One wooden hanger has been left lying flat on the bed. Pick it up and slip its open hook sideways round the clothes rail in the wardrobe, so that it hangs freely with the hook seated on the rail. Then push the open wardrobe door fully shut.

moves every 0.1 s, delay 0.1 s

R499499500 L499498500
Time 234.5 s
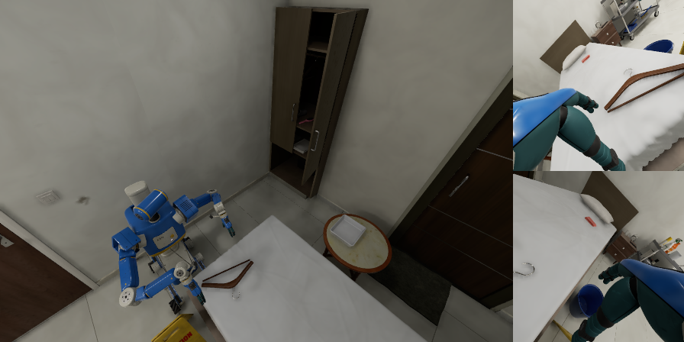C541 R407857366500600500568500427096t515488623i521606624m504606625e316835355 L440866485500600500432500573096t515512623i521394624m504394625e395854572

B499503500
B498511500
B496522500
B494533500
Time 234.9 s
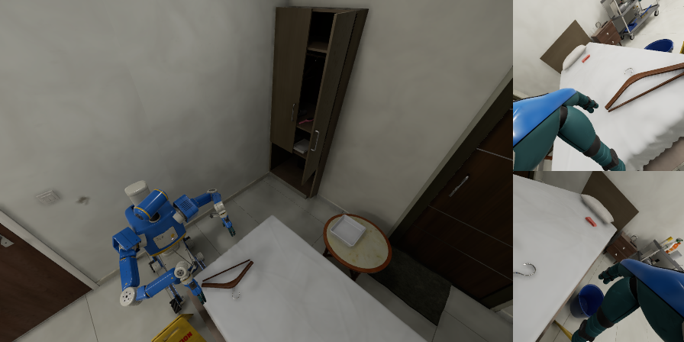C541 R408857367500600500568500427096t515488623i521606624m504606625e317835357 L441866487500600501432500573096t515512623i521394624m504394625e396854573

B493543500
B491551500
B490557500
B489562500
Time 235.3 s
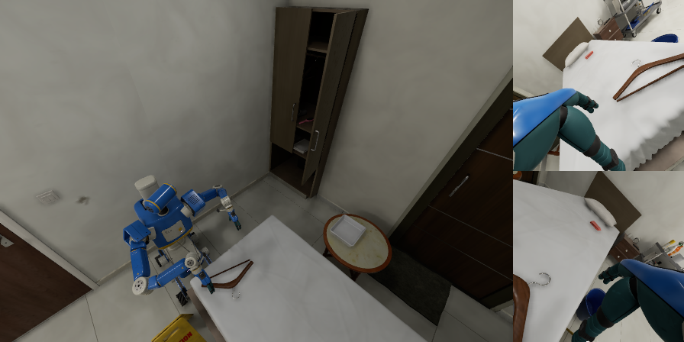C541 R421857384500600500568500427096t515488623i521606624m504606625e328835371 L453866503500600500432500573096t515512623i521394624m504394625e407854587

B489564500
B488566500
B488565500
B489563500
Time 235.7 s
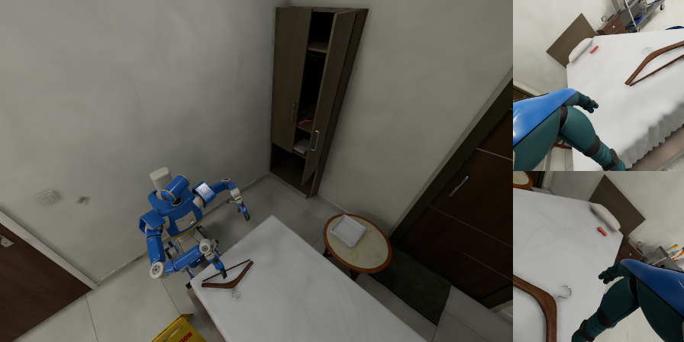C541 R438857406500600500568500427096t515488623i521606624m504606625e345835393 L471866526500600500432500573096t515512623i521394624m504394625e424854609

B490558500
B491551500
B492542500
B494534500
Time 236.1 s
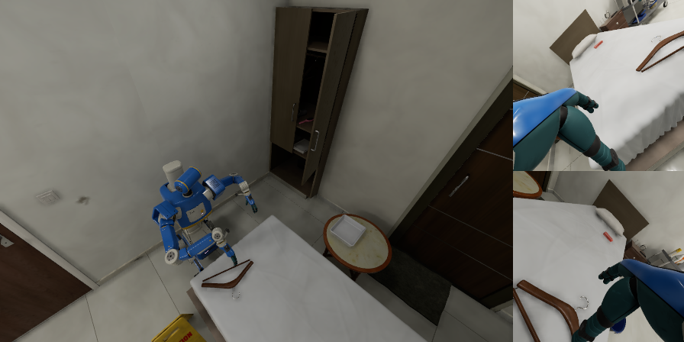C541 R453857426499600500568500427096t515488623i521606624m504606625e360835413 L486867546499600500432500573096t515512623i521394624m504394625e439854630

B496524500
B498513500
hold
hold
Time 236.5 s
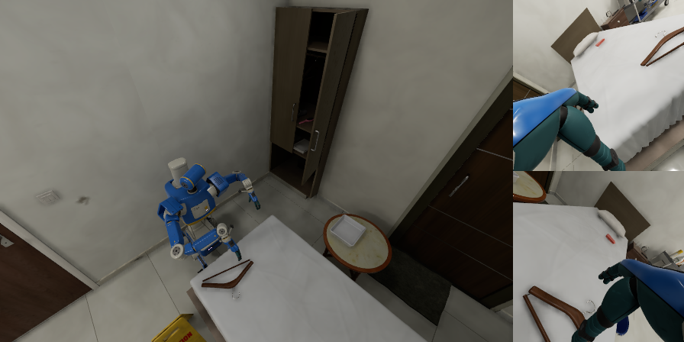C541 R459857434499600500568500427096t515488623i521606624m504606625e366835422 L491867553500600500432500573096t515512623i521394624m504394625e446854639

hold
hold
hold
hold
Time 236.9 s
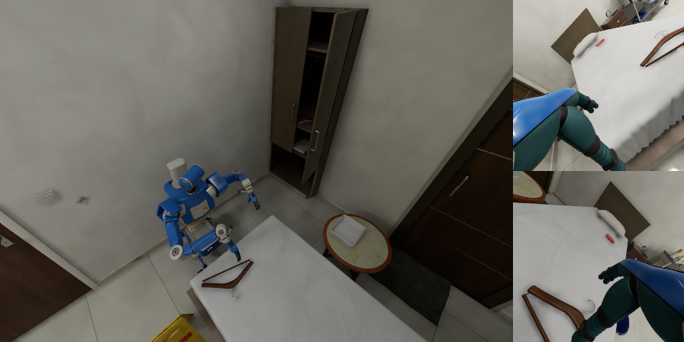C541 R458857433500600500568500427096t515488623i521606624m504606625e366835422 L490866552500600500432500573096t515512623i521394624m504394625e446854639

R499499500i499500500m500493500
Ri497500500m500467494
Ri495500500m501445473
Ri495500500m502449457
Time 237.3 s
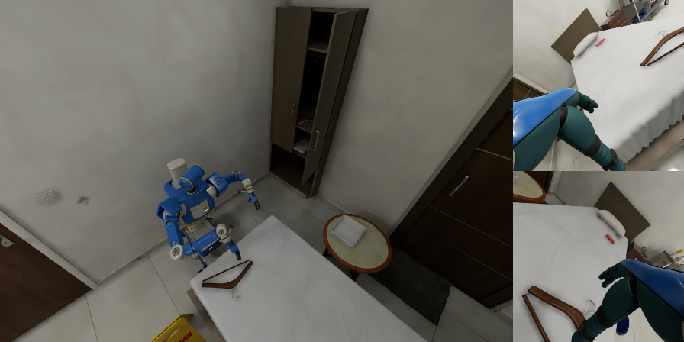C541 R458857433500600500568500427092t515488623i519606624m504584623e366835422 L491866552500600500432500573096t515512623i521394624m504394625e446854639

Rm502472461
Rm501491478
Rm501497491
Rm500499494
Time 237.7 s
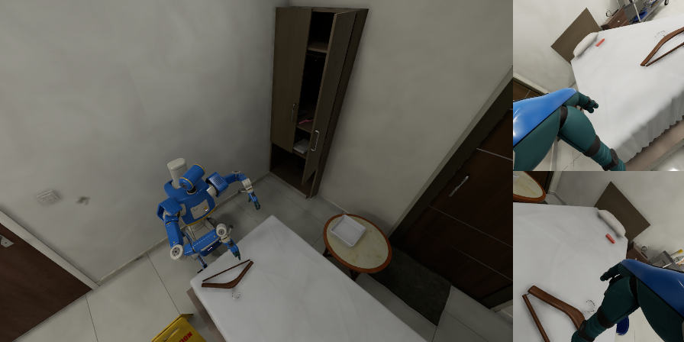C541 R458857433500600500568500427072t515488623i515605624m506544579e366835422 L491866552500600500432500573096t515512623i521394624m504394625e446854639

Rm500500496
R498500499t500507502i500488502 L498500499
R496506496500503500500t500512501i500483498 L496509497497501501500
R494514491500506500500i500485496 L494521495494501503500
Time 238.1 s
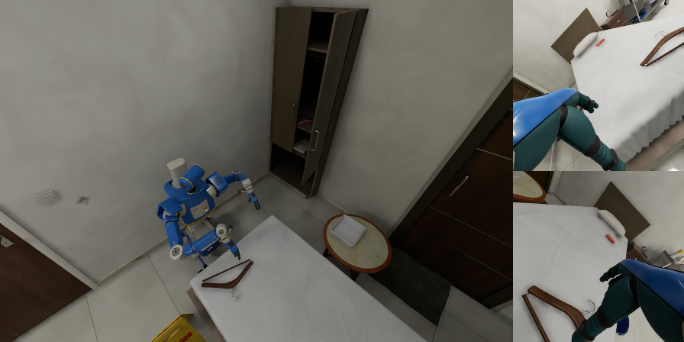C541 R458858432500600500568500427065t515491624i515598625m506543575e366835422 L490867552500600500432500573096t515512623i521394624m504394625e446854639

R490524485500509500500t500510499i500487487 L491534493492502505500
R488531480500512500500t500509494i500493490 L487543492491502505500
R486536477500513500500t500512488i500496493 L482548494492502505500
R486538475500514499500t501511487 L478549497495502505500
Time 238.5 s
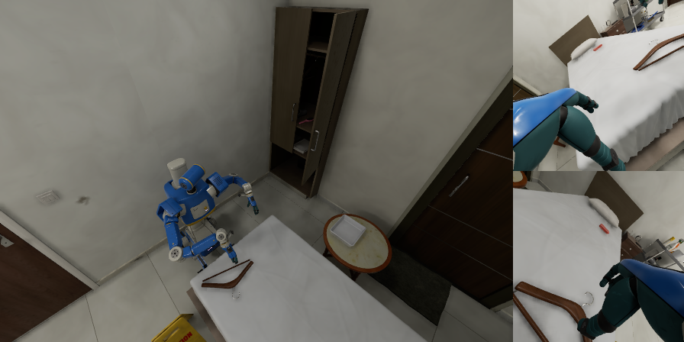C541 R454869426499600500557501418041t516506622i515581613m506543575e363840422 L486882549493599488434504575096t515512623i521394624m504394625e436863639

R485538475500514499500t501512498i501491496m500500498 L475548499498502505500
R485539476500515500500t499498501i500498496m500500499 L472547501501501504500
R485539476500515500500t499500495e490515502 L469546502504501503500
R486539476500514500500t499506495i500496500m500500499e491513502 L466544501505501501500
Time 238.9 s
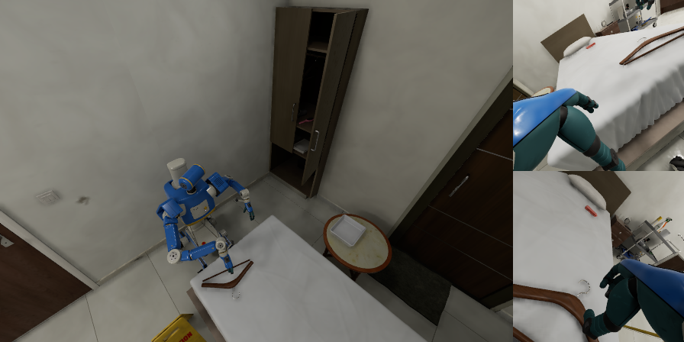C541 R448885416500600501539501408031t516515615i516577609m506543573e357848422 L476903548486598487435501576096t515512623i521394624m504394625e421870639

R486539475499514500500t500500494i500501499m500500501 L465543499506500499500
R486539476499514500500t500503501i501495498m500500499 L465542497506499498500
R487540480500512500500t501497498i500504499m500500501 L467542494506499497500
R490542484500510500500t500498498 L468543490505498495500
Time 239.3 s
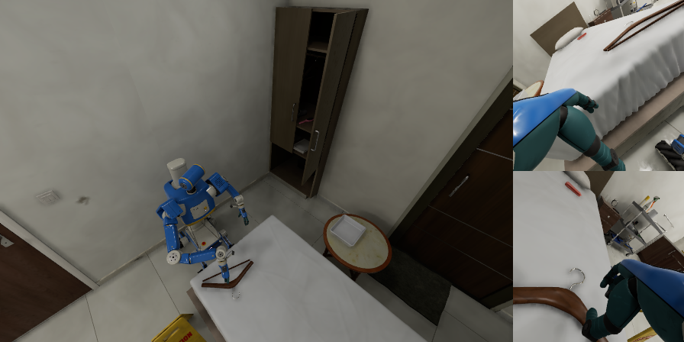C541 R443902406500600500520500402027t515517610i516575608m506543573e354855424 L462921548487599495435495576096t515512623i521394624m504394625e407874638

R494541490 L470541485504498493500
R497538496 L473537483502498492500
R499529500500501499500 L480528485501498493500
R499518500e502506504 L487518489501499495500
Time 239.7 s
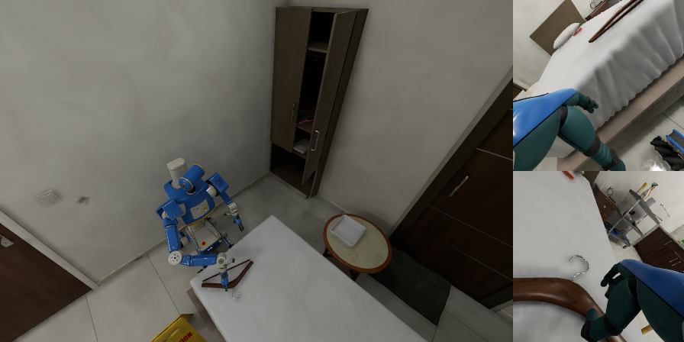C541 R441919402499600500513500401031t516515608i516579608m506543574e354862427 L450938542496600500432498574096t515512623i521394624m504394625e391880630

R500508500e501500501 L494508494500500497500
hold
hold
R499498501
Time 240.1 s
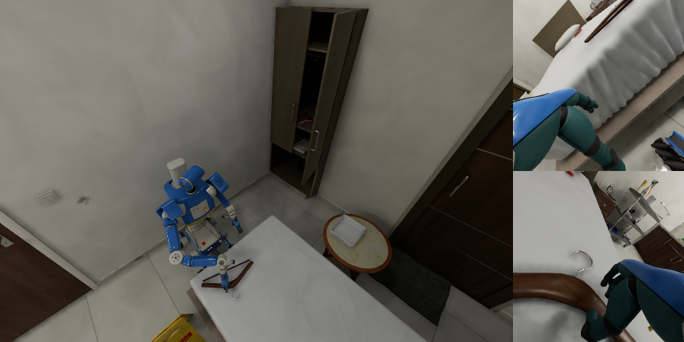C541 R441922402500600500512500401031t516515608i516579608m506543574e354863428 L448942540500600500432500573096t515512623i521394624m504394625e385882625

hold
hold
hold
R499497500 L499498501
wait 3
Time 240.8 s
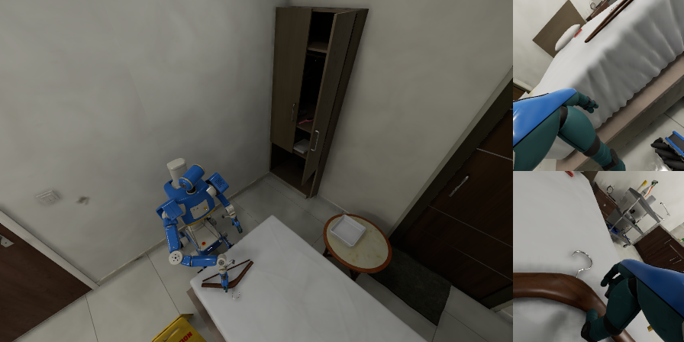C541 R441922402500600500512500401031t516515608i516579608m506543574e354863428 L448941540500600500432500573096t515512623i521394624m504394625e385881626

hold
R499501501
R499503502499499501500
R499505502
R500504502
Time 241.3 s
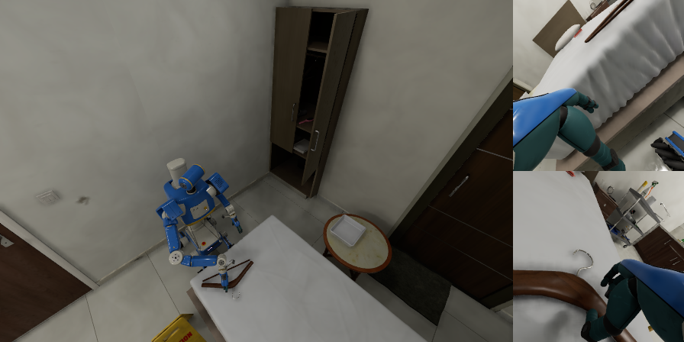C541 R440923402499600500513500401031t516515608i516579608m506543574e354863428 L448941540500600500432500573096t515512623i521394624m504394625e385881626

R499504501
R499504501
R499505500
R500504500
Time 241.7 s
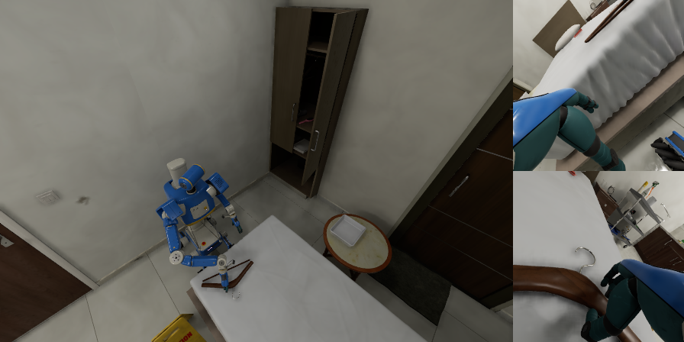C541 R440926403499600500513500401031t516515608i516579608m506543574e354864429 L448941540500600500432500573096t515512623i521394624m504394625e385881626

R500504500
R500504501
R499504501
R499504500
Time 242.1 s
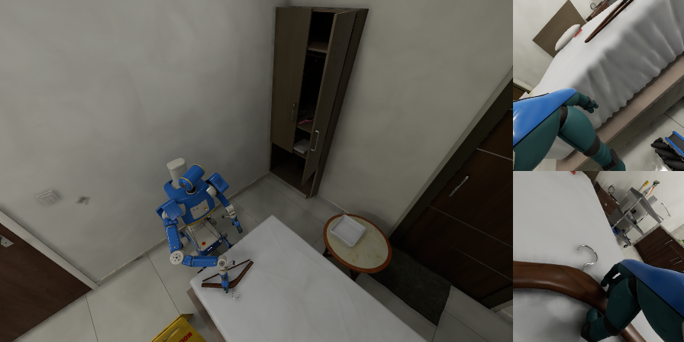C541 R440928403499600500513500401031t516515608i516579608m506543574e354865430 L448941540500600500432500573096t515512623i521394624m504394625e385881626

R500505500
R499498500
hold
hold
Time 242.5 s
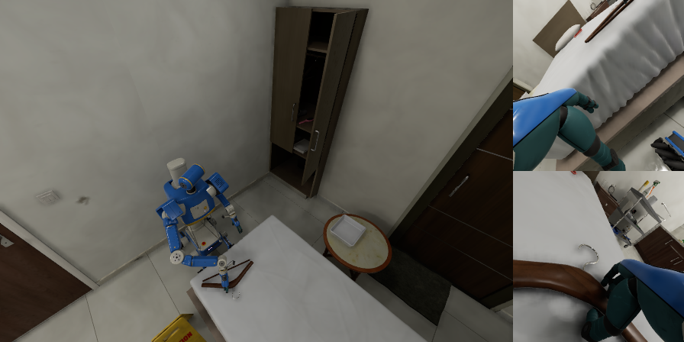C541 R440928403499600500513500401031t515515607i516579608m506543574e354866430 L448941540500600500432500573096t515512623i521394624m504394625e385881626

hold
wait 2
Rt501505499i500495500
hold
hold
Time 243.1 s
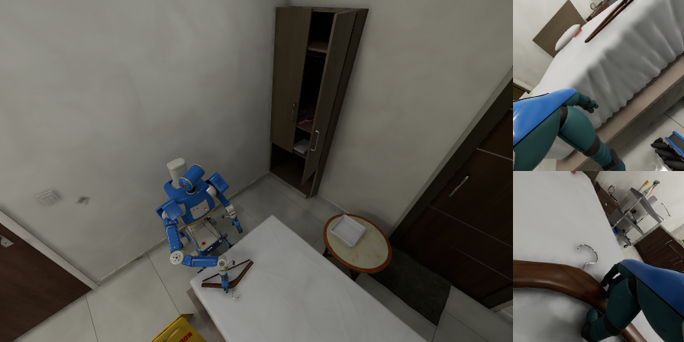C541 R440928403499600500513500401030t516516607i516578608m506543574e354866430 L448941540500600500432500573096t515512623i521394624m504394625e385881626

Rt500499500i501495500
R500499500t500504499i501495498
R500500500t501513497i502487495m500500497
R500501500t502523493i503481491
R499501500t503524492i504480490m500500497
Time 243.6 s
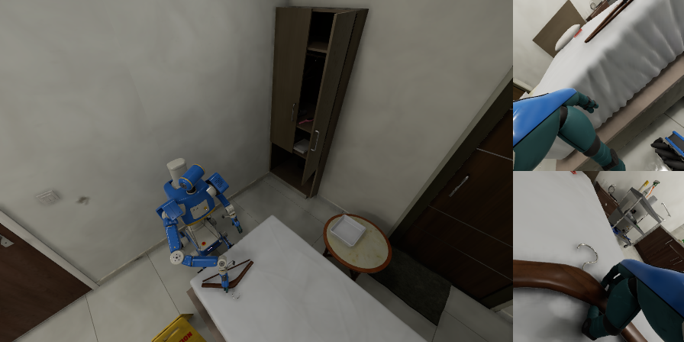C541 R440928403499600500513500401023t516520606i517572607m506543573e354866430 L448941540500600500432500573096t515512623i521394624m504394625e385881626

Ri504479490m500500497
Rt503523492i504479491m500500497
Rm500500497
Rm500500497
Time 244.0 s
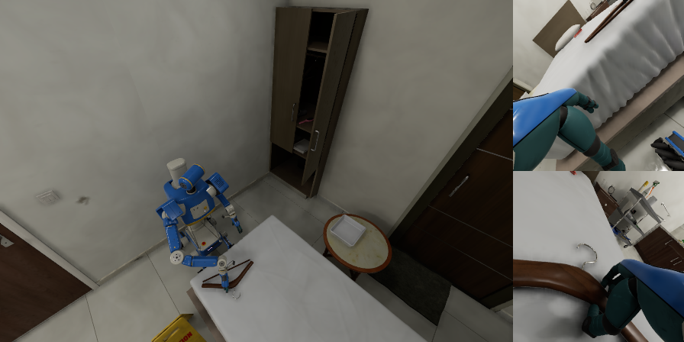C541 R441928402500600499513499401021t517521606i517572607m506544569e354866430 L448941540500600500432500573096t515512623i521394624m504394625e385881626

hold
Rm500500497
hold
R500497500
R499490500m500501498
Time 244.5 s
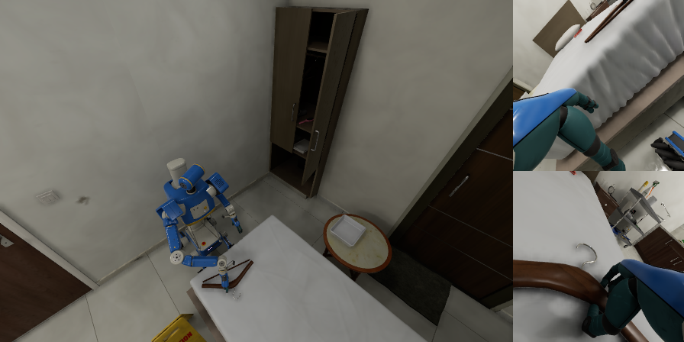C541 R440928402500600499513499401022t517521606i518572607m506544565e354866430 L448941540500600500432500573096t515512623i521394624m504394625e385881626

R499480501
R499466501
R500456499500499499500
R503453494497496496500
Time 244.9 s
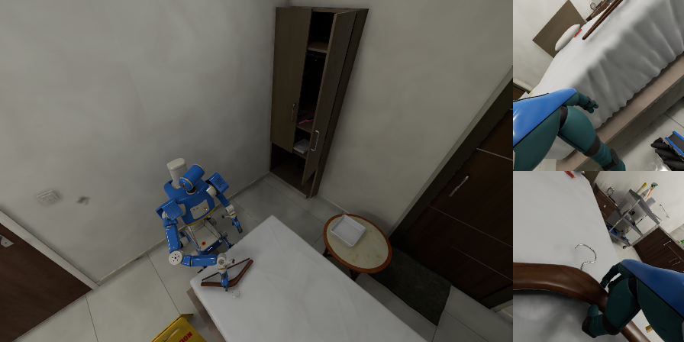C541 R440919403500600499513499401022t517521607i518572607m506545563e353863428 L448941540500600500432500573096t515512623i521394624m504394625e385881626

R505458488494491493500e488483487
R508471482490486490500e481488488
R510483479487482486500e475494491
R510490482486481484500
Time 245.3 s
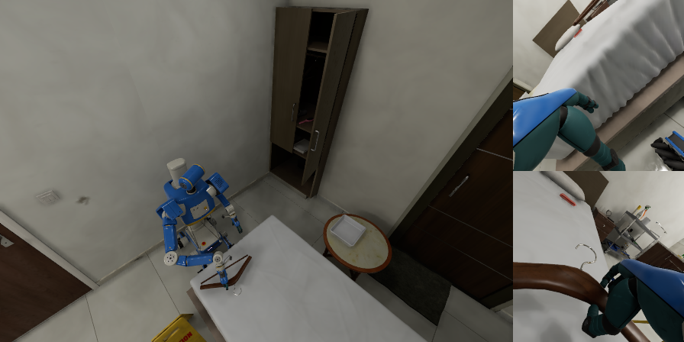C541 R444905396511599489527487405022t517521607i518572607m506545563e348857423 L448941540500600500432500573096t515512623i521394624m504394625e385881626

R508488487486481482500
R504486496487481481500
R500483505487482481500
R496479518487483480500
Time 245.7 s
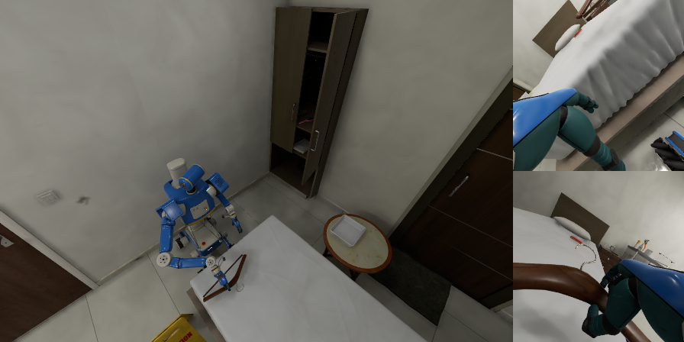C541 R448900392539589478544460420022t517521607i518572607m506545563e336858422 L448941540500600500432500573096t515512623i521394624m504394625e385881626

R493476530487484479500
R488474543487486479500e462524518
R484473553487488479500e464529524
R481474560488492480500e469534531
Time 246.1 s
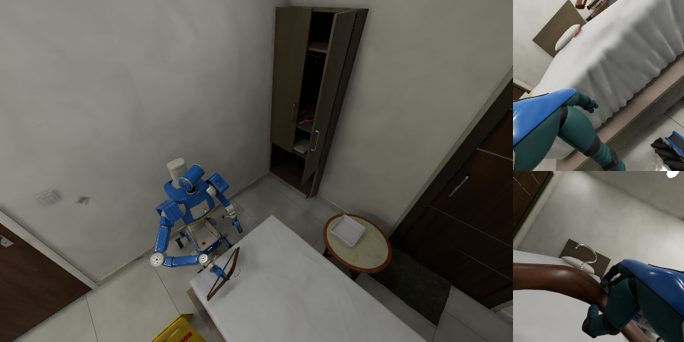C541 R445889405567569474544434440022t516521607i518572607m506545563e320866427 L448941540500600500432500573096t515512623i521394624m504394625e385881626

R481476563489496482500e475537536
R481479564491499483500e483537539
R481483566492502484500e488537543
R481486567492505485500e494537547
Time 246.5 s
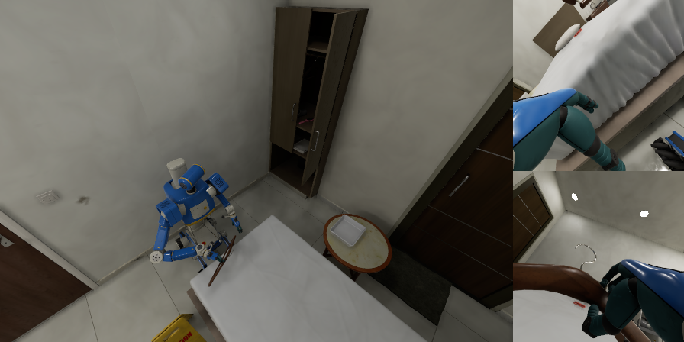C541 R438880431583546469529417453022t516521607i518572607m506545563e310880440 L448941540500600500432500573096t515512623i521394624m504394625e385881626

R482488567492509485500e501535551
R483492568492512486500e507534554
R484494568492515486500e514530556
R486497565492516487500
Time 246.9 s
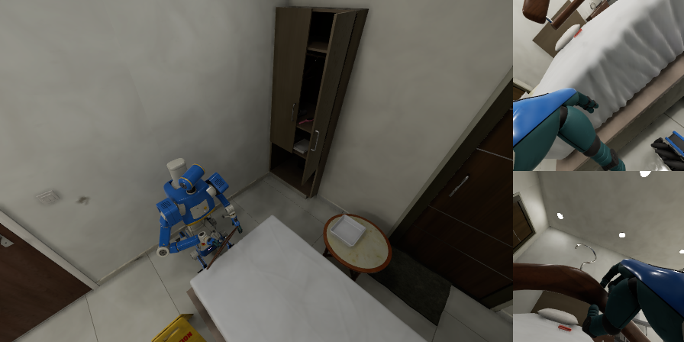C541 R431875458585525453505408461022t516521607i518572607m506545563e309894461 L448941540500600500432500573096t515512623i521394624m504394625e385881626

R488498559492516489500t504523490i503479491
R492499545493514492500
R495499531495510495500e518507520
R497500516497505497500e512503505
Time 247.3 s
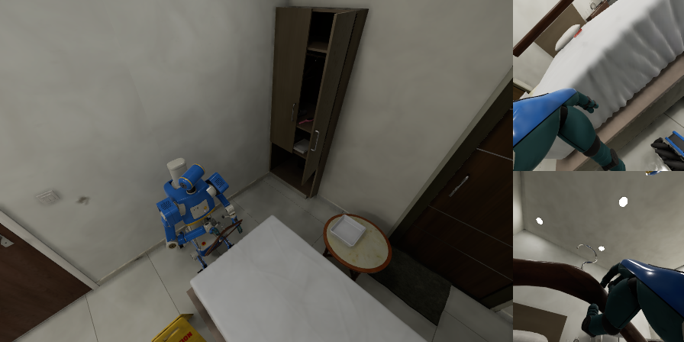C541 R426874479575507435484406471022t518522607i517572607m506545563e317902481 L448941540500600500432500573096t515512623i521394624m504394625e385881626

hold
R500500500500500500500
hold
hold
hold
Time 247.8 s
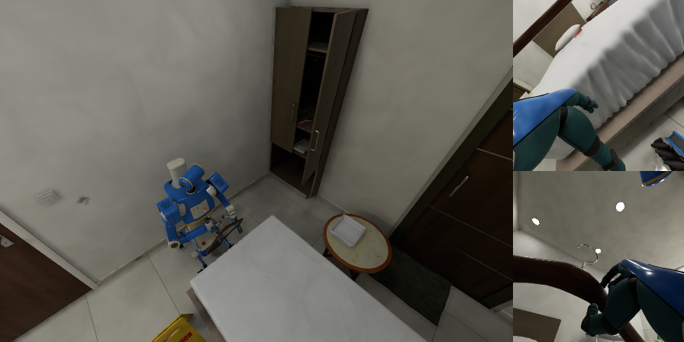C541 R426874481574505433482405473022t518522607i517572607m506545563e320903483 L448941540500600500432500573096t515512623i521394624m504394625e385882626

hold
hold
R500499500
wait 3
R499498500 L500498500
R499496500e500497500 L500496500e500497500
R499493500e500493500 L500492500e500493500
R499489500e500489500 L499489500e500489500
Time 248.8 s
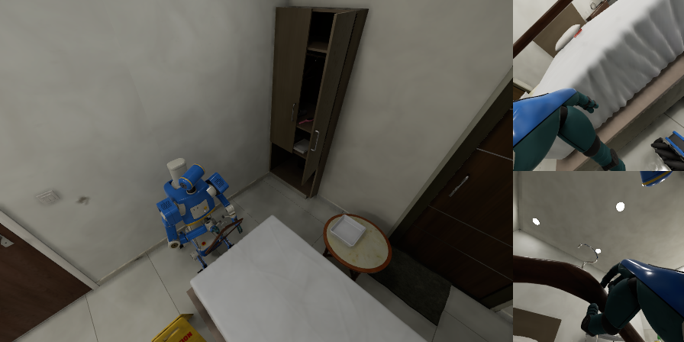C541 R426874481574505433482405473022t518522607i517572607m506545563e320903483 L448941540500600500432500573096t515512623i521394624m504394625e385881626

R499486500e500486500 L499486500e500486500
R500482500t501522491e500483500 L499483500e500483500
R500479500e501480500 L500479500e500480500
R499476500e500479500 L500476500e500479500
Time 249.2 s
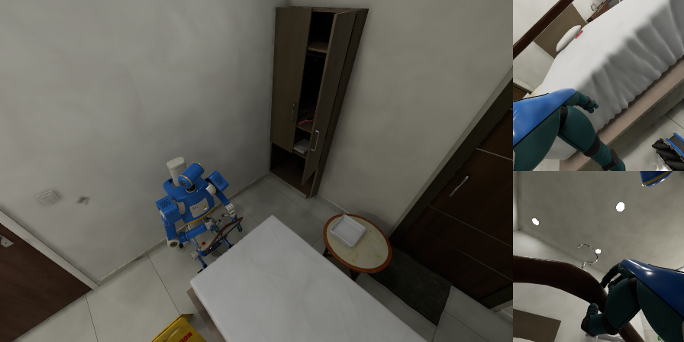C541 R426868481574505433482405473022t518522607i517572608m506545563e320897483 L448935540500600500432500573096t515512623i521394624m504394625e385876626

R499473500e500478500 L500473500e500478500
R499472500e500478501 L499472500e500477501
R500474500e501478501 L499474500e500478501
R499476500e500478500 L499477500e500478500
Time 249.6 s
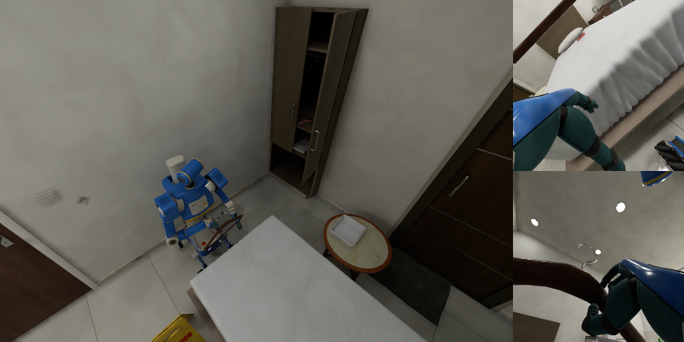C541 R426858481574505433482405473022t517522607i517572608m506545563e320888483 L448925540500600500432500573096t515512623i521394624m504394625e385867626

R499476499e500478500 L500477500e500478500
R499476499e500478500 L500477500e500478500
R499477500e501478500 L500476500e500479500
R500478500e501478500 L499478500e500478500
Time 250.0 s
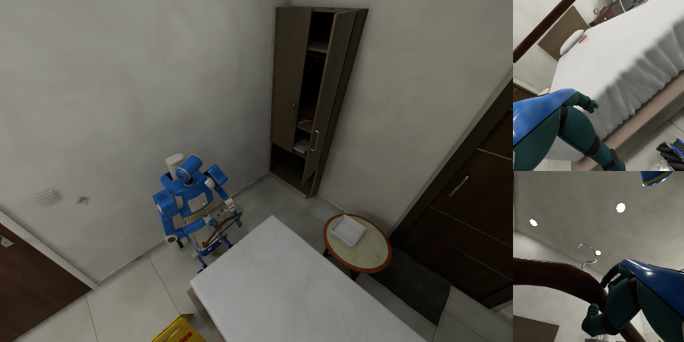C541 R426848481574505433482405473022t517522607i517572608m506545563e320879483 L448916540500600500432500573096t515512623i521394624m504394625e385857626

R500478500e500478500 L499478500e500478500
R499478500e500478501 L499478500e500478500
R499476500e500478501 L500476500e500478500
R499477500e500478500 L500477500e500478500
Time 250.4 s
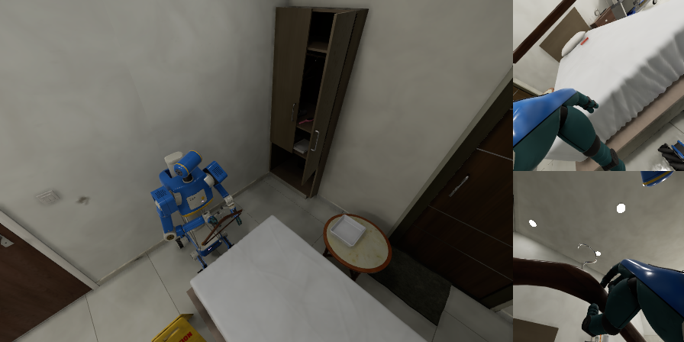C541 R426840481574505433482405473022t517522607i517572608m506545563e320870483 L448907540500600500432500573096t515512623i521394624m504394625e385848626

R499476500e501478500 L499476500e500478500
R499477500e500479500 L499477500e500479500
R499477500e500479500 L499478500e500479500
R499478500e500479500 L500478500e500479500
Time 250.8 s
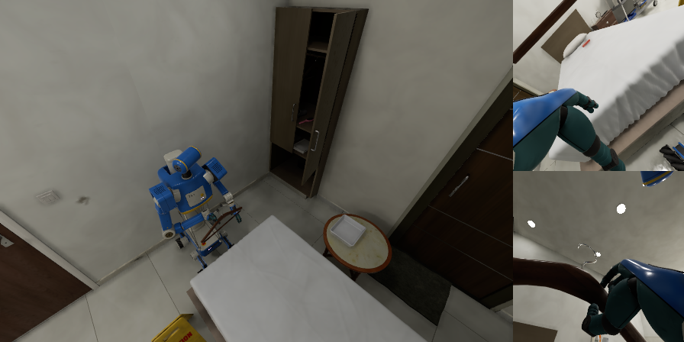C541 R426830481574505433482405473022t517522607i517572608m506545563e320861483 L448897540500600500432500573096t515512623i521394624m504394625e385839626

R499478500e500479500 L500478500e500479500
R500478500e500479501 L500478500e500479500
R500478500e500479501 L499478499e500479500
R499478500e500478500 L499478499e500479500
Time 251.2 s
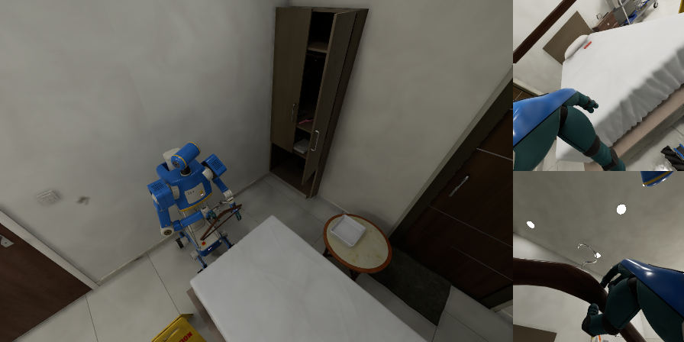C541 R426822481574505433482405473022t517522607i517572608m506545563e320853483 L448889540500600500432500573096t515512623i521394624m504394625e385831626

R499478500e500478500 L499478500e500478500
R499476500e500478500 L499477500e500478500
R499477500e500478500 L499477500e500478500
R499476500e500478500 L500476500e500478500
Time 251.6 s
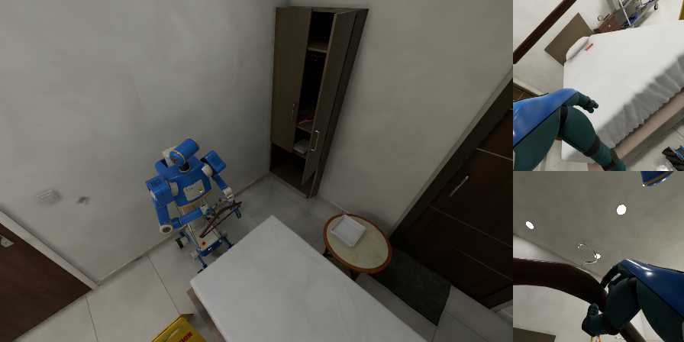C541 R426813481574505433482405473022t517522607i517572608m506545563e320844483 L448880540500600500432500573096t515512623i521394624m504394625e385822626

R499478500e500478500 L500478500e500478500
R499477500e500478500 L499477500e500478500
R499477500e500478500 L499477500e500478500
R499476500e500478500 L499476500e500478500
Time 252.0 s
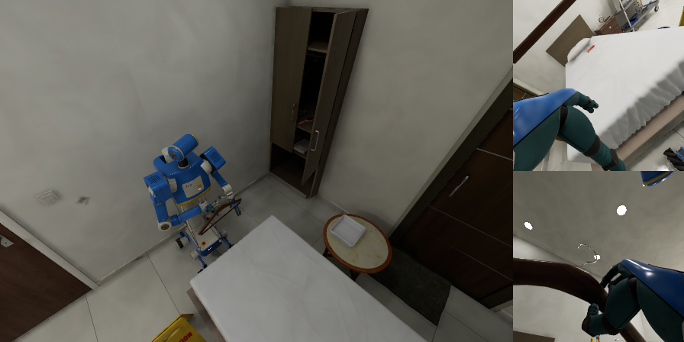C541 R426804481574505433482405473022t517522607i517572608m506545563e320835483 L448871540500600500432500573096t515512623i521394624m504394625e385813626

R499477500e500478500 L500477500e500478500
R499476500e500478500 L499477500e500478500
R499477500e500478500 L499478500e500478500
R499477500e500478500 L499477500e500478500
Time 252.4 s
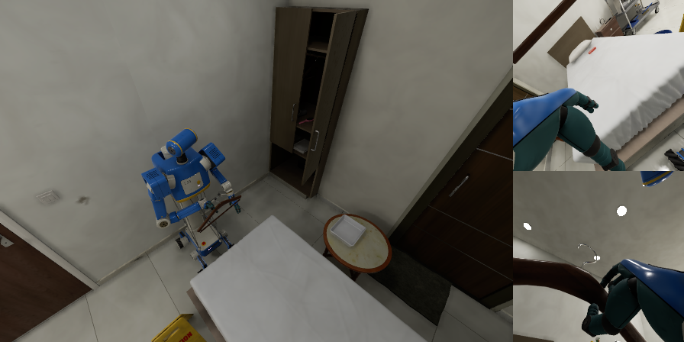C541 R426795481574505433482405473022t517522607i517572608m506545563e320826483 L448862540500600500432500573096t515512623i521394624m504394625e385804626

R499477500e500478500 L500477500e500479500
R499477500e500478500 L500477500e500478500
R499477500e500478501 L499477500e500478500
R499477500e500478501 L499477500e500478500
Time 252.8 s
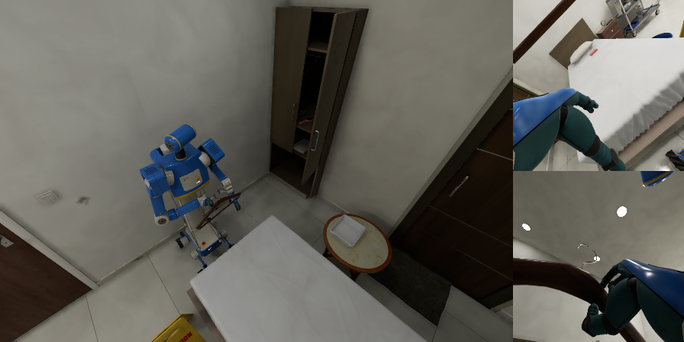C541 R426786481574505433482405473022t517522607i517572608m506545563e320816483 L448853540500600500432500573096t515512623i521394624m504394625e385795626

R499478499e500478500 L499478500e500478500
R499481499e500478500 L499481500e500479499
R499485500e500480500 L499485500e499481499
R499488500e500486500 L499488500e500486499
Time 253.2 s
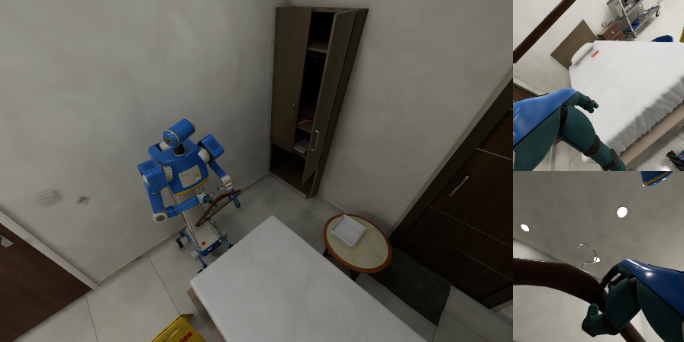C541 R426777481574505433482405473022t517522607i517572608m506545563e320807483 L448845540500600500432500573096t515512623i521394624m504394625e385785626

R499492500e501492500 L500492500e500492500
L500495500
R500497500
hold
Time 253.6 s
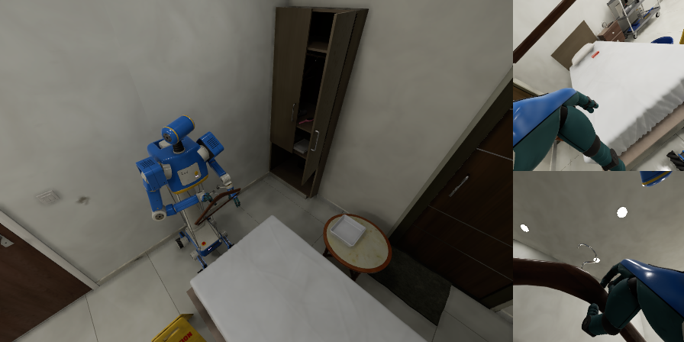C541 R426774481574505433482405473022t517522607i517572608m506545563e320803483 L448842540500600500432500573096t515512623i521394624m504394625e385781626

hold
hold
hold
Re504498492
Re507498487
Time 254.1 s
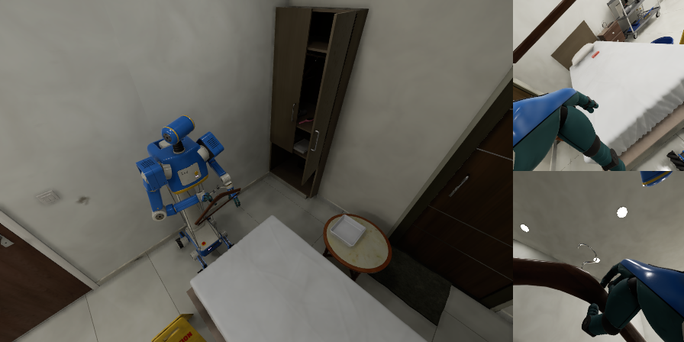C541 R426774481574505433482405473022t517522607i517572608m506545563e320803483 L448841540500600500432500573096t515512623i521394624m504394625e385782626

hold
hold
hold
L499498500
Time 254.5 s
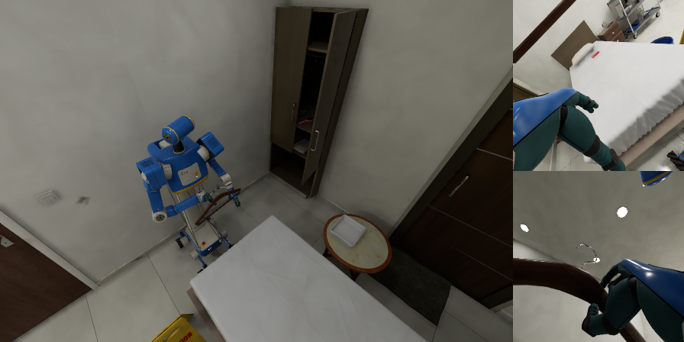C541 R426774481574505433482405473022t517522607i517572608m506545563e322803479 L448841540500600500432500573096t515512623i521394624m504394625e385782626

B500502500
B500506500
B499511500
B499517499
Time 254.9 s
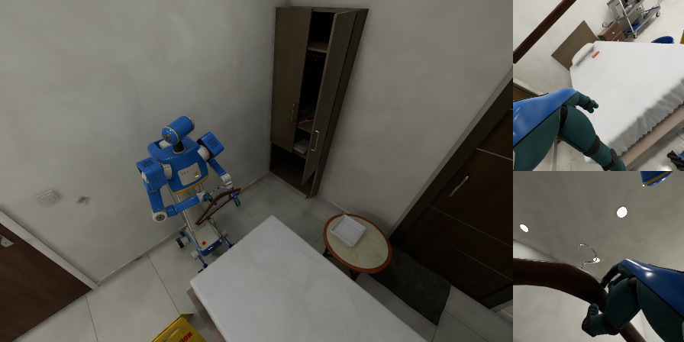C541 R426774481574505433482405473022t517522607i517572608m506545563e323803480 L449841541500600500432500573096t515512623i521394624m504394625e386782626

B499523499
B499529499
Rt501522490i503479491 B498534499
B498539499
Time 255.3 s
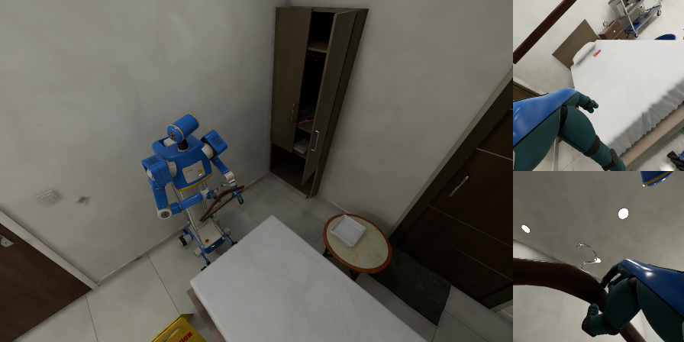C541 R434774489574505432482405473022t517522607i517572608m506545563e329803487 L456841548500600500432500574096t515512623i521394624m504394625e393782633

B497544499
B497548498
B497552498
B497556498
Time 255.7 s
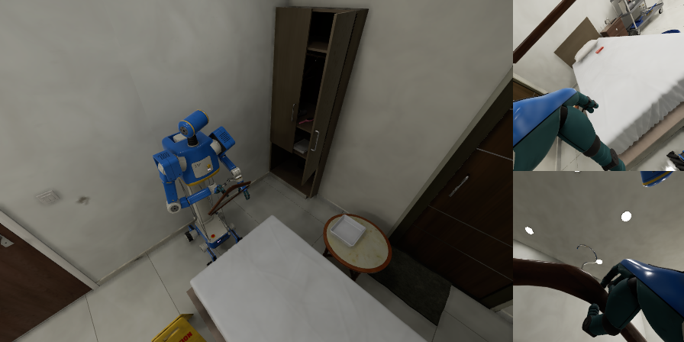C541 R447774503573505432482405473021t517522606i517572608m506545563e342803501 L470841562500600500433500574096t515512623i521394624m504394625e406782647

B497560498
B497564498
B497567498
B496569498
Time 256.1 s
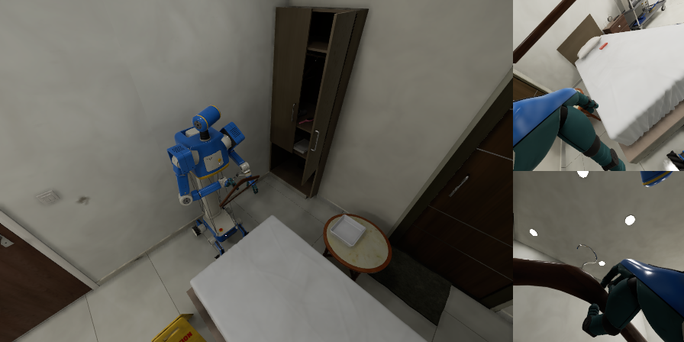C541 R465774521573505432482405473021t517522606i517572608m506545563e359803519 L489841580500600500433500574096t515512623i521394624m504394625e424782665

B496570497
B496573497
B497573498
B496574498
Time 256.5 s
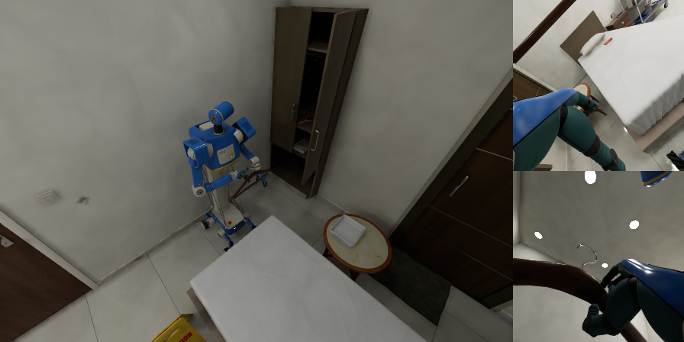C541 R487774543572505431482405474021t517522606i517572608m506545563e380803541 L510841602500600500434500575096t515512623i521394624m504394625e446782686

B496575497
B496574497
B496574498
B496572498
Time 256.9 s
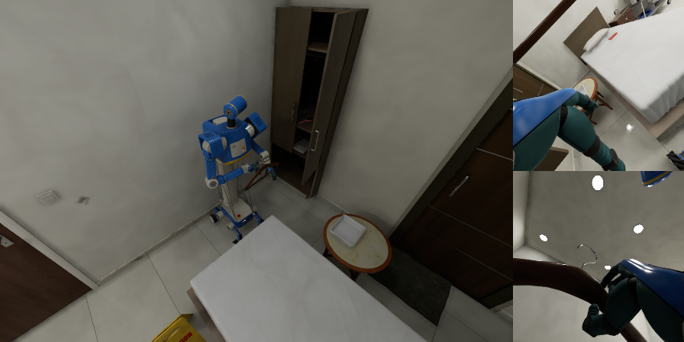C541 R509774565572505431482405474021t517522606i517572608m506545563e403803564 L533841624500600500434500575096t515512623i521394624m504394625e470782708

B496571498
B497568498
B497566498
B497563498
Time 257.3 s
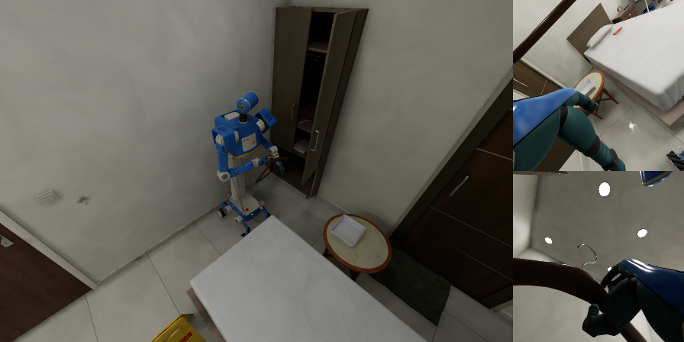C541 R531774587571505430481405474021t517522606i517572608m506545563e424803586 L555841645500600500435500576096t515512623i521394624m504394625e493782730

B497560498
B497557498
B497552498
B497547498
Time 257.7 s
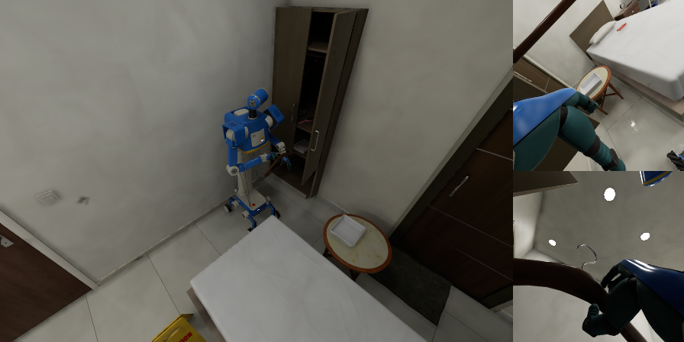C541 R549774604571505430481405474021t517522606i517572608m506545563e443803604 L574841662500600500435500576096t515512623i521394624m504394625e512782748

B498543498
B498538499
R497499498 B498534499
B498528499
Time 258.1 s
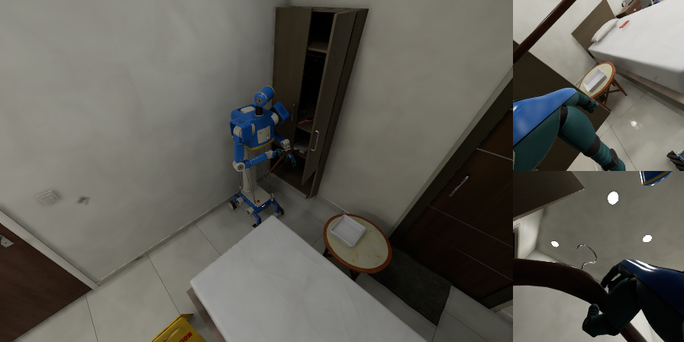C541 R562774616571505429481405474021t517522606i517572608m506545563e456803617 L587841674500600500435500576096t515512623i521394624m504394625e526782761

B499522499
B499516500
B500511500
hold
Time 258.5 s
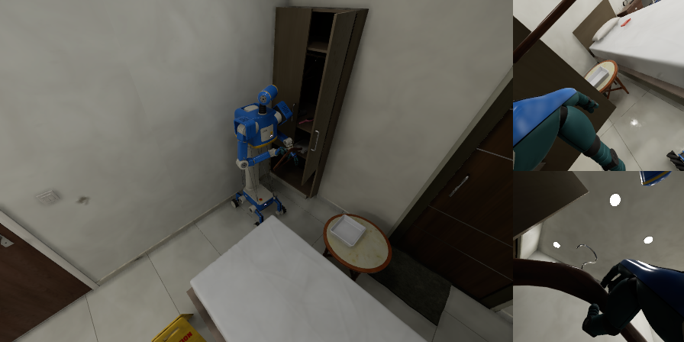C541 R568774622570505429481405474021t517522606i517572608m506545563e463803624 L594841680500600499436500576096t515512623i521394624m504394625e533782768

hold
hold
hold
hold
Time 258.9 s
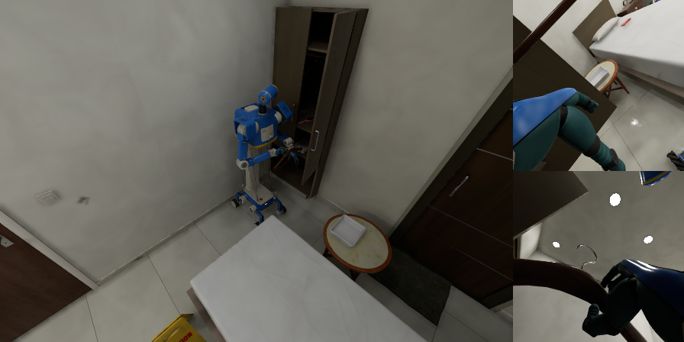C541 R568774622570505429481405474021t517522606i517572608m506545563e464803625 L593841680500600500436500577096t515512623i521394624m504394625e534782768

hold
hold
hold
hold
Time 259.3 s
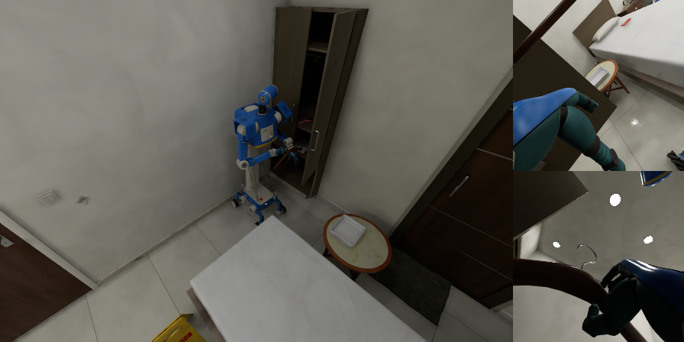C541 R569774622570505429481405474021t517522606i517572608m506545563e464803625 L594841680500600500436500577096t515512623i521394624m504394625e535782769

hold
hold
B500500504
B501500510
B501499516
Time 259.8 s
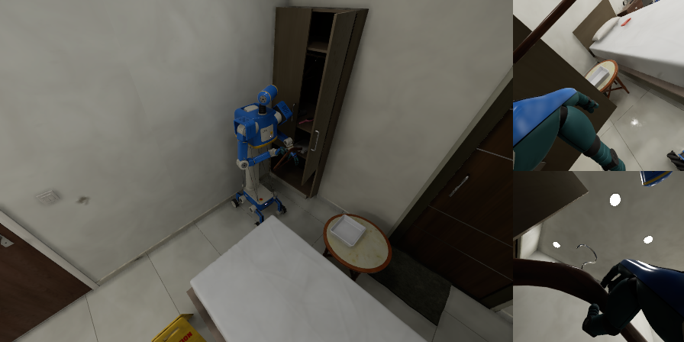C541 R569774622571505430481405474021t517522606i517572608m506545563e465803625 L594841681500600500435500576096t515512623i521394624m504394625e534782769

B501499522
B502499528
B503499535
B503499540
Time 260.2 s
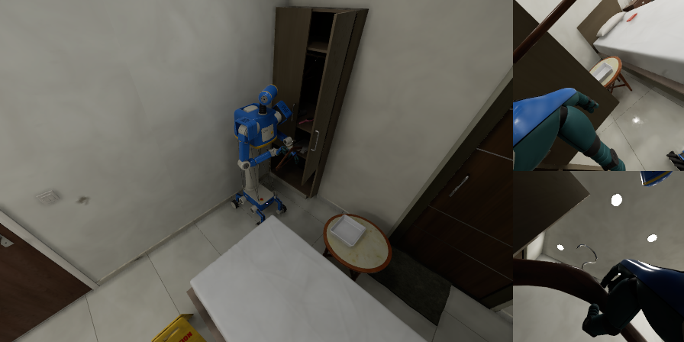C541 R573774626575505434483405473021t517522606i517572608m506545563e469803622 L594841686500600500431500572096t515512623i521394624m504394625e530782770

B503499545
B503499550
B503499555
B504499560
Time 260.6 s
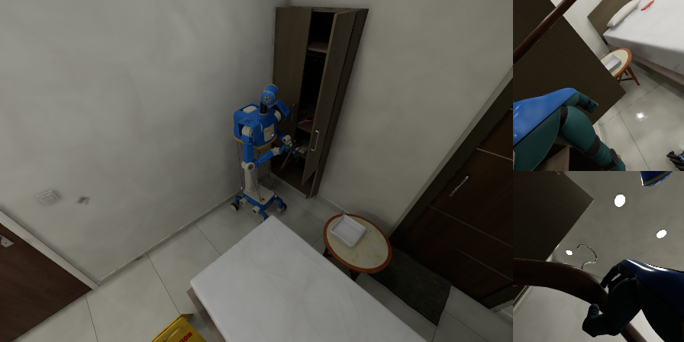C541 R582774635583505445487405471021t517522606i517572608m506545563e479803617 L595841697500600500422500562096t515512623i521394624m504394625e519782771

B504498565
B504498569
B505498572
B505499576
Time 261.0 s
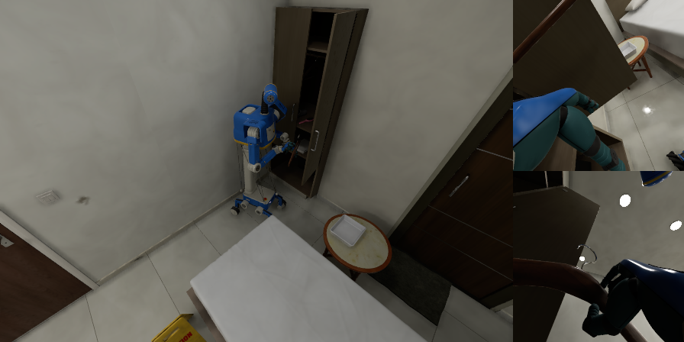C541 R592774649592505462492405469021t517522606i517572608m506545563e495803612 L593841713500600500411500546096t515512623i521394624m504394625e504782772

B505498578
B505498580
B506498583
B506498584
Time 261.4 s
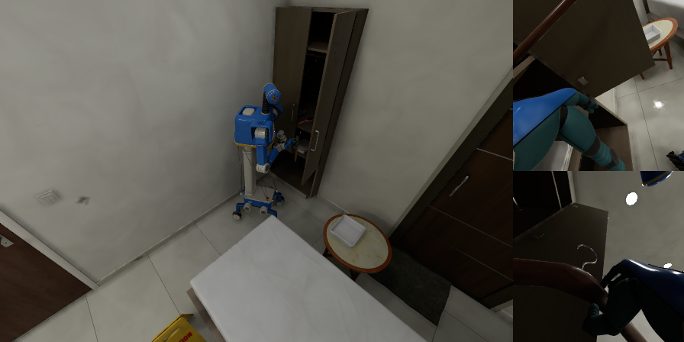C541 R600774669599505484500405468021t517522606i517572608m506545563e514803610 L586841731500600500403500524096t515512623i521394624m504394625e487782768

B506498585
B505498585
B505498586
B506498585
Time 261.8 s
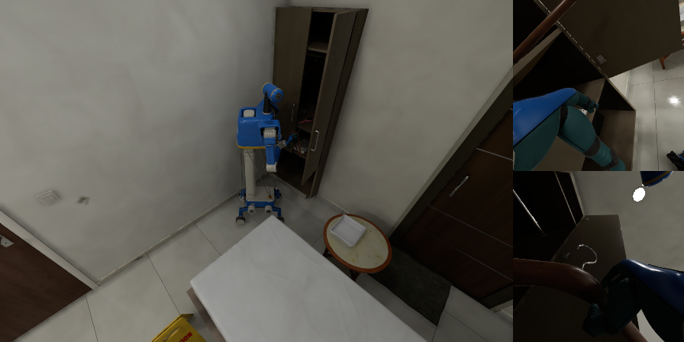C541 R604774692599505510508405469021t517522606i517572608m506545563e536803614 L575841748500600500400500498096t515512623i521394624m504394625e469782759

B506498585
B506498584
B505498582
B505499579
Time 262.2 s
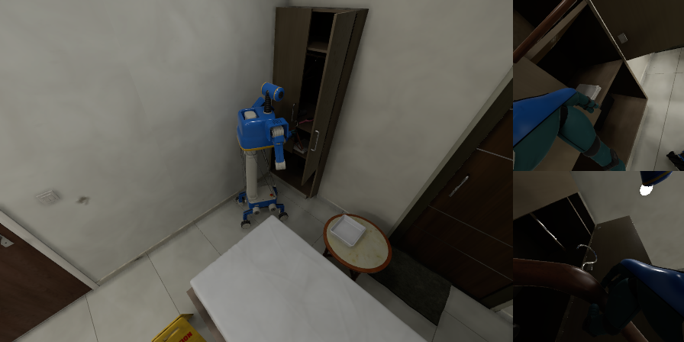C541 R602774716594505535516405472021t517522606i517572608m506545563e556803622 L559841763500600500404500473096t515512623i521394624m504394625e454782745

B505499577
B505498575
B504498570
B504498567
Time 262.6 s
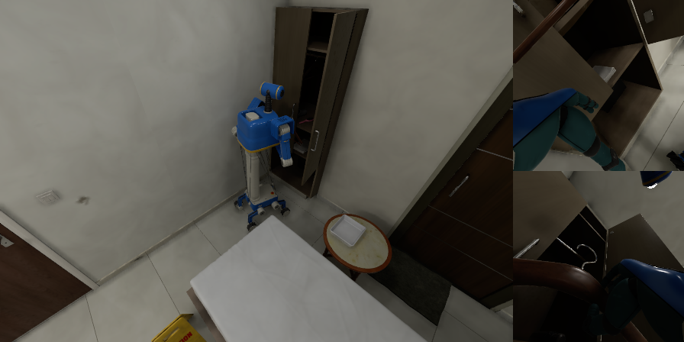C541 R594774736583505556522405477021t517522606i517572608m506545563e571803634 L542841772500600500413500451096t515512623i521394624m504394625e444782731

B504498562
B504499559
B504499554
B504499548
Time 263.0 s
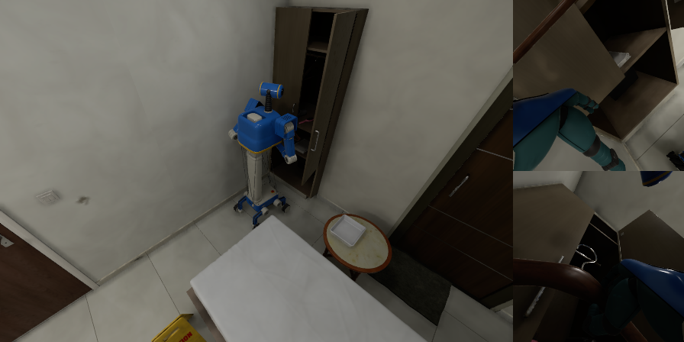C541 R585774751571505570526405481021t517522606i517572608m506545563e581803647 L526841776500600500424500436096t515512623i521394624m504394625e438781717

B503499544
B502499538
B502499532
B502499526
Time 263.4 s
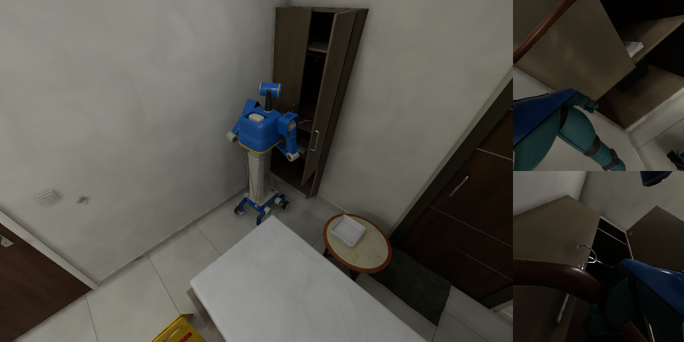C541 R576774760561505579528405485021t517522606i517572608m506545563e587803656 L516841777500600500433500426096t515512623i521394624m504394625e436782707

B501499520
B501500514
B500500508
hold
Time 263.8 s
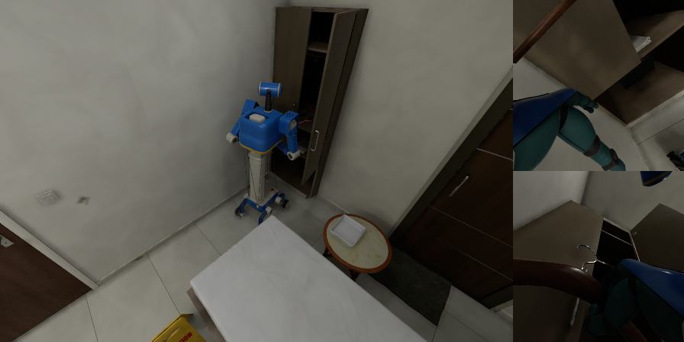C541 R572774764555505583529405486021t517522606i517572608m506545563e590803661 L510841777500600500438500422096t515512623i521394624m504394625e435782702

hold
hold
hold
hold
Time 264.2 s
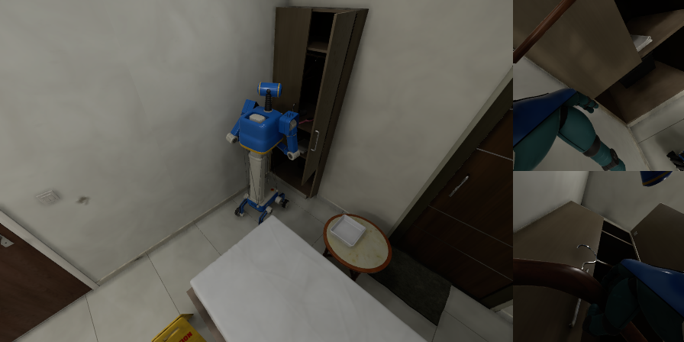C541 R572774764555505583529405487021t517522606i517572608m506545563e590803662 L510841777500600500438500421096t515512623i521394624m504394625e435782701

R508497495497503501500
R516494490492507502500
R526491485487512503500
R534488481484515503500e495499483
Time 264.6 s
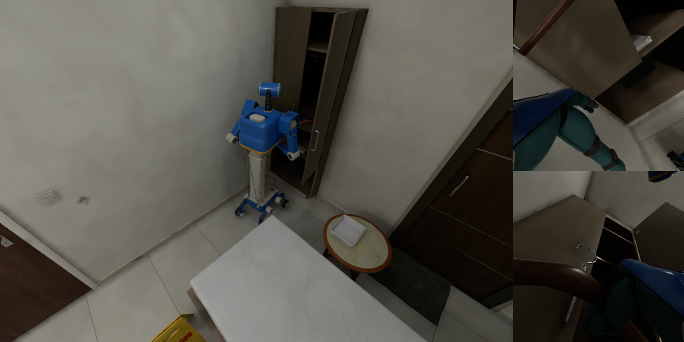C541 R576773762560512579530405492021t517522606i517572608m506545563e589803659 L510841777500600500438500421096t515512623i521394624m504394625e435782701

R537486478481518503500e493500487
R536484478480520502500e488501493
R533483479479521501500e485503502
R529482481479521500500e482504509
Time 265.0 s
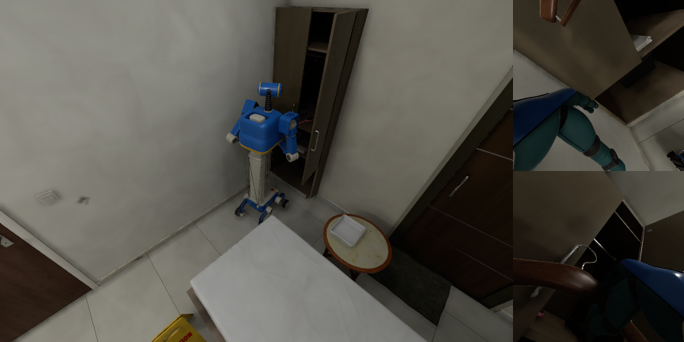C541 R592769752577533555533406509021t517522606i517572608m506545563e586803653 L510841777500600500438500421096t515512623i521394624m504394625e435782701

R525480481480521499500
R522478482481522498500
R519475482481522497500
R517473482481522496500e487502534
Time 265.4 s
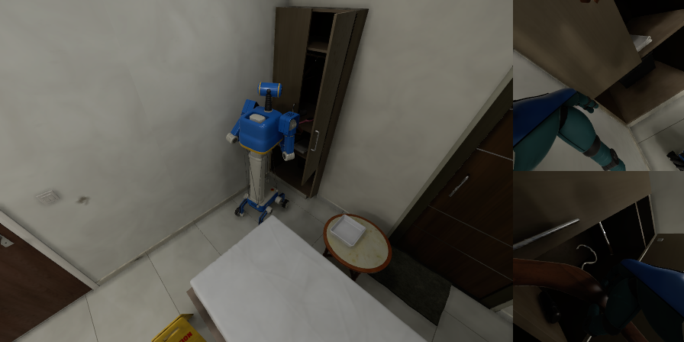C541 R603761743589542518538411525021t517522606i517572608m506545563e577804659 L510841777500600500438500421096t515512623i521394624m504394625e435781701

R515470483481522495500e500499539
R514466483482523494500e500497539
R515461482483523492500e499495536
R515455481484522490500e514494538
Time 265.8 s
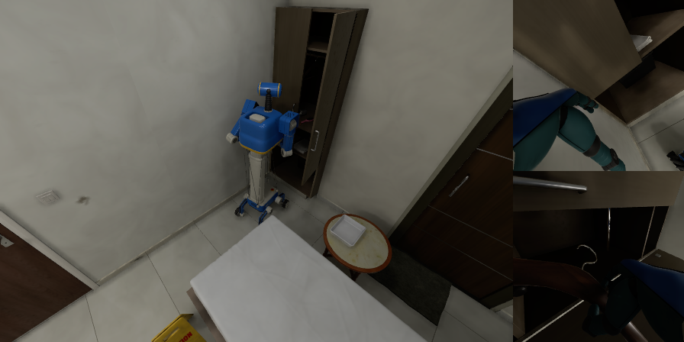C541 R609748735591535478541416535021t517522606i517572608m506545563e574804673 L510841777500600500438500421096t515512623i521394624m504394625e435781701

R515447480486522489500e525492539
R516442480488521487500e543485540
R518439482492518485500e561477537
R520437484497515484500e574468534
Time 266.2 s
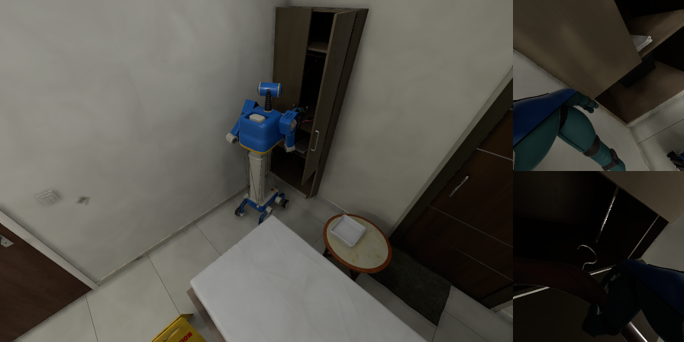C541 R615726726584513447538416539021t517522606i517572608m506545563e583800689 L510841777500600500438500421096t515512623i521394624m504394625e435781701

R522436485502511484500e571462528
R522436486505509484500e558462522
R522435487508507483500e546462519
R522435489510505482500e540462516
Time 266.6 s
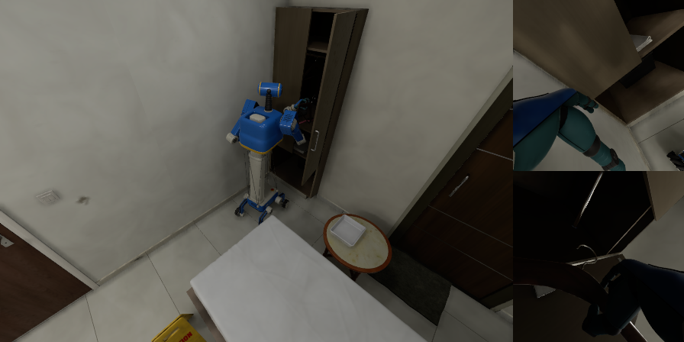C541 R624699720575497434524408531021t517522606i516572608m506545563e611786702 L510841777500600500438500421096t515512623i521394624m504394625e435781701

R523435491513503482500e538458515
R525435492515503482500e535454514
R526434492517502483500e532449514
R526436492518501483500t501522491i504478490e528447513
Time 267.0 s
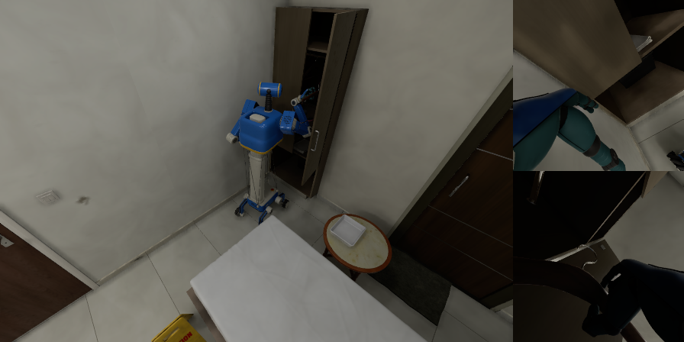C541 R634672717569493428501401511021t517522606i516572608m506545563e627768709 L510841777500600500438500421096t515512623i521394624m504394625e435782701

R524439493518500484500e522447512
R522445494517500486500e516451511
R517458495513500490500e510461508
R511472496509500493500
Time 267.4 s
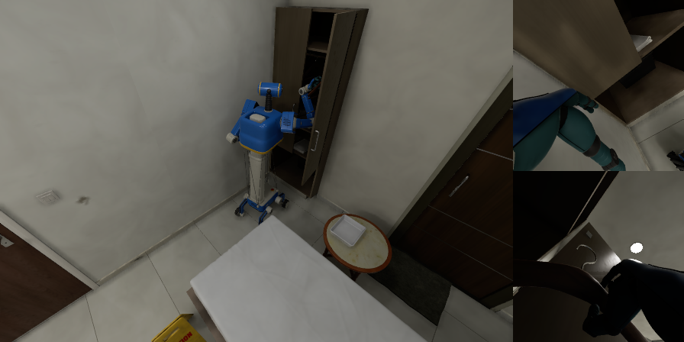C541 R644649714567497426480403486021t516522606i516573608m506545563e636746714 L510841777500600500438500421096t515512623i521394624m504394625e435781701

R504485497
hold
R499498499
hold
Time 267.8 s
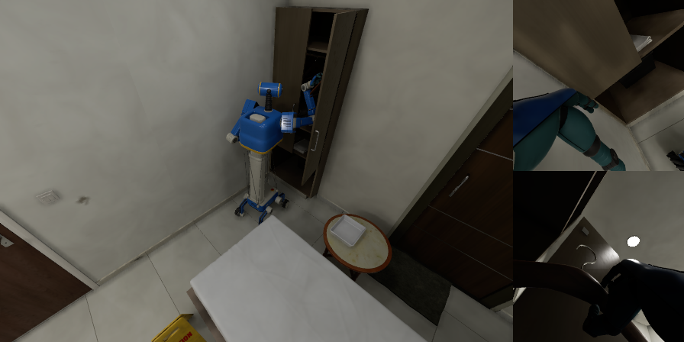C541 R646644714567498426476405481021t516522606i516572608m506545563e637739715 L510841777500600500438500421096t515512623i521394624m504394625e435781701

R499499499500500499500
hold
hold
B504500500
B515499501
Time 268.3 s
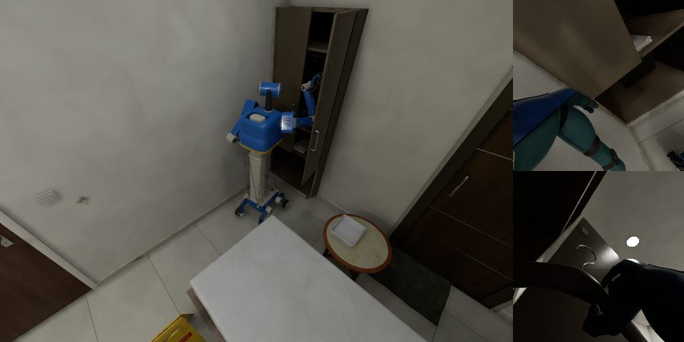C541 R646644714567497426476405481021t516522606i516572608m506545563e638739715 L510841777500600500438500421096t515512623i521394624m504394625e435781701

B529497503
B543496504
B553495504
B558495504
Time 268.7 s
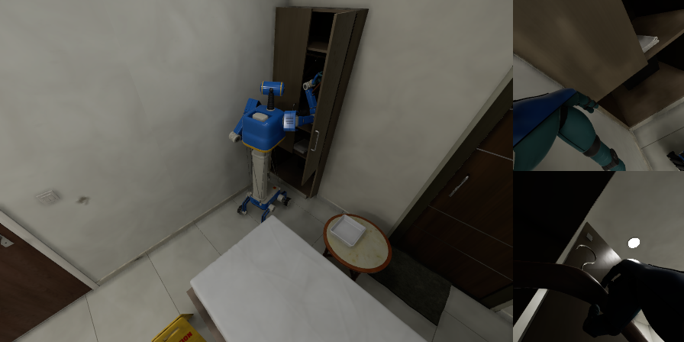C541 R654643724568497426475405481021t516522606i516572608m506545563e645739724 L518841787501600501439501421096t515512623i521394624m504394625e443781709

B557495504
R499499498501500500500 B550495504
B541496503
B526498502
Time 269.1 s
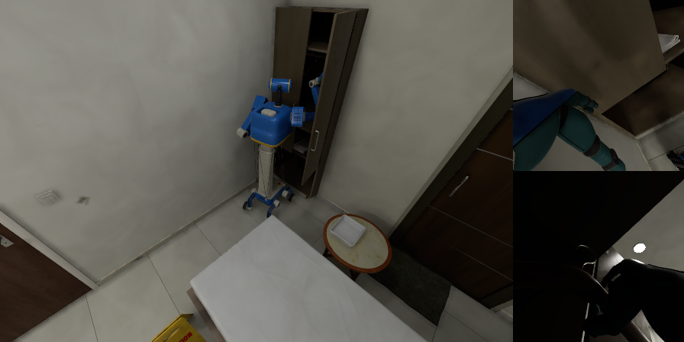C541 R672645746569498427477405481021t516522606i516572608m506545563e661739743 L534842805500600500440500420096t515512623i521394624m504394625e459781726

B511499501
hold
hold
hold
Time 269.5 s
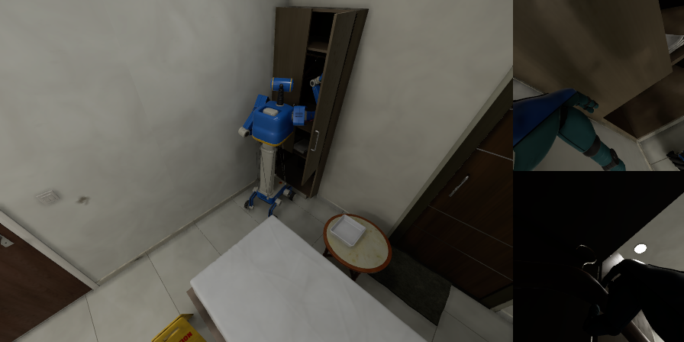C541 R674644748569498427476405480021t516522606i516572608m506545563e666739749 L537841808500600500440500420096t515512623i521394624m504394625e463781730

R501499501
hold
hold
hold
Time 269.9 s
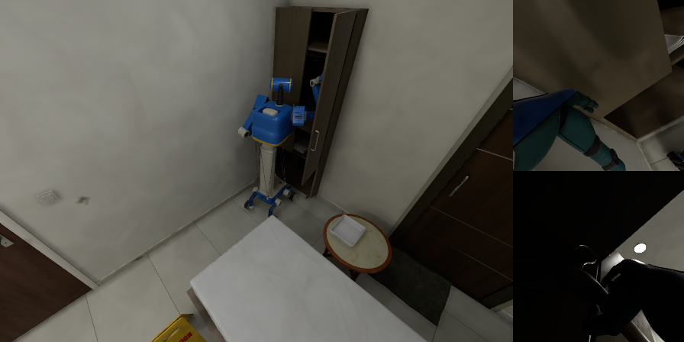C541 R674644748569498427476405480021t516522606i516572608m506545563e665739749 L537841808500600500440500420096t515512623i521394624m504394625e463781730

hold
R508497502
R520496510
R533495517500501499500
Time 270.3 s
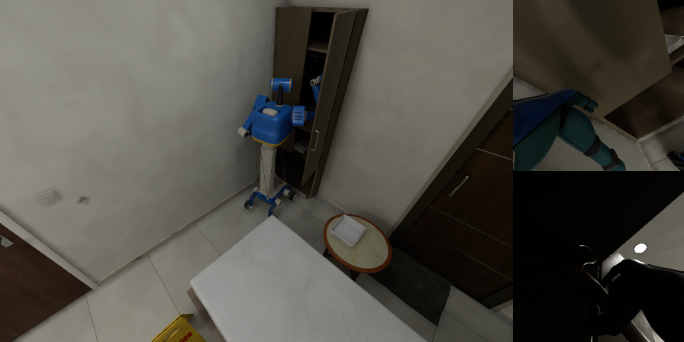C541 R676644749569498427476405480021t516522606i516572608m506545563e665739749 L536841807500600500440500420096t515512623i521394624m504394625e463781730

R539494521500501498500
R541493521
R539493519501500499500
R532494515501500499500
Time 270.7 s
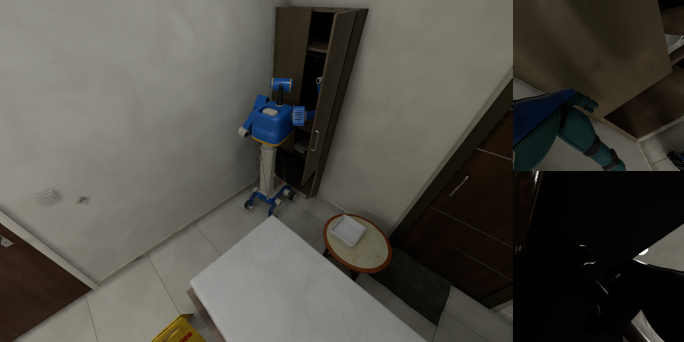C541 R692642758568497426474405481021t516522606i516572608m506545563e667735749 L537841808500600500440500420096t515512623i521394624m504394625e463781730

R522495511500500499500
R511496506
hold
hold
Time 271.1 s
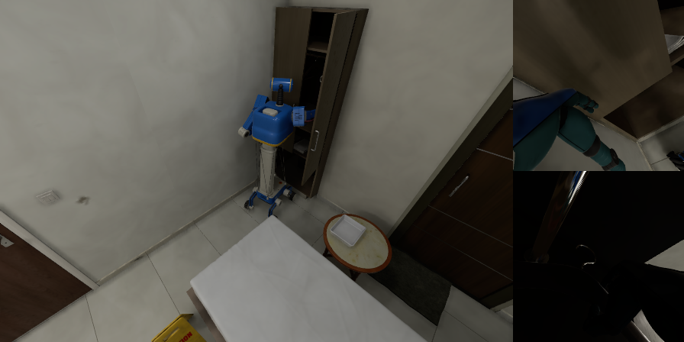C541 R701641762567496426473406481021t516522606i516572608m506545563e667730750 L537841808500600500440500420096t515512623i521394624m504394625e463781730

hold
hold
hold
R497498498
hold
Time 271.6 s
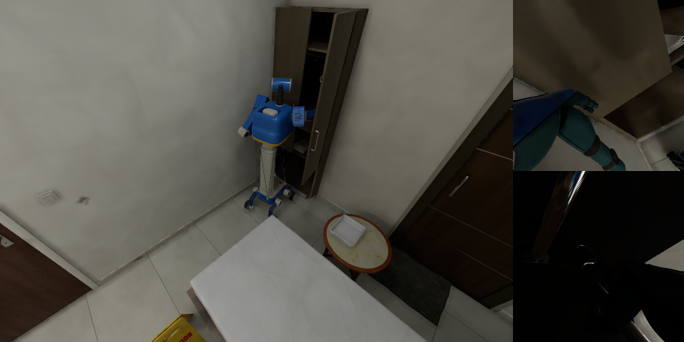C541 R701641762567496426474406481021t516522606i516572608m506545563e667730750 L536841808500600500440500420096t515512623i521394624m504394625e463781730

hold
R498498498
hold
hold
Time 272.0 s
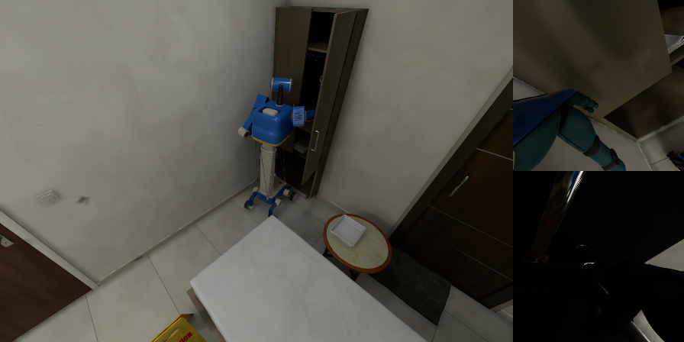C541 R700640762567496426474406481021t516522606i516572608m506545563e667730750 L537841808500600500440500420096t515512623i521394624m504394625e463781730

R506499505
R513499512
R517498517
R517499518t503522491
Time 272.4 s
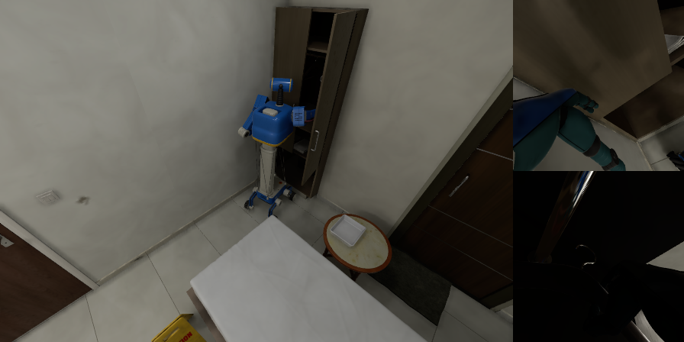C541 R703641764567496426473406480021t516522606i516572608m506545563e666729750 L536841808500600500440500420096t515512623i521394624m504394625e463781730

R517500517
R515501515501499500500
R512502511
R508504508
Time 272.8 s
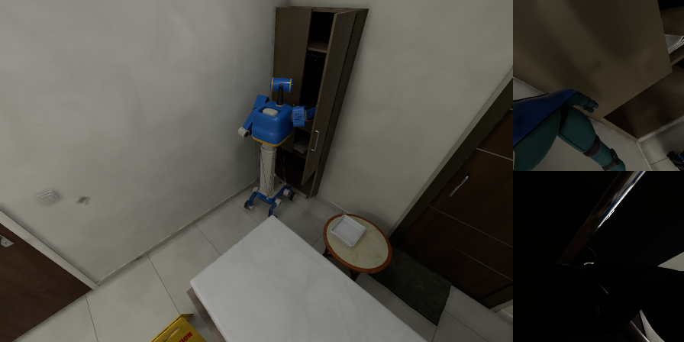C541 R711641772567497426474406480021t516522606i516572608m506545563e664723754 L537841808500600500440500420096t515512623i521394624m504394625e463781730

R507507506
R506508505
R506508504
R505509504
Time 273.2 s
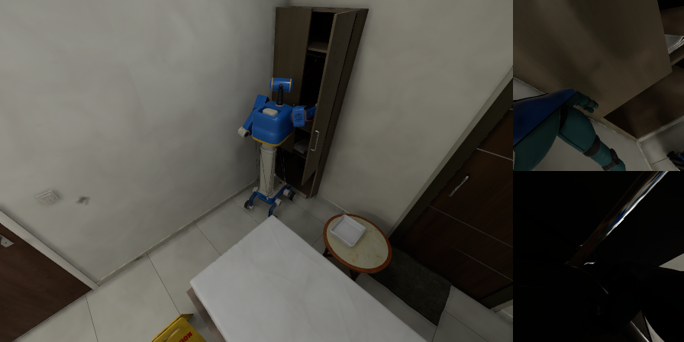C541 R714644775568497426474406480021t516522606i516572608m506545563e663722755 L536841808500600500440500420096t515512623i521394624m504394625e463781730

R502508502
R500508501
R499507499
R499507499
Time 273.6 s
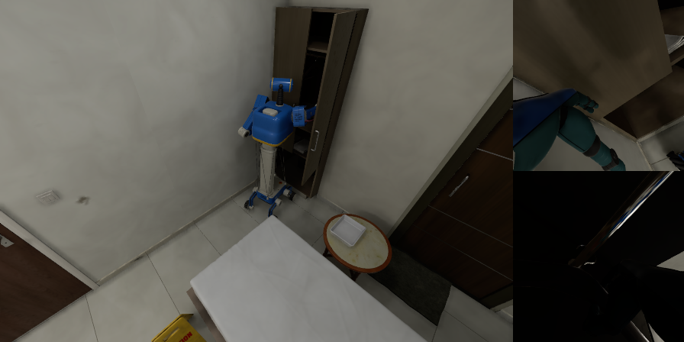C541 R716648777568497427474406480021t516522606i516572608m506545563e663724755 L537841808500600500440500420096t515512623i521394624m504394625e463781730

hold
hold
R499498498
hold
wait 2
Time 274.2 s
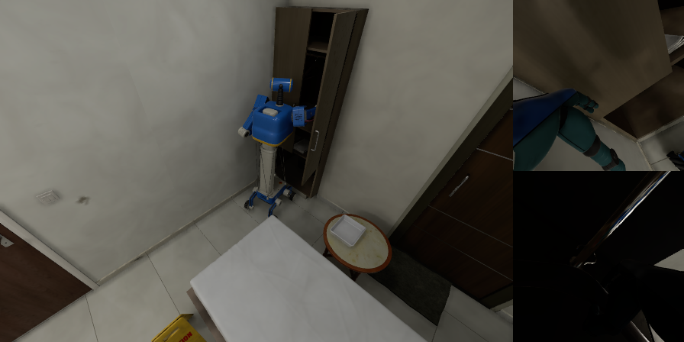C541 R716651777568497427474406480021t516522606i516572608m506545563e663725755 L536841808500600500440500420096t515512623i521394624m504394625e463781730

R499500499t502517494i503483493
R498501500t501506498i501494498
R493501505t500499500i500501500
R487501510t499497500i499503500
R485502514500498500500t498495501i499505500
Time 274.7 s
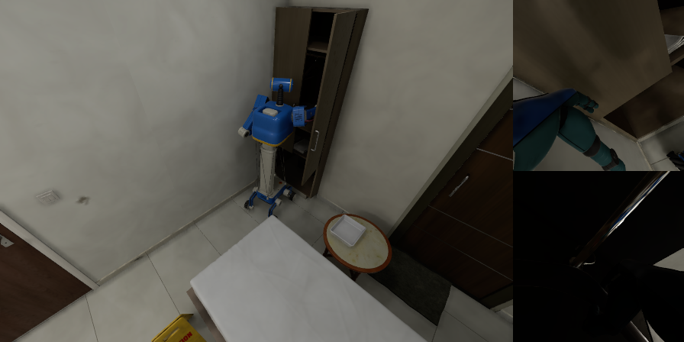C541 R715651778568497427474406480023t516521606i516574608m506545563e663725755 L537841808500600500440500420096t515512623i521394624m504394625e463781730

R488503515500495500500t498489507i498511507m500499505
R494506513500491500500t499492507i499508507m500500506
R501510509500487500500m500500506
R504512507500485500500t500498502m500500506
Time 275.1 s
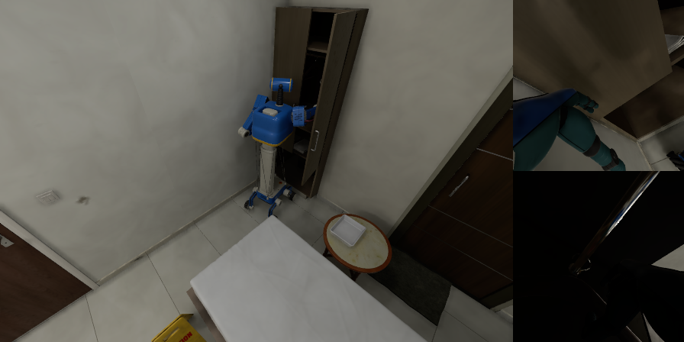C541 R711654785574497433476406477037t514512613i515584615m506544568e660727758 L536841808500600500440500420096t515512623i521394624m504394625e463781730

R505513507500484500500m500499505
R505512507500484500500t501499500
R504512508500484500500m500500502
R503511509500484500500
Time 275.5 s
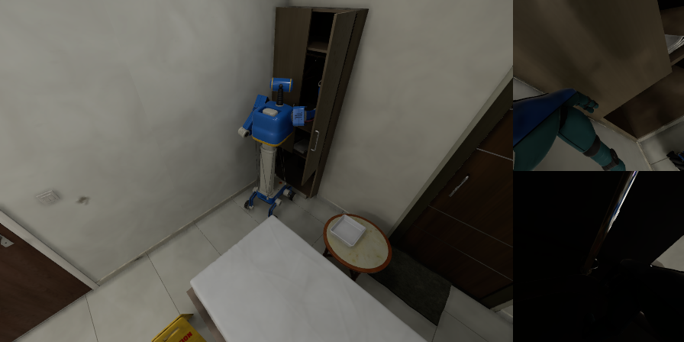C541 R714660789587497452482406473038t515510614i515584615m506543573e661736756 L536841808500600500440500420096t515512623i521394624m504394625e463781730

R503511510500484500500
R503509510500484500500
R502509512500483500500
R502508515500482500500
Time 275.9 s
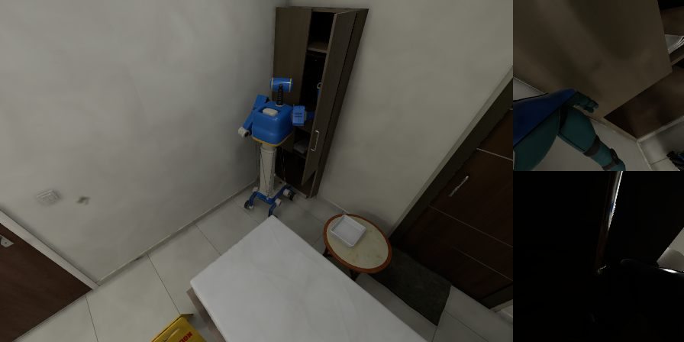C541 R716664795596497473489406469039t516510614i515583615m506544574e661744753 L536841808500600500440500420096t515512623i521394624m504394625e463781730

R501507517500481500500
R500506519500480500500
R499506520500480500500
R499504520501480500500
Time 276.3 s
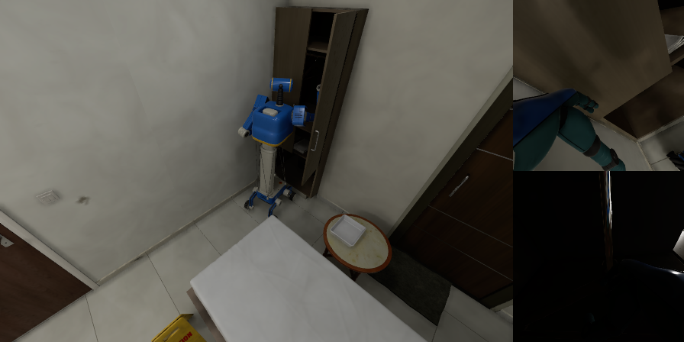C541 R717668804600497500497405467039t516510614i515583615m506544574e660749750 L536841808500600500440500420096t515512623i521394624m504394625e463781730

R499504520501480500500
R499504519500481500500
R500504518500483499500
R500503514500487500500
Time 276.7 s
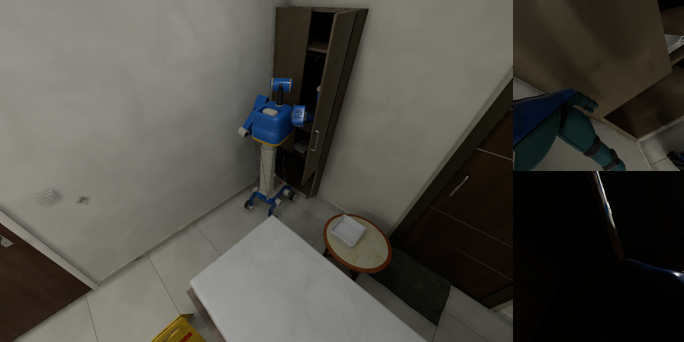C541 R717670813596497527507406468039t516510614i515583615m506544574e660753748 L536841808500600500440500420096t515512623i521394624m504394625e463781730

R500501509500490500500
R499500504
hold
hold
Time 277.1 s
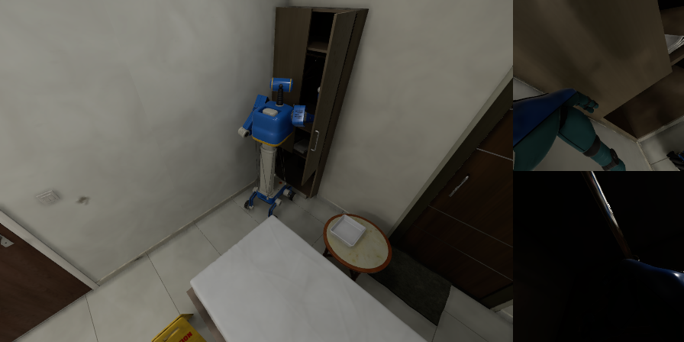C541 R717671818592497538510406468039t516510614i515583615m506544574e661754747 L536841808500600500440500420096t515512623i521394624m504394625e463781730

R499498499
hold
hold
hold
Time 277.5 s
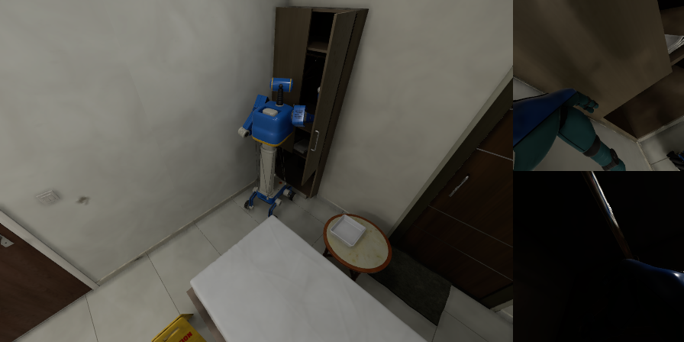C541 R717671818592497538510406468039t516510614i515583615m506544574e661754747 L536841808500600500440500420096t515512623i521394624m504394625e463781730

R500498499
hold
hold
R500499498
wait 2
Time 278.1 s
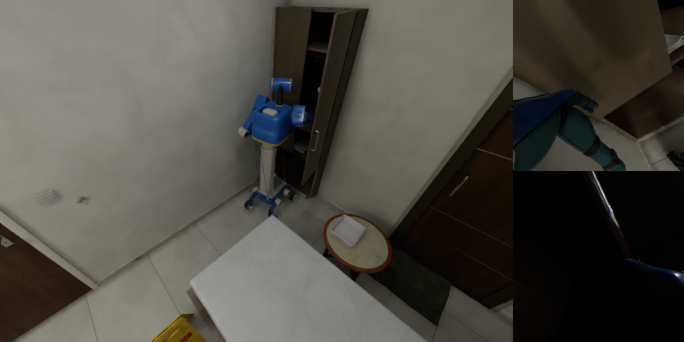C541 R717671818592497538510406468039t516510614i515583615m506544574e661754747 L536841808500600500440500420096t515512623i521394624m504394625e463781730

B498500500
B492502499
B483504498
B474505497
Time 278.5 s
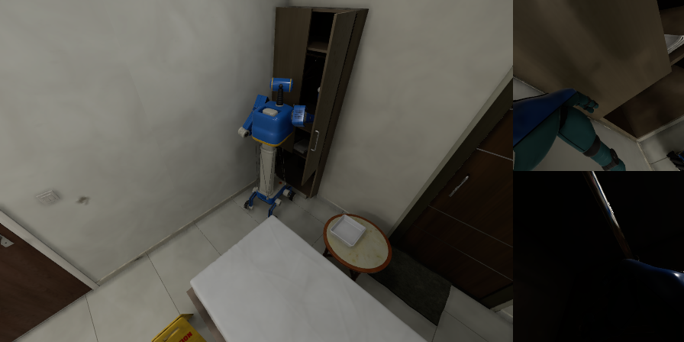C541 R717672817592497538510406469039t516510614i515583615m506544574e660754746 L536841807500600500440500420096t515512623i521394624m504394625e462781729

B465507497
B457509496
B451510495
B445511494
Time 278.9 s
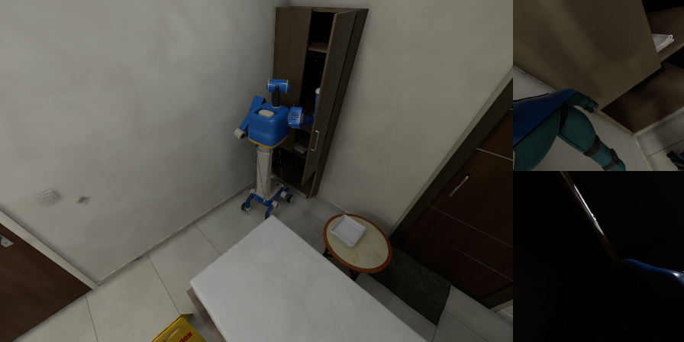C541 R707671805593497537510406468039t516510614i515583615m506544574e649754735 L526841797500600500439500421096t515512623i521394624m504394625e452781720

B440512494
B435514493
B434514493
B432514493
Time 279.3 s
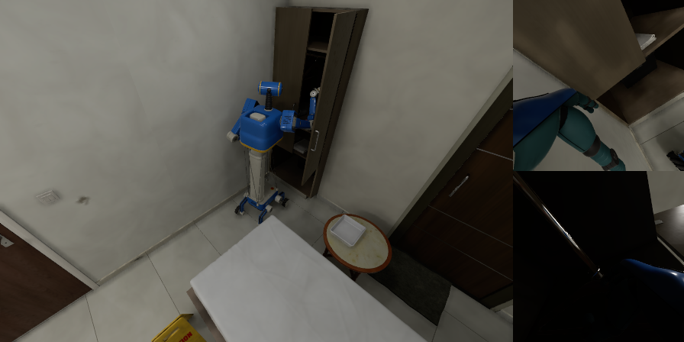C541 R689671785594497535509406468039t516510614i515583615m506544574e630754716 L508841780500600500438500422096t515512623i521394624m504394625e432781705

B432514493
B432514493
B434514493
B439513494
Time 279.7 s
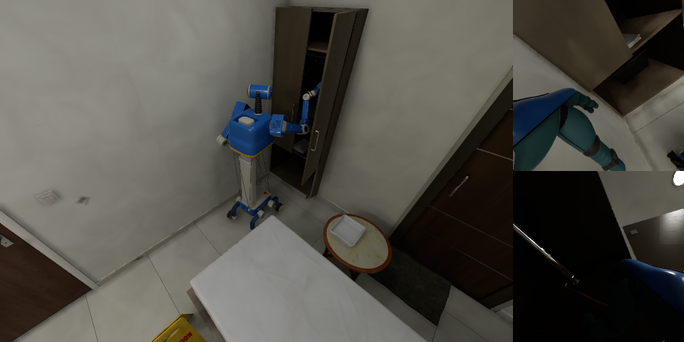C541 R667671762594497533508406468039t516510614i515583615m506544574e607754694 L486841761500600500436500423096t515512623i521394624m504394625e409781687

B442512494
B448510494
B455509495
B463508496
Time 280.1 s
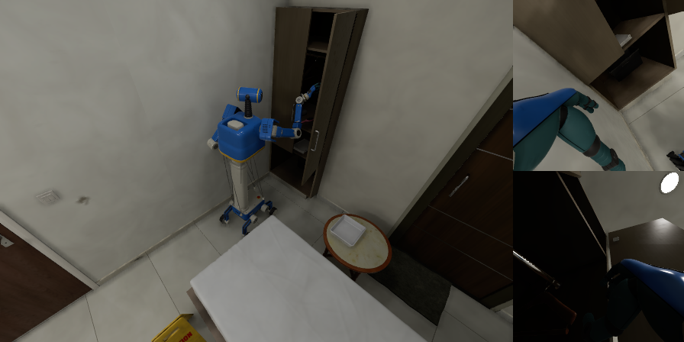C541 R648671742595497532508406468039t516510614i515583615m506544574e587754676 L467841745500600500435500424096t515512623i521394624m504394625e390781673

B471506497
B479504498
B488502499
hold
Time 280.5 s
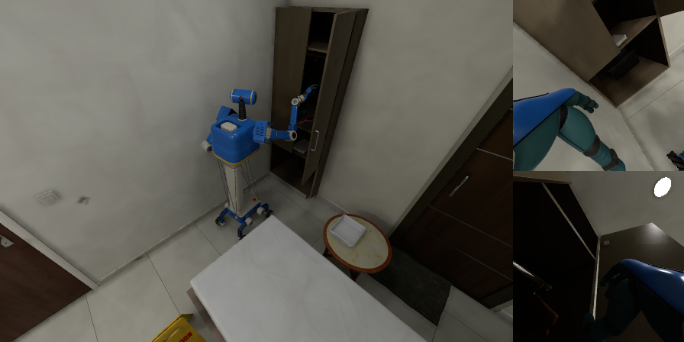C541 R638671732595497531507406468039t516510614i515583615m506544574e577754667 L457841737501600500434501425096t515512623i521394624m504394625e379781666

hold
hold
hold
hold
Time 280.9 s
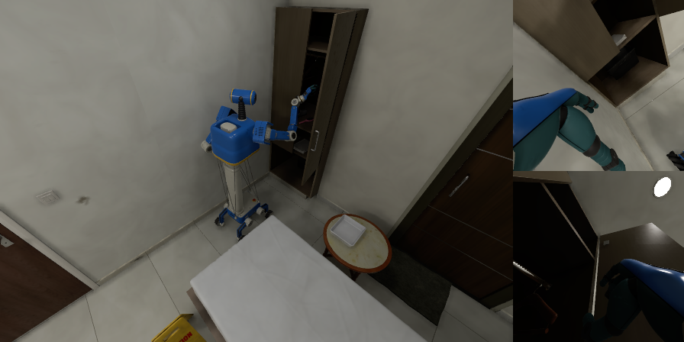C541 R638671732595497531508406468039t516510614i515583615m506544574e576754666 L457841736500600500434500425096t515512623i521394624m504394625e378781665

hold
hold
hold
hold
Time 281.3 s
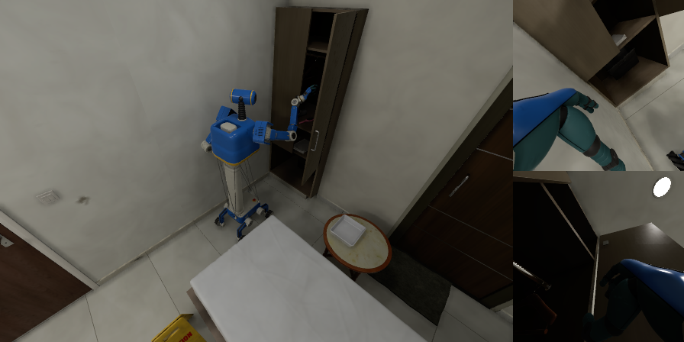C541 R638671732595497531507406468039t516510614i515583615m506544574e576754666 L457841736500600500434500425096t515512623i521394624m504394625e378781665

R496500488500497499500t501506493i501495492
R490501475500493498500
R484503459500488497500i500496494
R480504448500485496500t500504498i500495499e508529447
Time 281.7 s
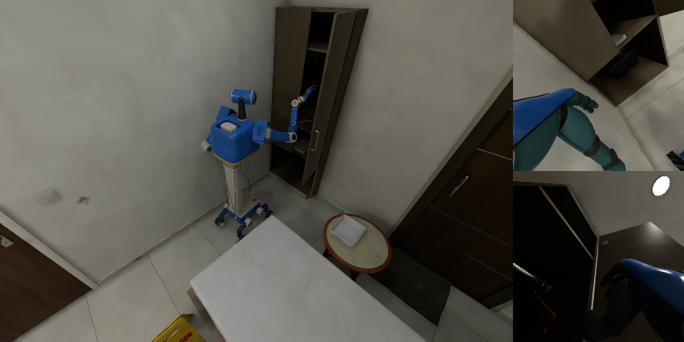C541 R636672728594496535508406468031t516515609i516579609m506544574e577758662 L457841737500600500434500425096t515512623i521394624m504394625e378781665

R479504442500484495500t500505499e509526436
R479504442500483495500i500495500e507521430
R478505443500483495500t501504500i501495500e502517426
R477505444500483495500i501495500e496512424
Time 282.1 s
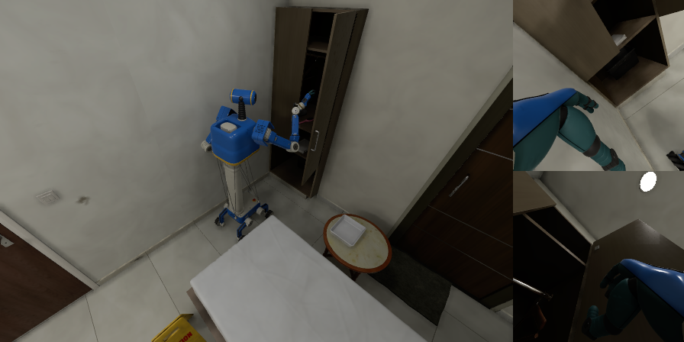C541 R628674707583491555509405470024t516520606i516574608m506544574e580768637 L457841736500600500434500425096t515512623i521394624m504394625e378781665

R477505444500482495500t500502500i500495500e490509421
R477505444499482495500t500502500i500495500e482506422
R477505445499483495500t500503500i500495500e474505426
R478505445500483495500t501503500i501495500e467503431
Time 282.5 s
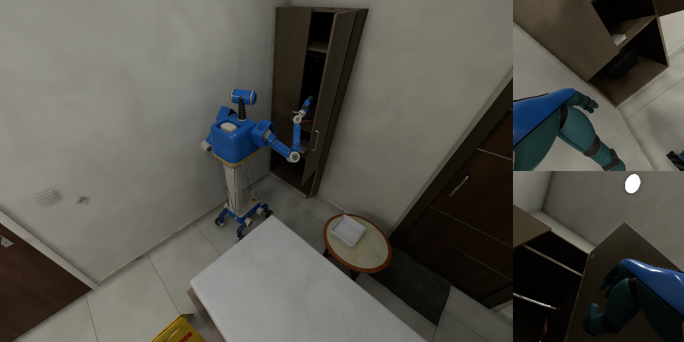C541 R618677685566486574510404474018t517523606i517568608m506544574e576772605 L457841736500600500434500425096t515512623i521394624m504394625e378781665

R478505446500483495500t501504500i501495500e462501436
R479505446500483495500i501495500e458499441
R479504445500483495500t500504500i500495500
R481505445500483495500t500504500i500495500
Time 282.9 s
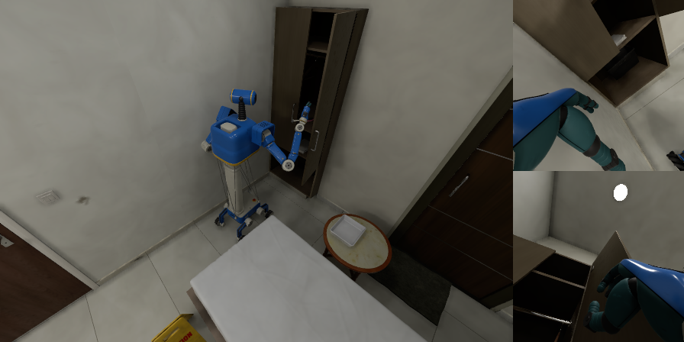C541 R608679663545483588509403477011t518527607i518562608m506544574e561772577 L457841736500600500434500425096t515512623i521394624m504394625e378782665

R488505445500482495500t500504500i500495500
R498506446501481495500t500504500i501495500
R514507449500480495500t500504500i501495500e492487485
R529507454500481495500t500504500i501495500e511483495
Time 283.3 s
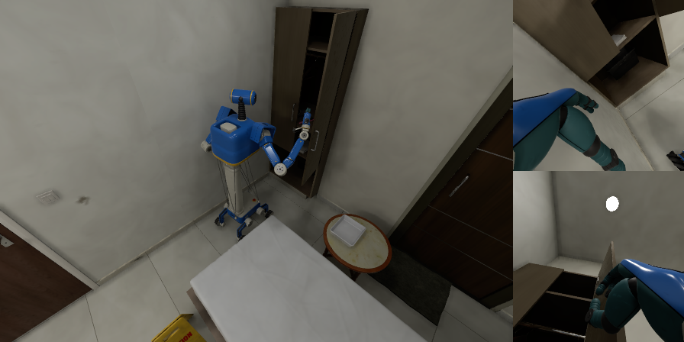C541 R601681641519481596507402480003t518532607i519556608m506544574e545767561 L457841736500600500434500425096t515512623i521394624m504394625e378782665

R543507462500482495500t500504500
R551506470500482495500t500504500
R555505487500484496500t500504499
R554504506500487496500t500504499
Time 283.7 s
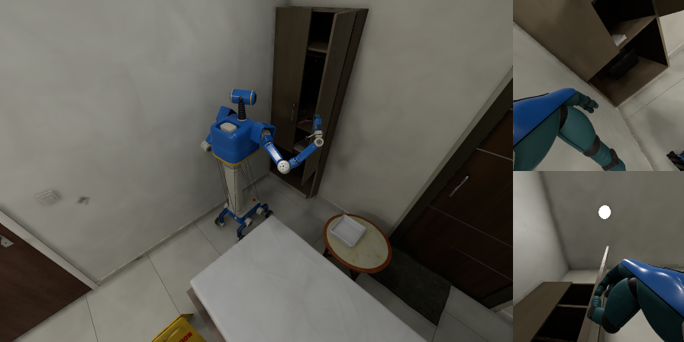C541 R615684624492481598505402481000t518536607i520551608m506544574e555758561 L457841736500600500434500425096t515512623i521394624m504394625e378781665

R546502528500492497500t500505500
R535500543499496499500
R524498549t500500499i500498499
R514498546t500501498i500497498m500500498
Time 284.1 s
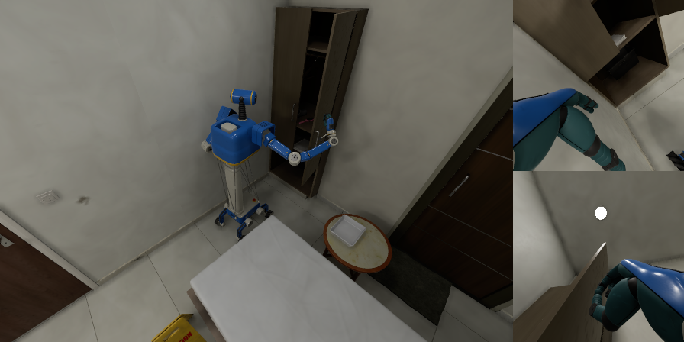C541 R634686632477482596504402482000t517540607i519552609m506544574e574748574 L458841736500600500434500425096t515512623i521394624m504394625e378781665

R500499537m500500497
R489499527m500500497
R480499520500501500500m500500497
R475498518500502500500m500500497
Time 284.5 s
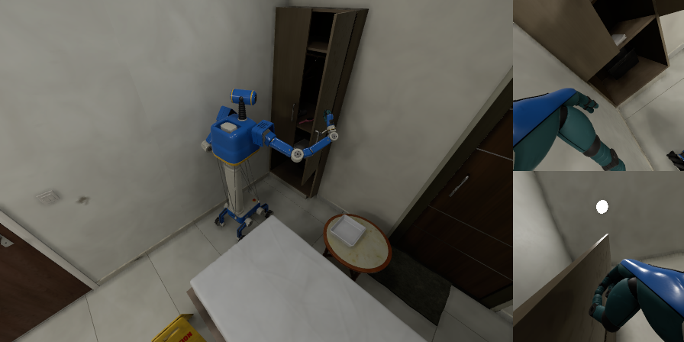C541 R636686648477482596504402483000t517540606i519551608m506544572e579748582 L457841736500600500434500425096t515512623i521394624m504394625e378781665

R470498522499503500500
R465498528499505499500
R460498535498506499500t501506497i501495497e488520497
R459498539498507500500t503514492i503487492m500500499
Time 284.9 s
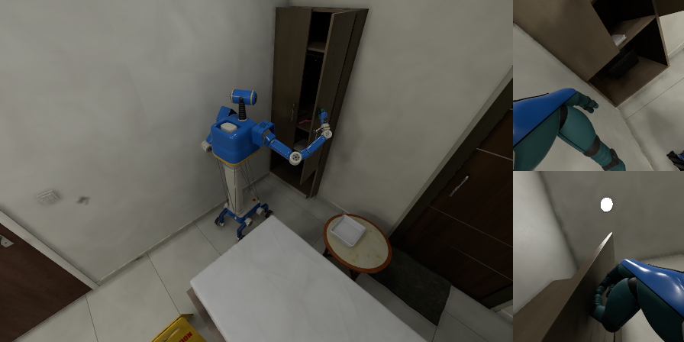C541 R626686656481483597503402483000t517540606i519551607m506544569e575754579 L458841736500600500434500425096t515512623i521394624m504394625e378781665

R462497542498507500500t504521485i505481485m500500498
R465498544498507499500t503520486i504482486m500500497
R469498545498507499500t503517489i504486489m500500497
R473499546498507500500t502513492i502489492m500500497
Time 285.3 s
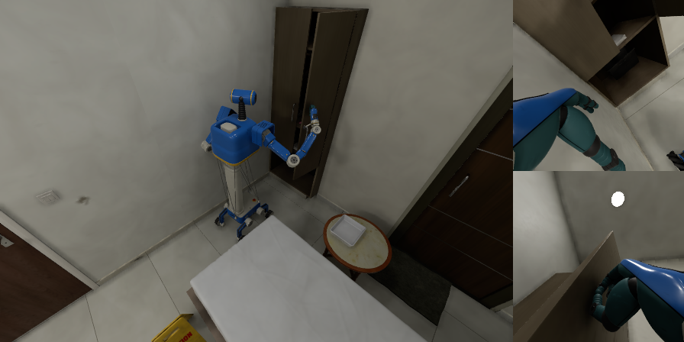C541 R611685674491485599502401486000t517540606i519550607m507544567e572761581 L457841736500600500434500425096t515512623i521394624m504394625e378781665

R476499548498507500500t502514492m500500497
R479498549498507500500t502511493i502490493
R482498550498507499500t502510494i502491494m500501498
R485498552498507500500t502512492i502489492
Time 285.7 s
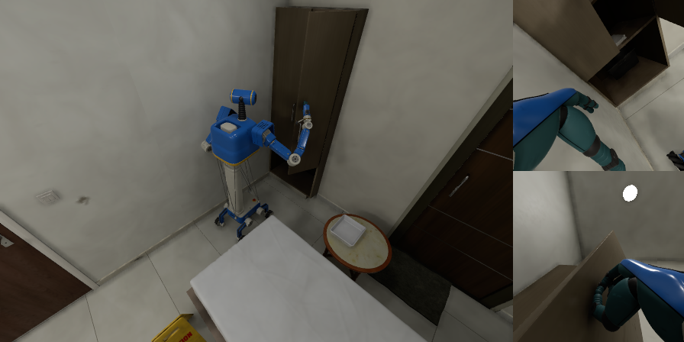C541 R603685693501488599500401488000t517541606i520550607m507544563e576765591 L457841736500600500434500425096t515512623i521394624m504394625e378781665

R489499553498507500500t502512493i502490493
R492498553498507500500t502510494i502491494
R496498553497507500500t502513492i502489492
R499498552497507500500t503515491i503487491
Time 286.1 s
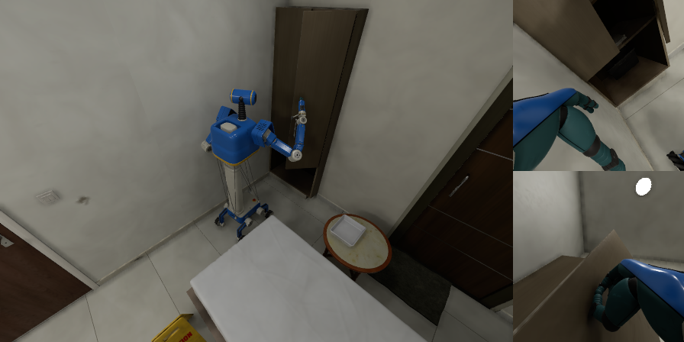C541 R599685714511490599499400491000t517540606i520550607m507545562e581767609 L457841736500600500434500425096t515512623i521394624m504394625e378781665

R503498551498507500500t503517489i503485489
R506498550498507500500t503519487i503484487
R508499547498507501500t503517489i503485489
R510499544498507501500t504519487i504484487
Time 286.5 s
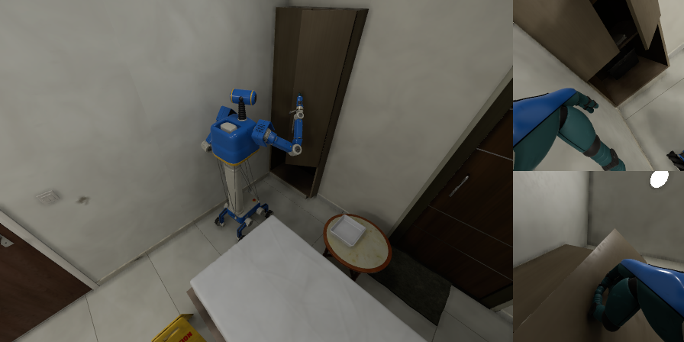C541 R601685736521494598499400494000t517541606i520550607m507545562e583766629 L457841736500600500434500425096t515512623i521394624m504394625e378781665

R512498539499506500500t504520485i504482485
R513498535499505500500t504521484i504481484
R513498530499505500500
R514498527499505501500
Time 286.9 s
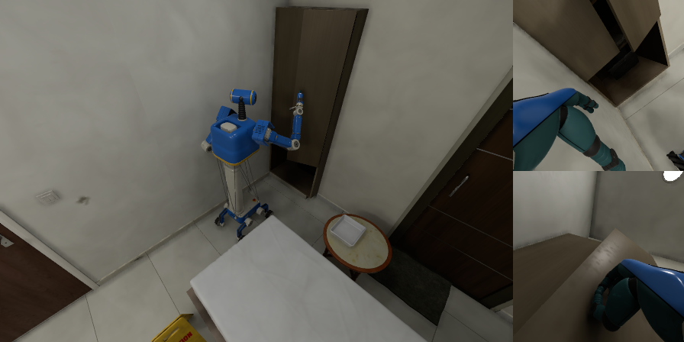C541 R606685753529496596499400496000t517541606i520550607m507545562e581764646 L457841736500600500434500425096t515512623i521394624m504394625e378781665

R514498523499504501500t503517488i503485488m500501498
R514498522499504500500t503513491i503488491m500501497
R513498520499503500500t502509494i502492494
R511499517499503501500t501504496i501496497m500501498
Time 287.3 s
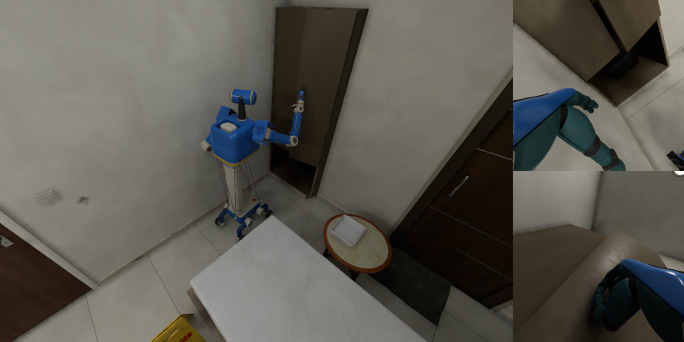C541 R613685764535497594499400498000t517541606i520550607m507546560e578761657 L457841736500600500434500425096t515512623i521394624m504394625e378781665

R510498514499503501500t501499499i501501500
R510498512499503500500t500499499m500499503
R510498511i500501500m500498505
R510498511500502500500m500498506
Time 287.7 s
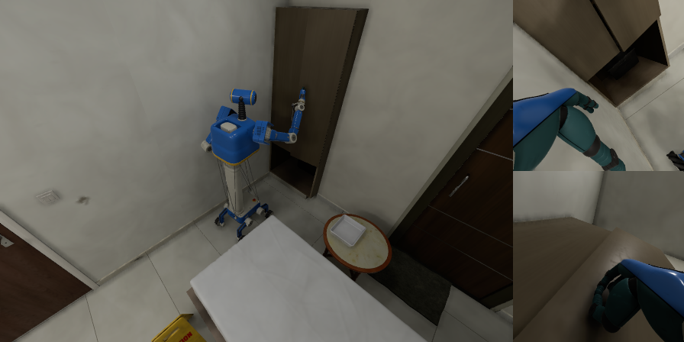C541 R618685771538499592500400499000t518539605i520551607m507546559e576757663 L457841736500600500434500425096t515512623i521394624m504394625e378781665

R509498511500502501500t501504498i501497498m500499505
R508498510500503500500t502513492i502489492m500500504
R505499506500502500500t504519486i504483486m500500501
Rt503516489i503486489m500500497
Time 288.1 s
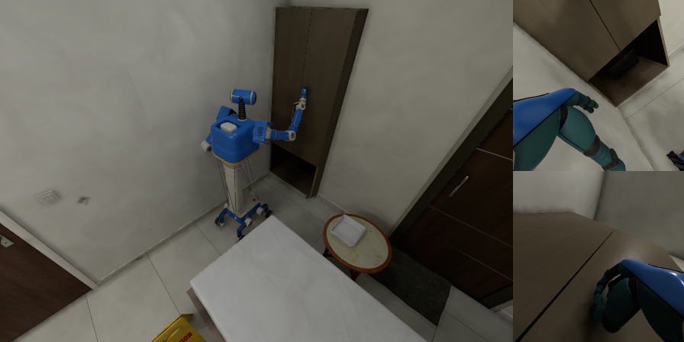C541 R622685775541499591500400499000t517540605i521551607m507544566e574754669 L457841736500600500434500425096t515512623i521394624m504394625e378781665

Rt503512492i503489492m500500497
Rt502507496i502494496m500500497
Rt501502498i501498498m500500497
Rt501497501i501502501
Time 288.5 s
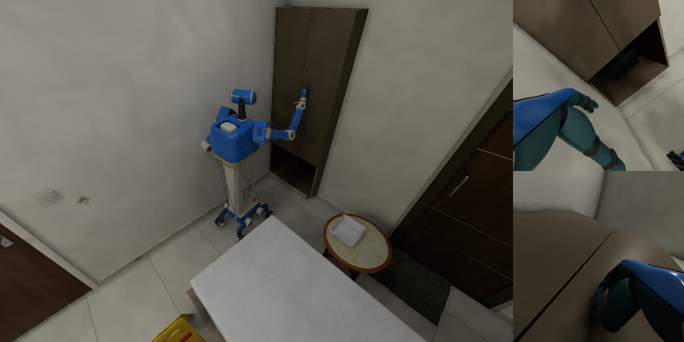C541 R623685776542500591500400499000t517541604i519550606m507544564e573754670 L457841736500600500434500425096t515512623i521394624m504394625e378781665

R498498497t500497501i500503501m500501499
R492500491t500493502i500508502m500500502
R483503483t499485502i498517502m500498507
R474505474t499484500i497521501m500499511
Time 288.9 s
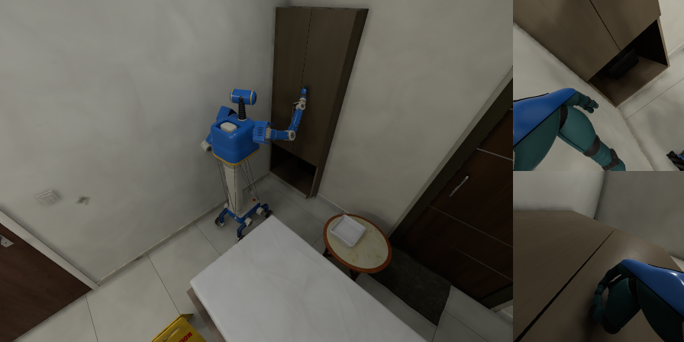C541 R621686775542500591500400500000t517537605i520554607m507545562e573755669 L457841736500600500434500425096t515512623i521394624m504394625e378781665

R468506468t499486501m500500508e504525469
R465507465t500493500m499501506e504524467
R464508465i499501499e501523469
R466508468i500499499m500500502e497521473
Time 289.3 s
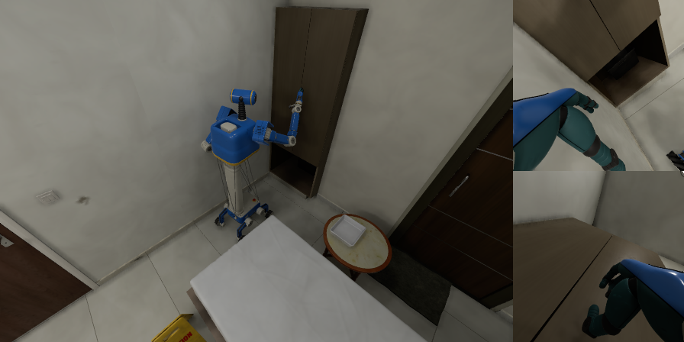C541 R610689763542500591500400500024t516520606i517575608m506543572e575765657 L457841736500600500434500425096t515512623i521394624m504394625e378781665

R470507472e496518477
R476505478t500501500e497513483
R483503485e498509488
R491501492i500499500e499504494
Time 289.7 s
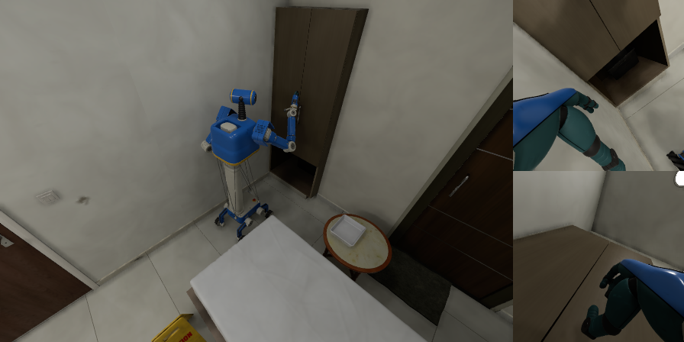C541 R597692752542500591500400500024t517520606i517574608m506543574e573773647 L457841736500600500434500425096t515512623i521394624m504394625e378781665

Rt500501500e499501498
hold
hold
hold
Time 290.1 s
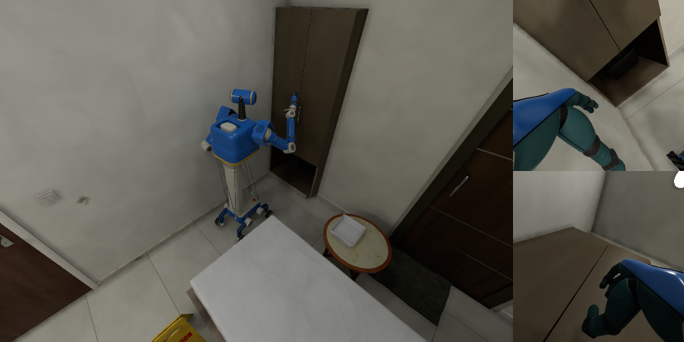C541 R595693750542500591500400499022t517521606i517573608m506543574e573774646 L457841736500600500434500425096t515512623i521394624m504394625e378781665

hold
hold
hold
hold
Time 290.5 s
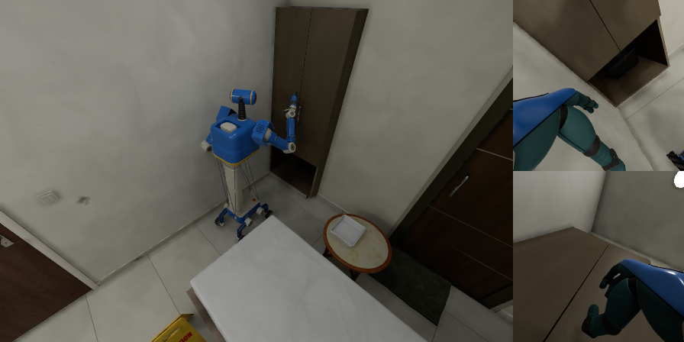C541 R595693750542500591500400499022t517521606i517573608m506543574e573774646 L457841736500600500434500425096t515512623i521394624m504394625e378781665

hold
hold
hold
hold
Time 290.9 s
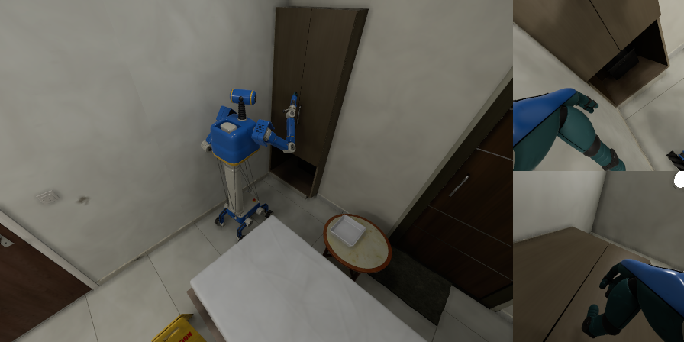C541 R595693750542500591500400499022t517521606i517573608m506543574e573774646 L457841736500600500434500425096t515512623i521394624m504394625e378781665

done
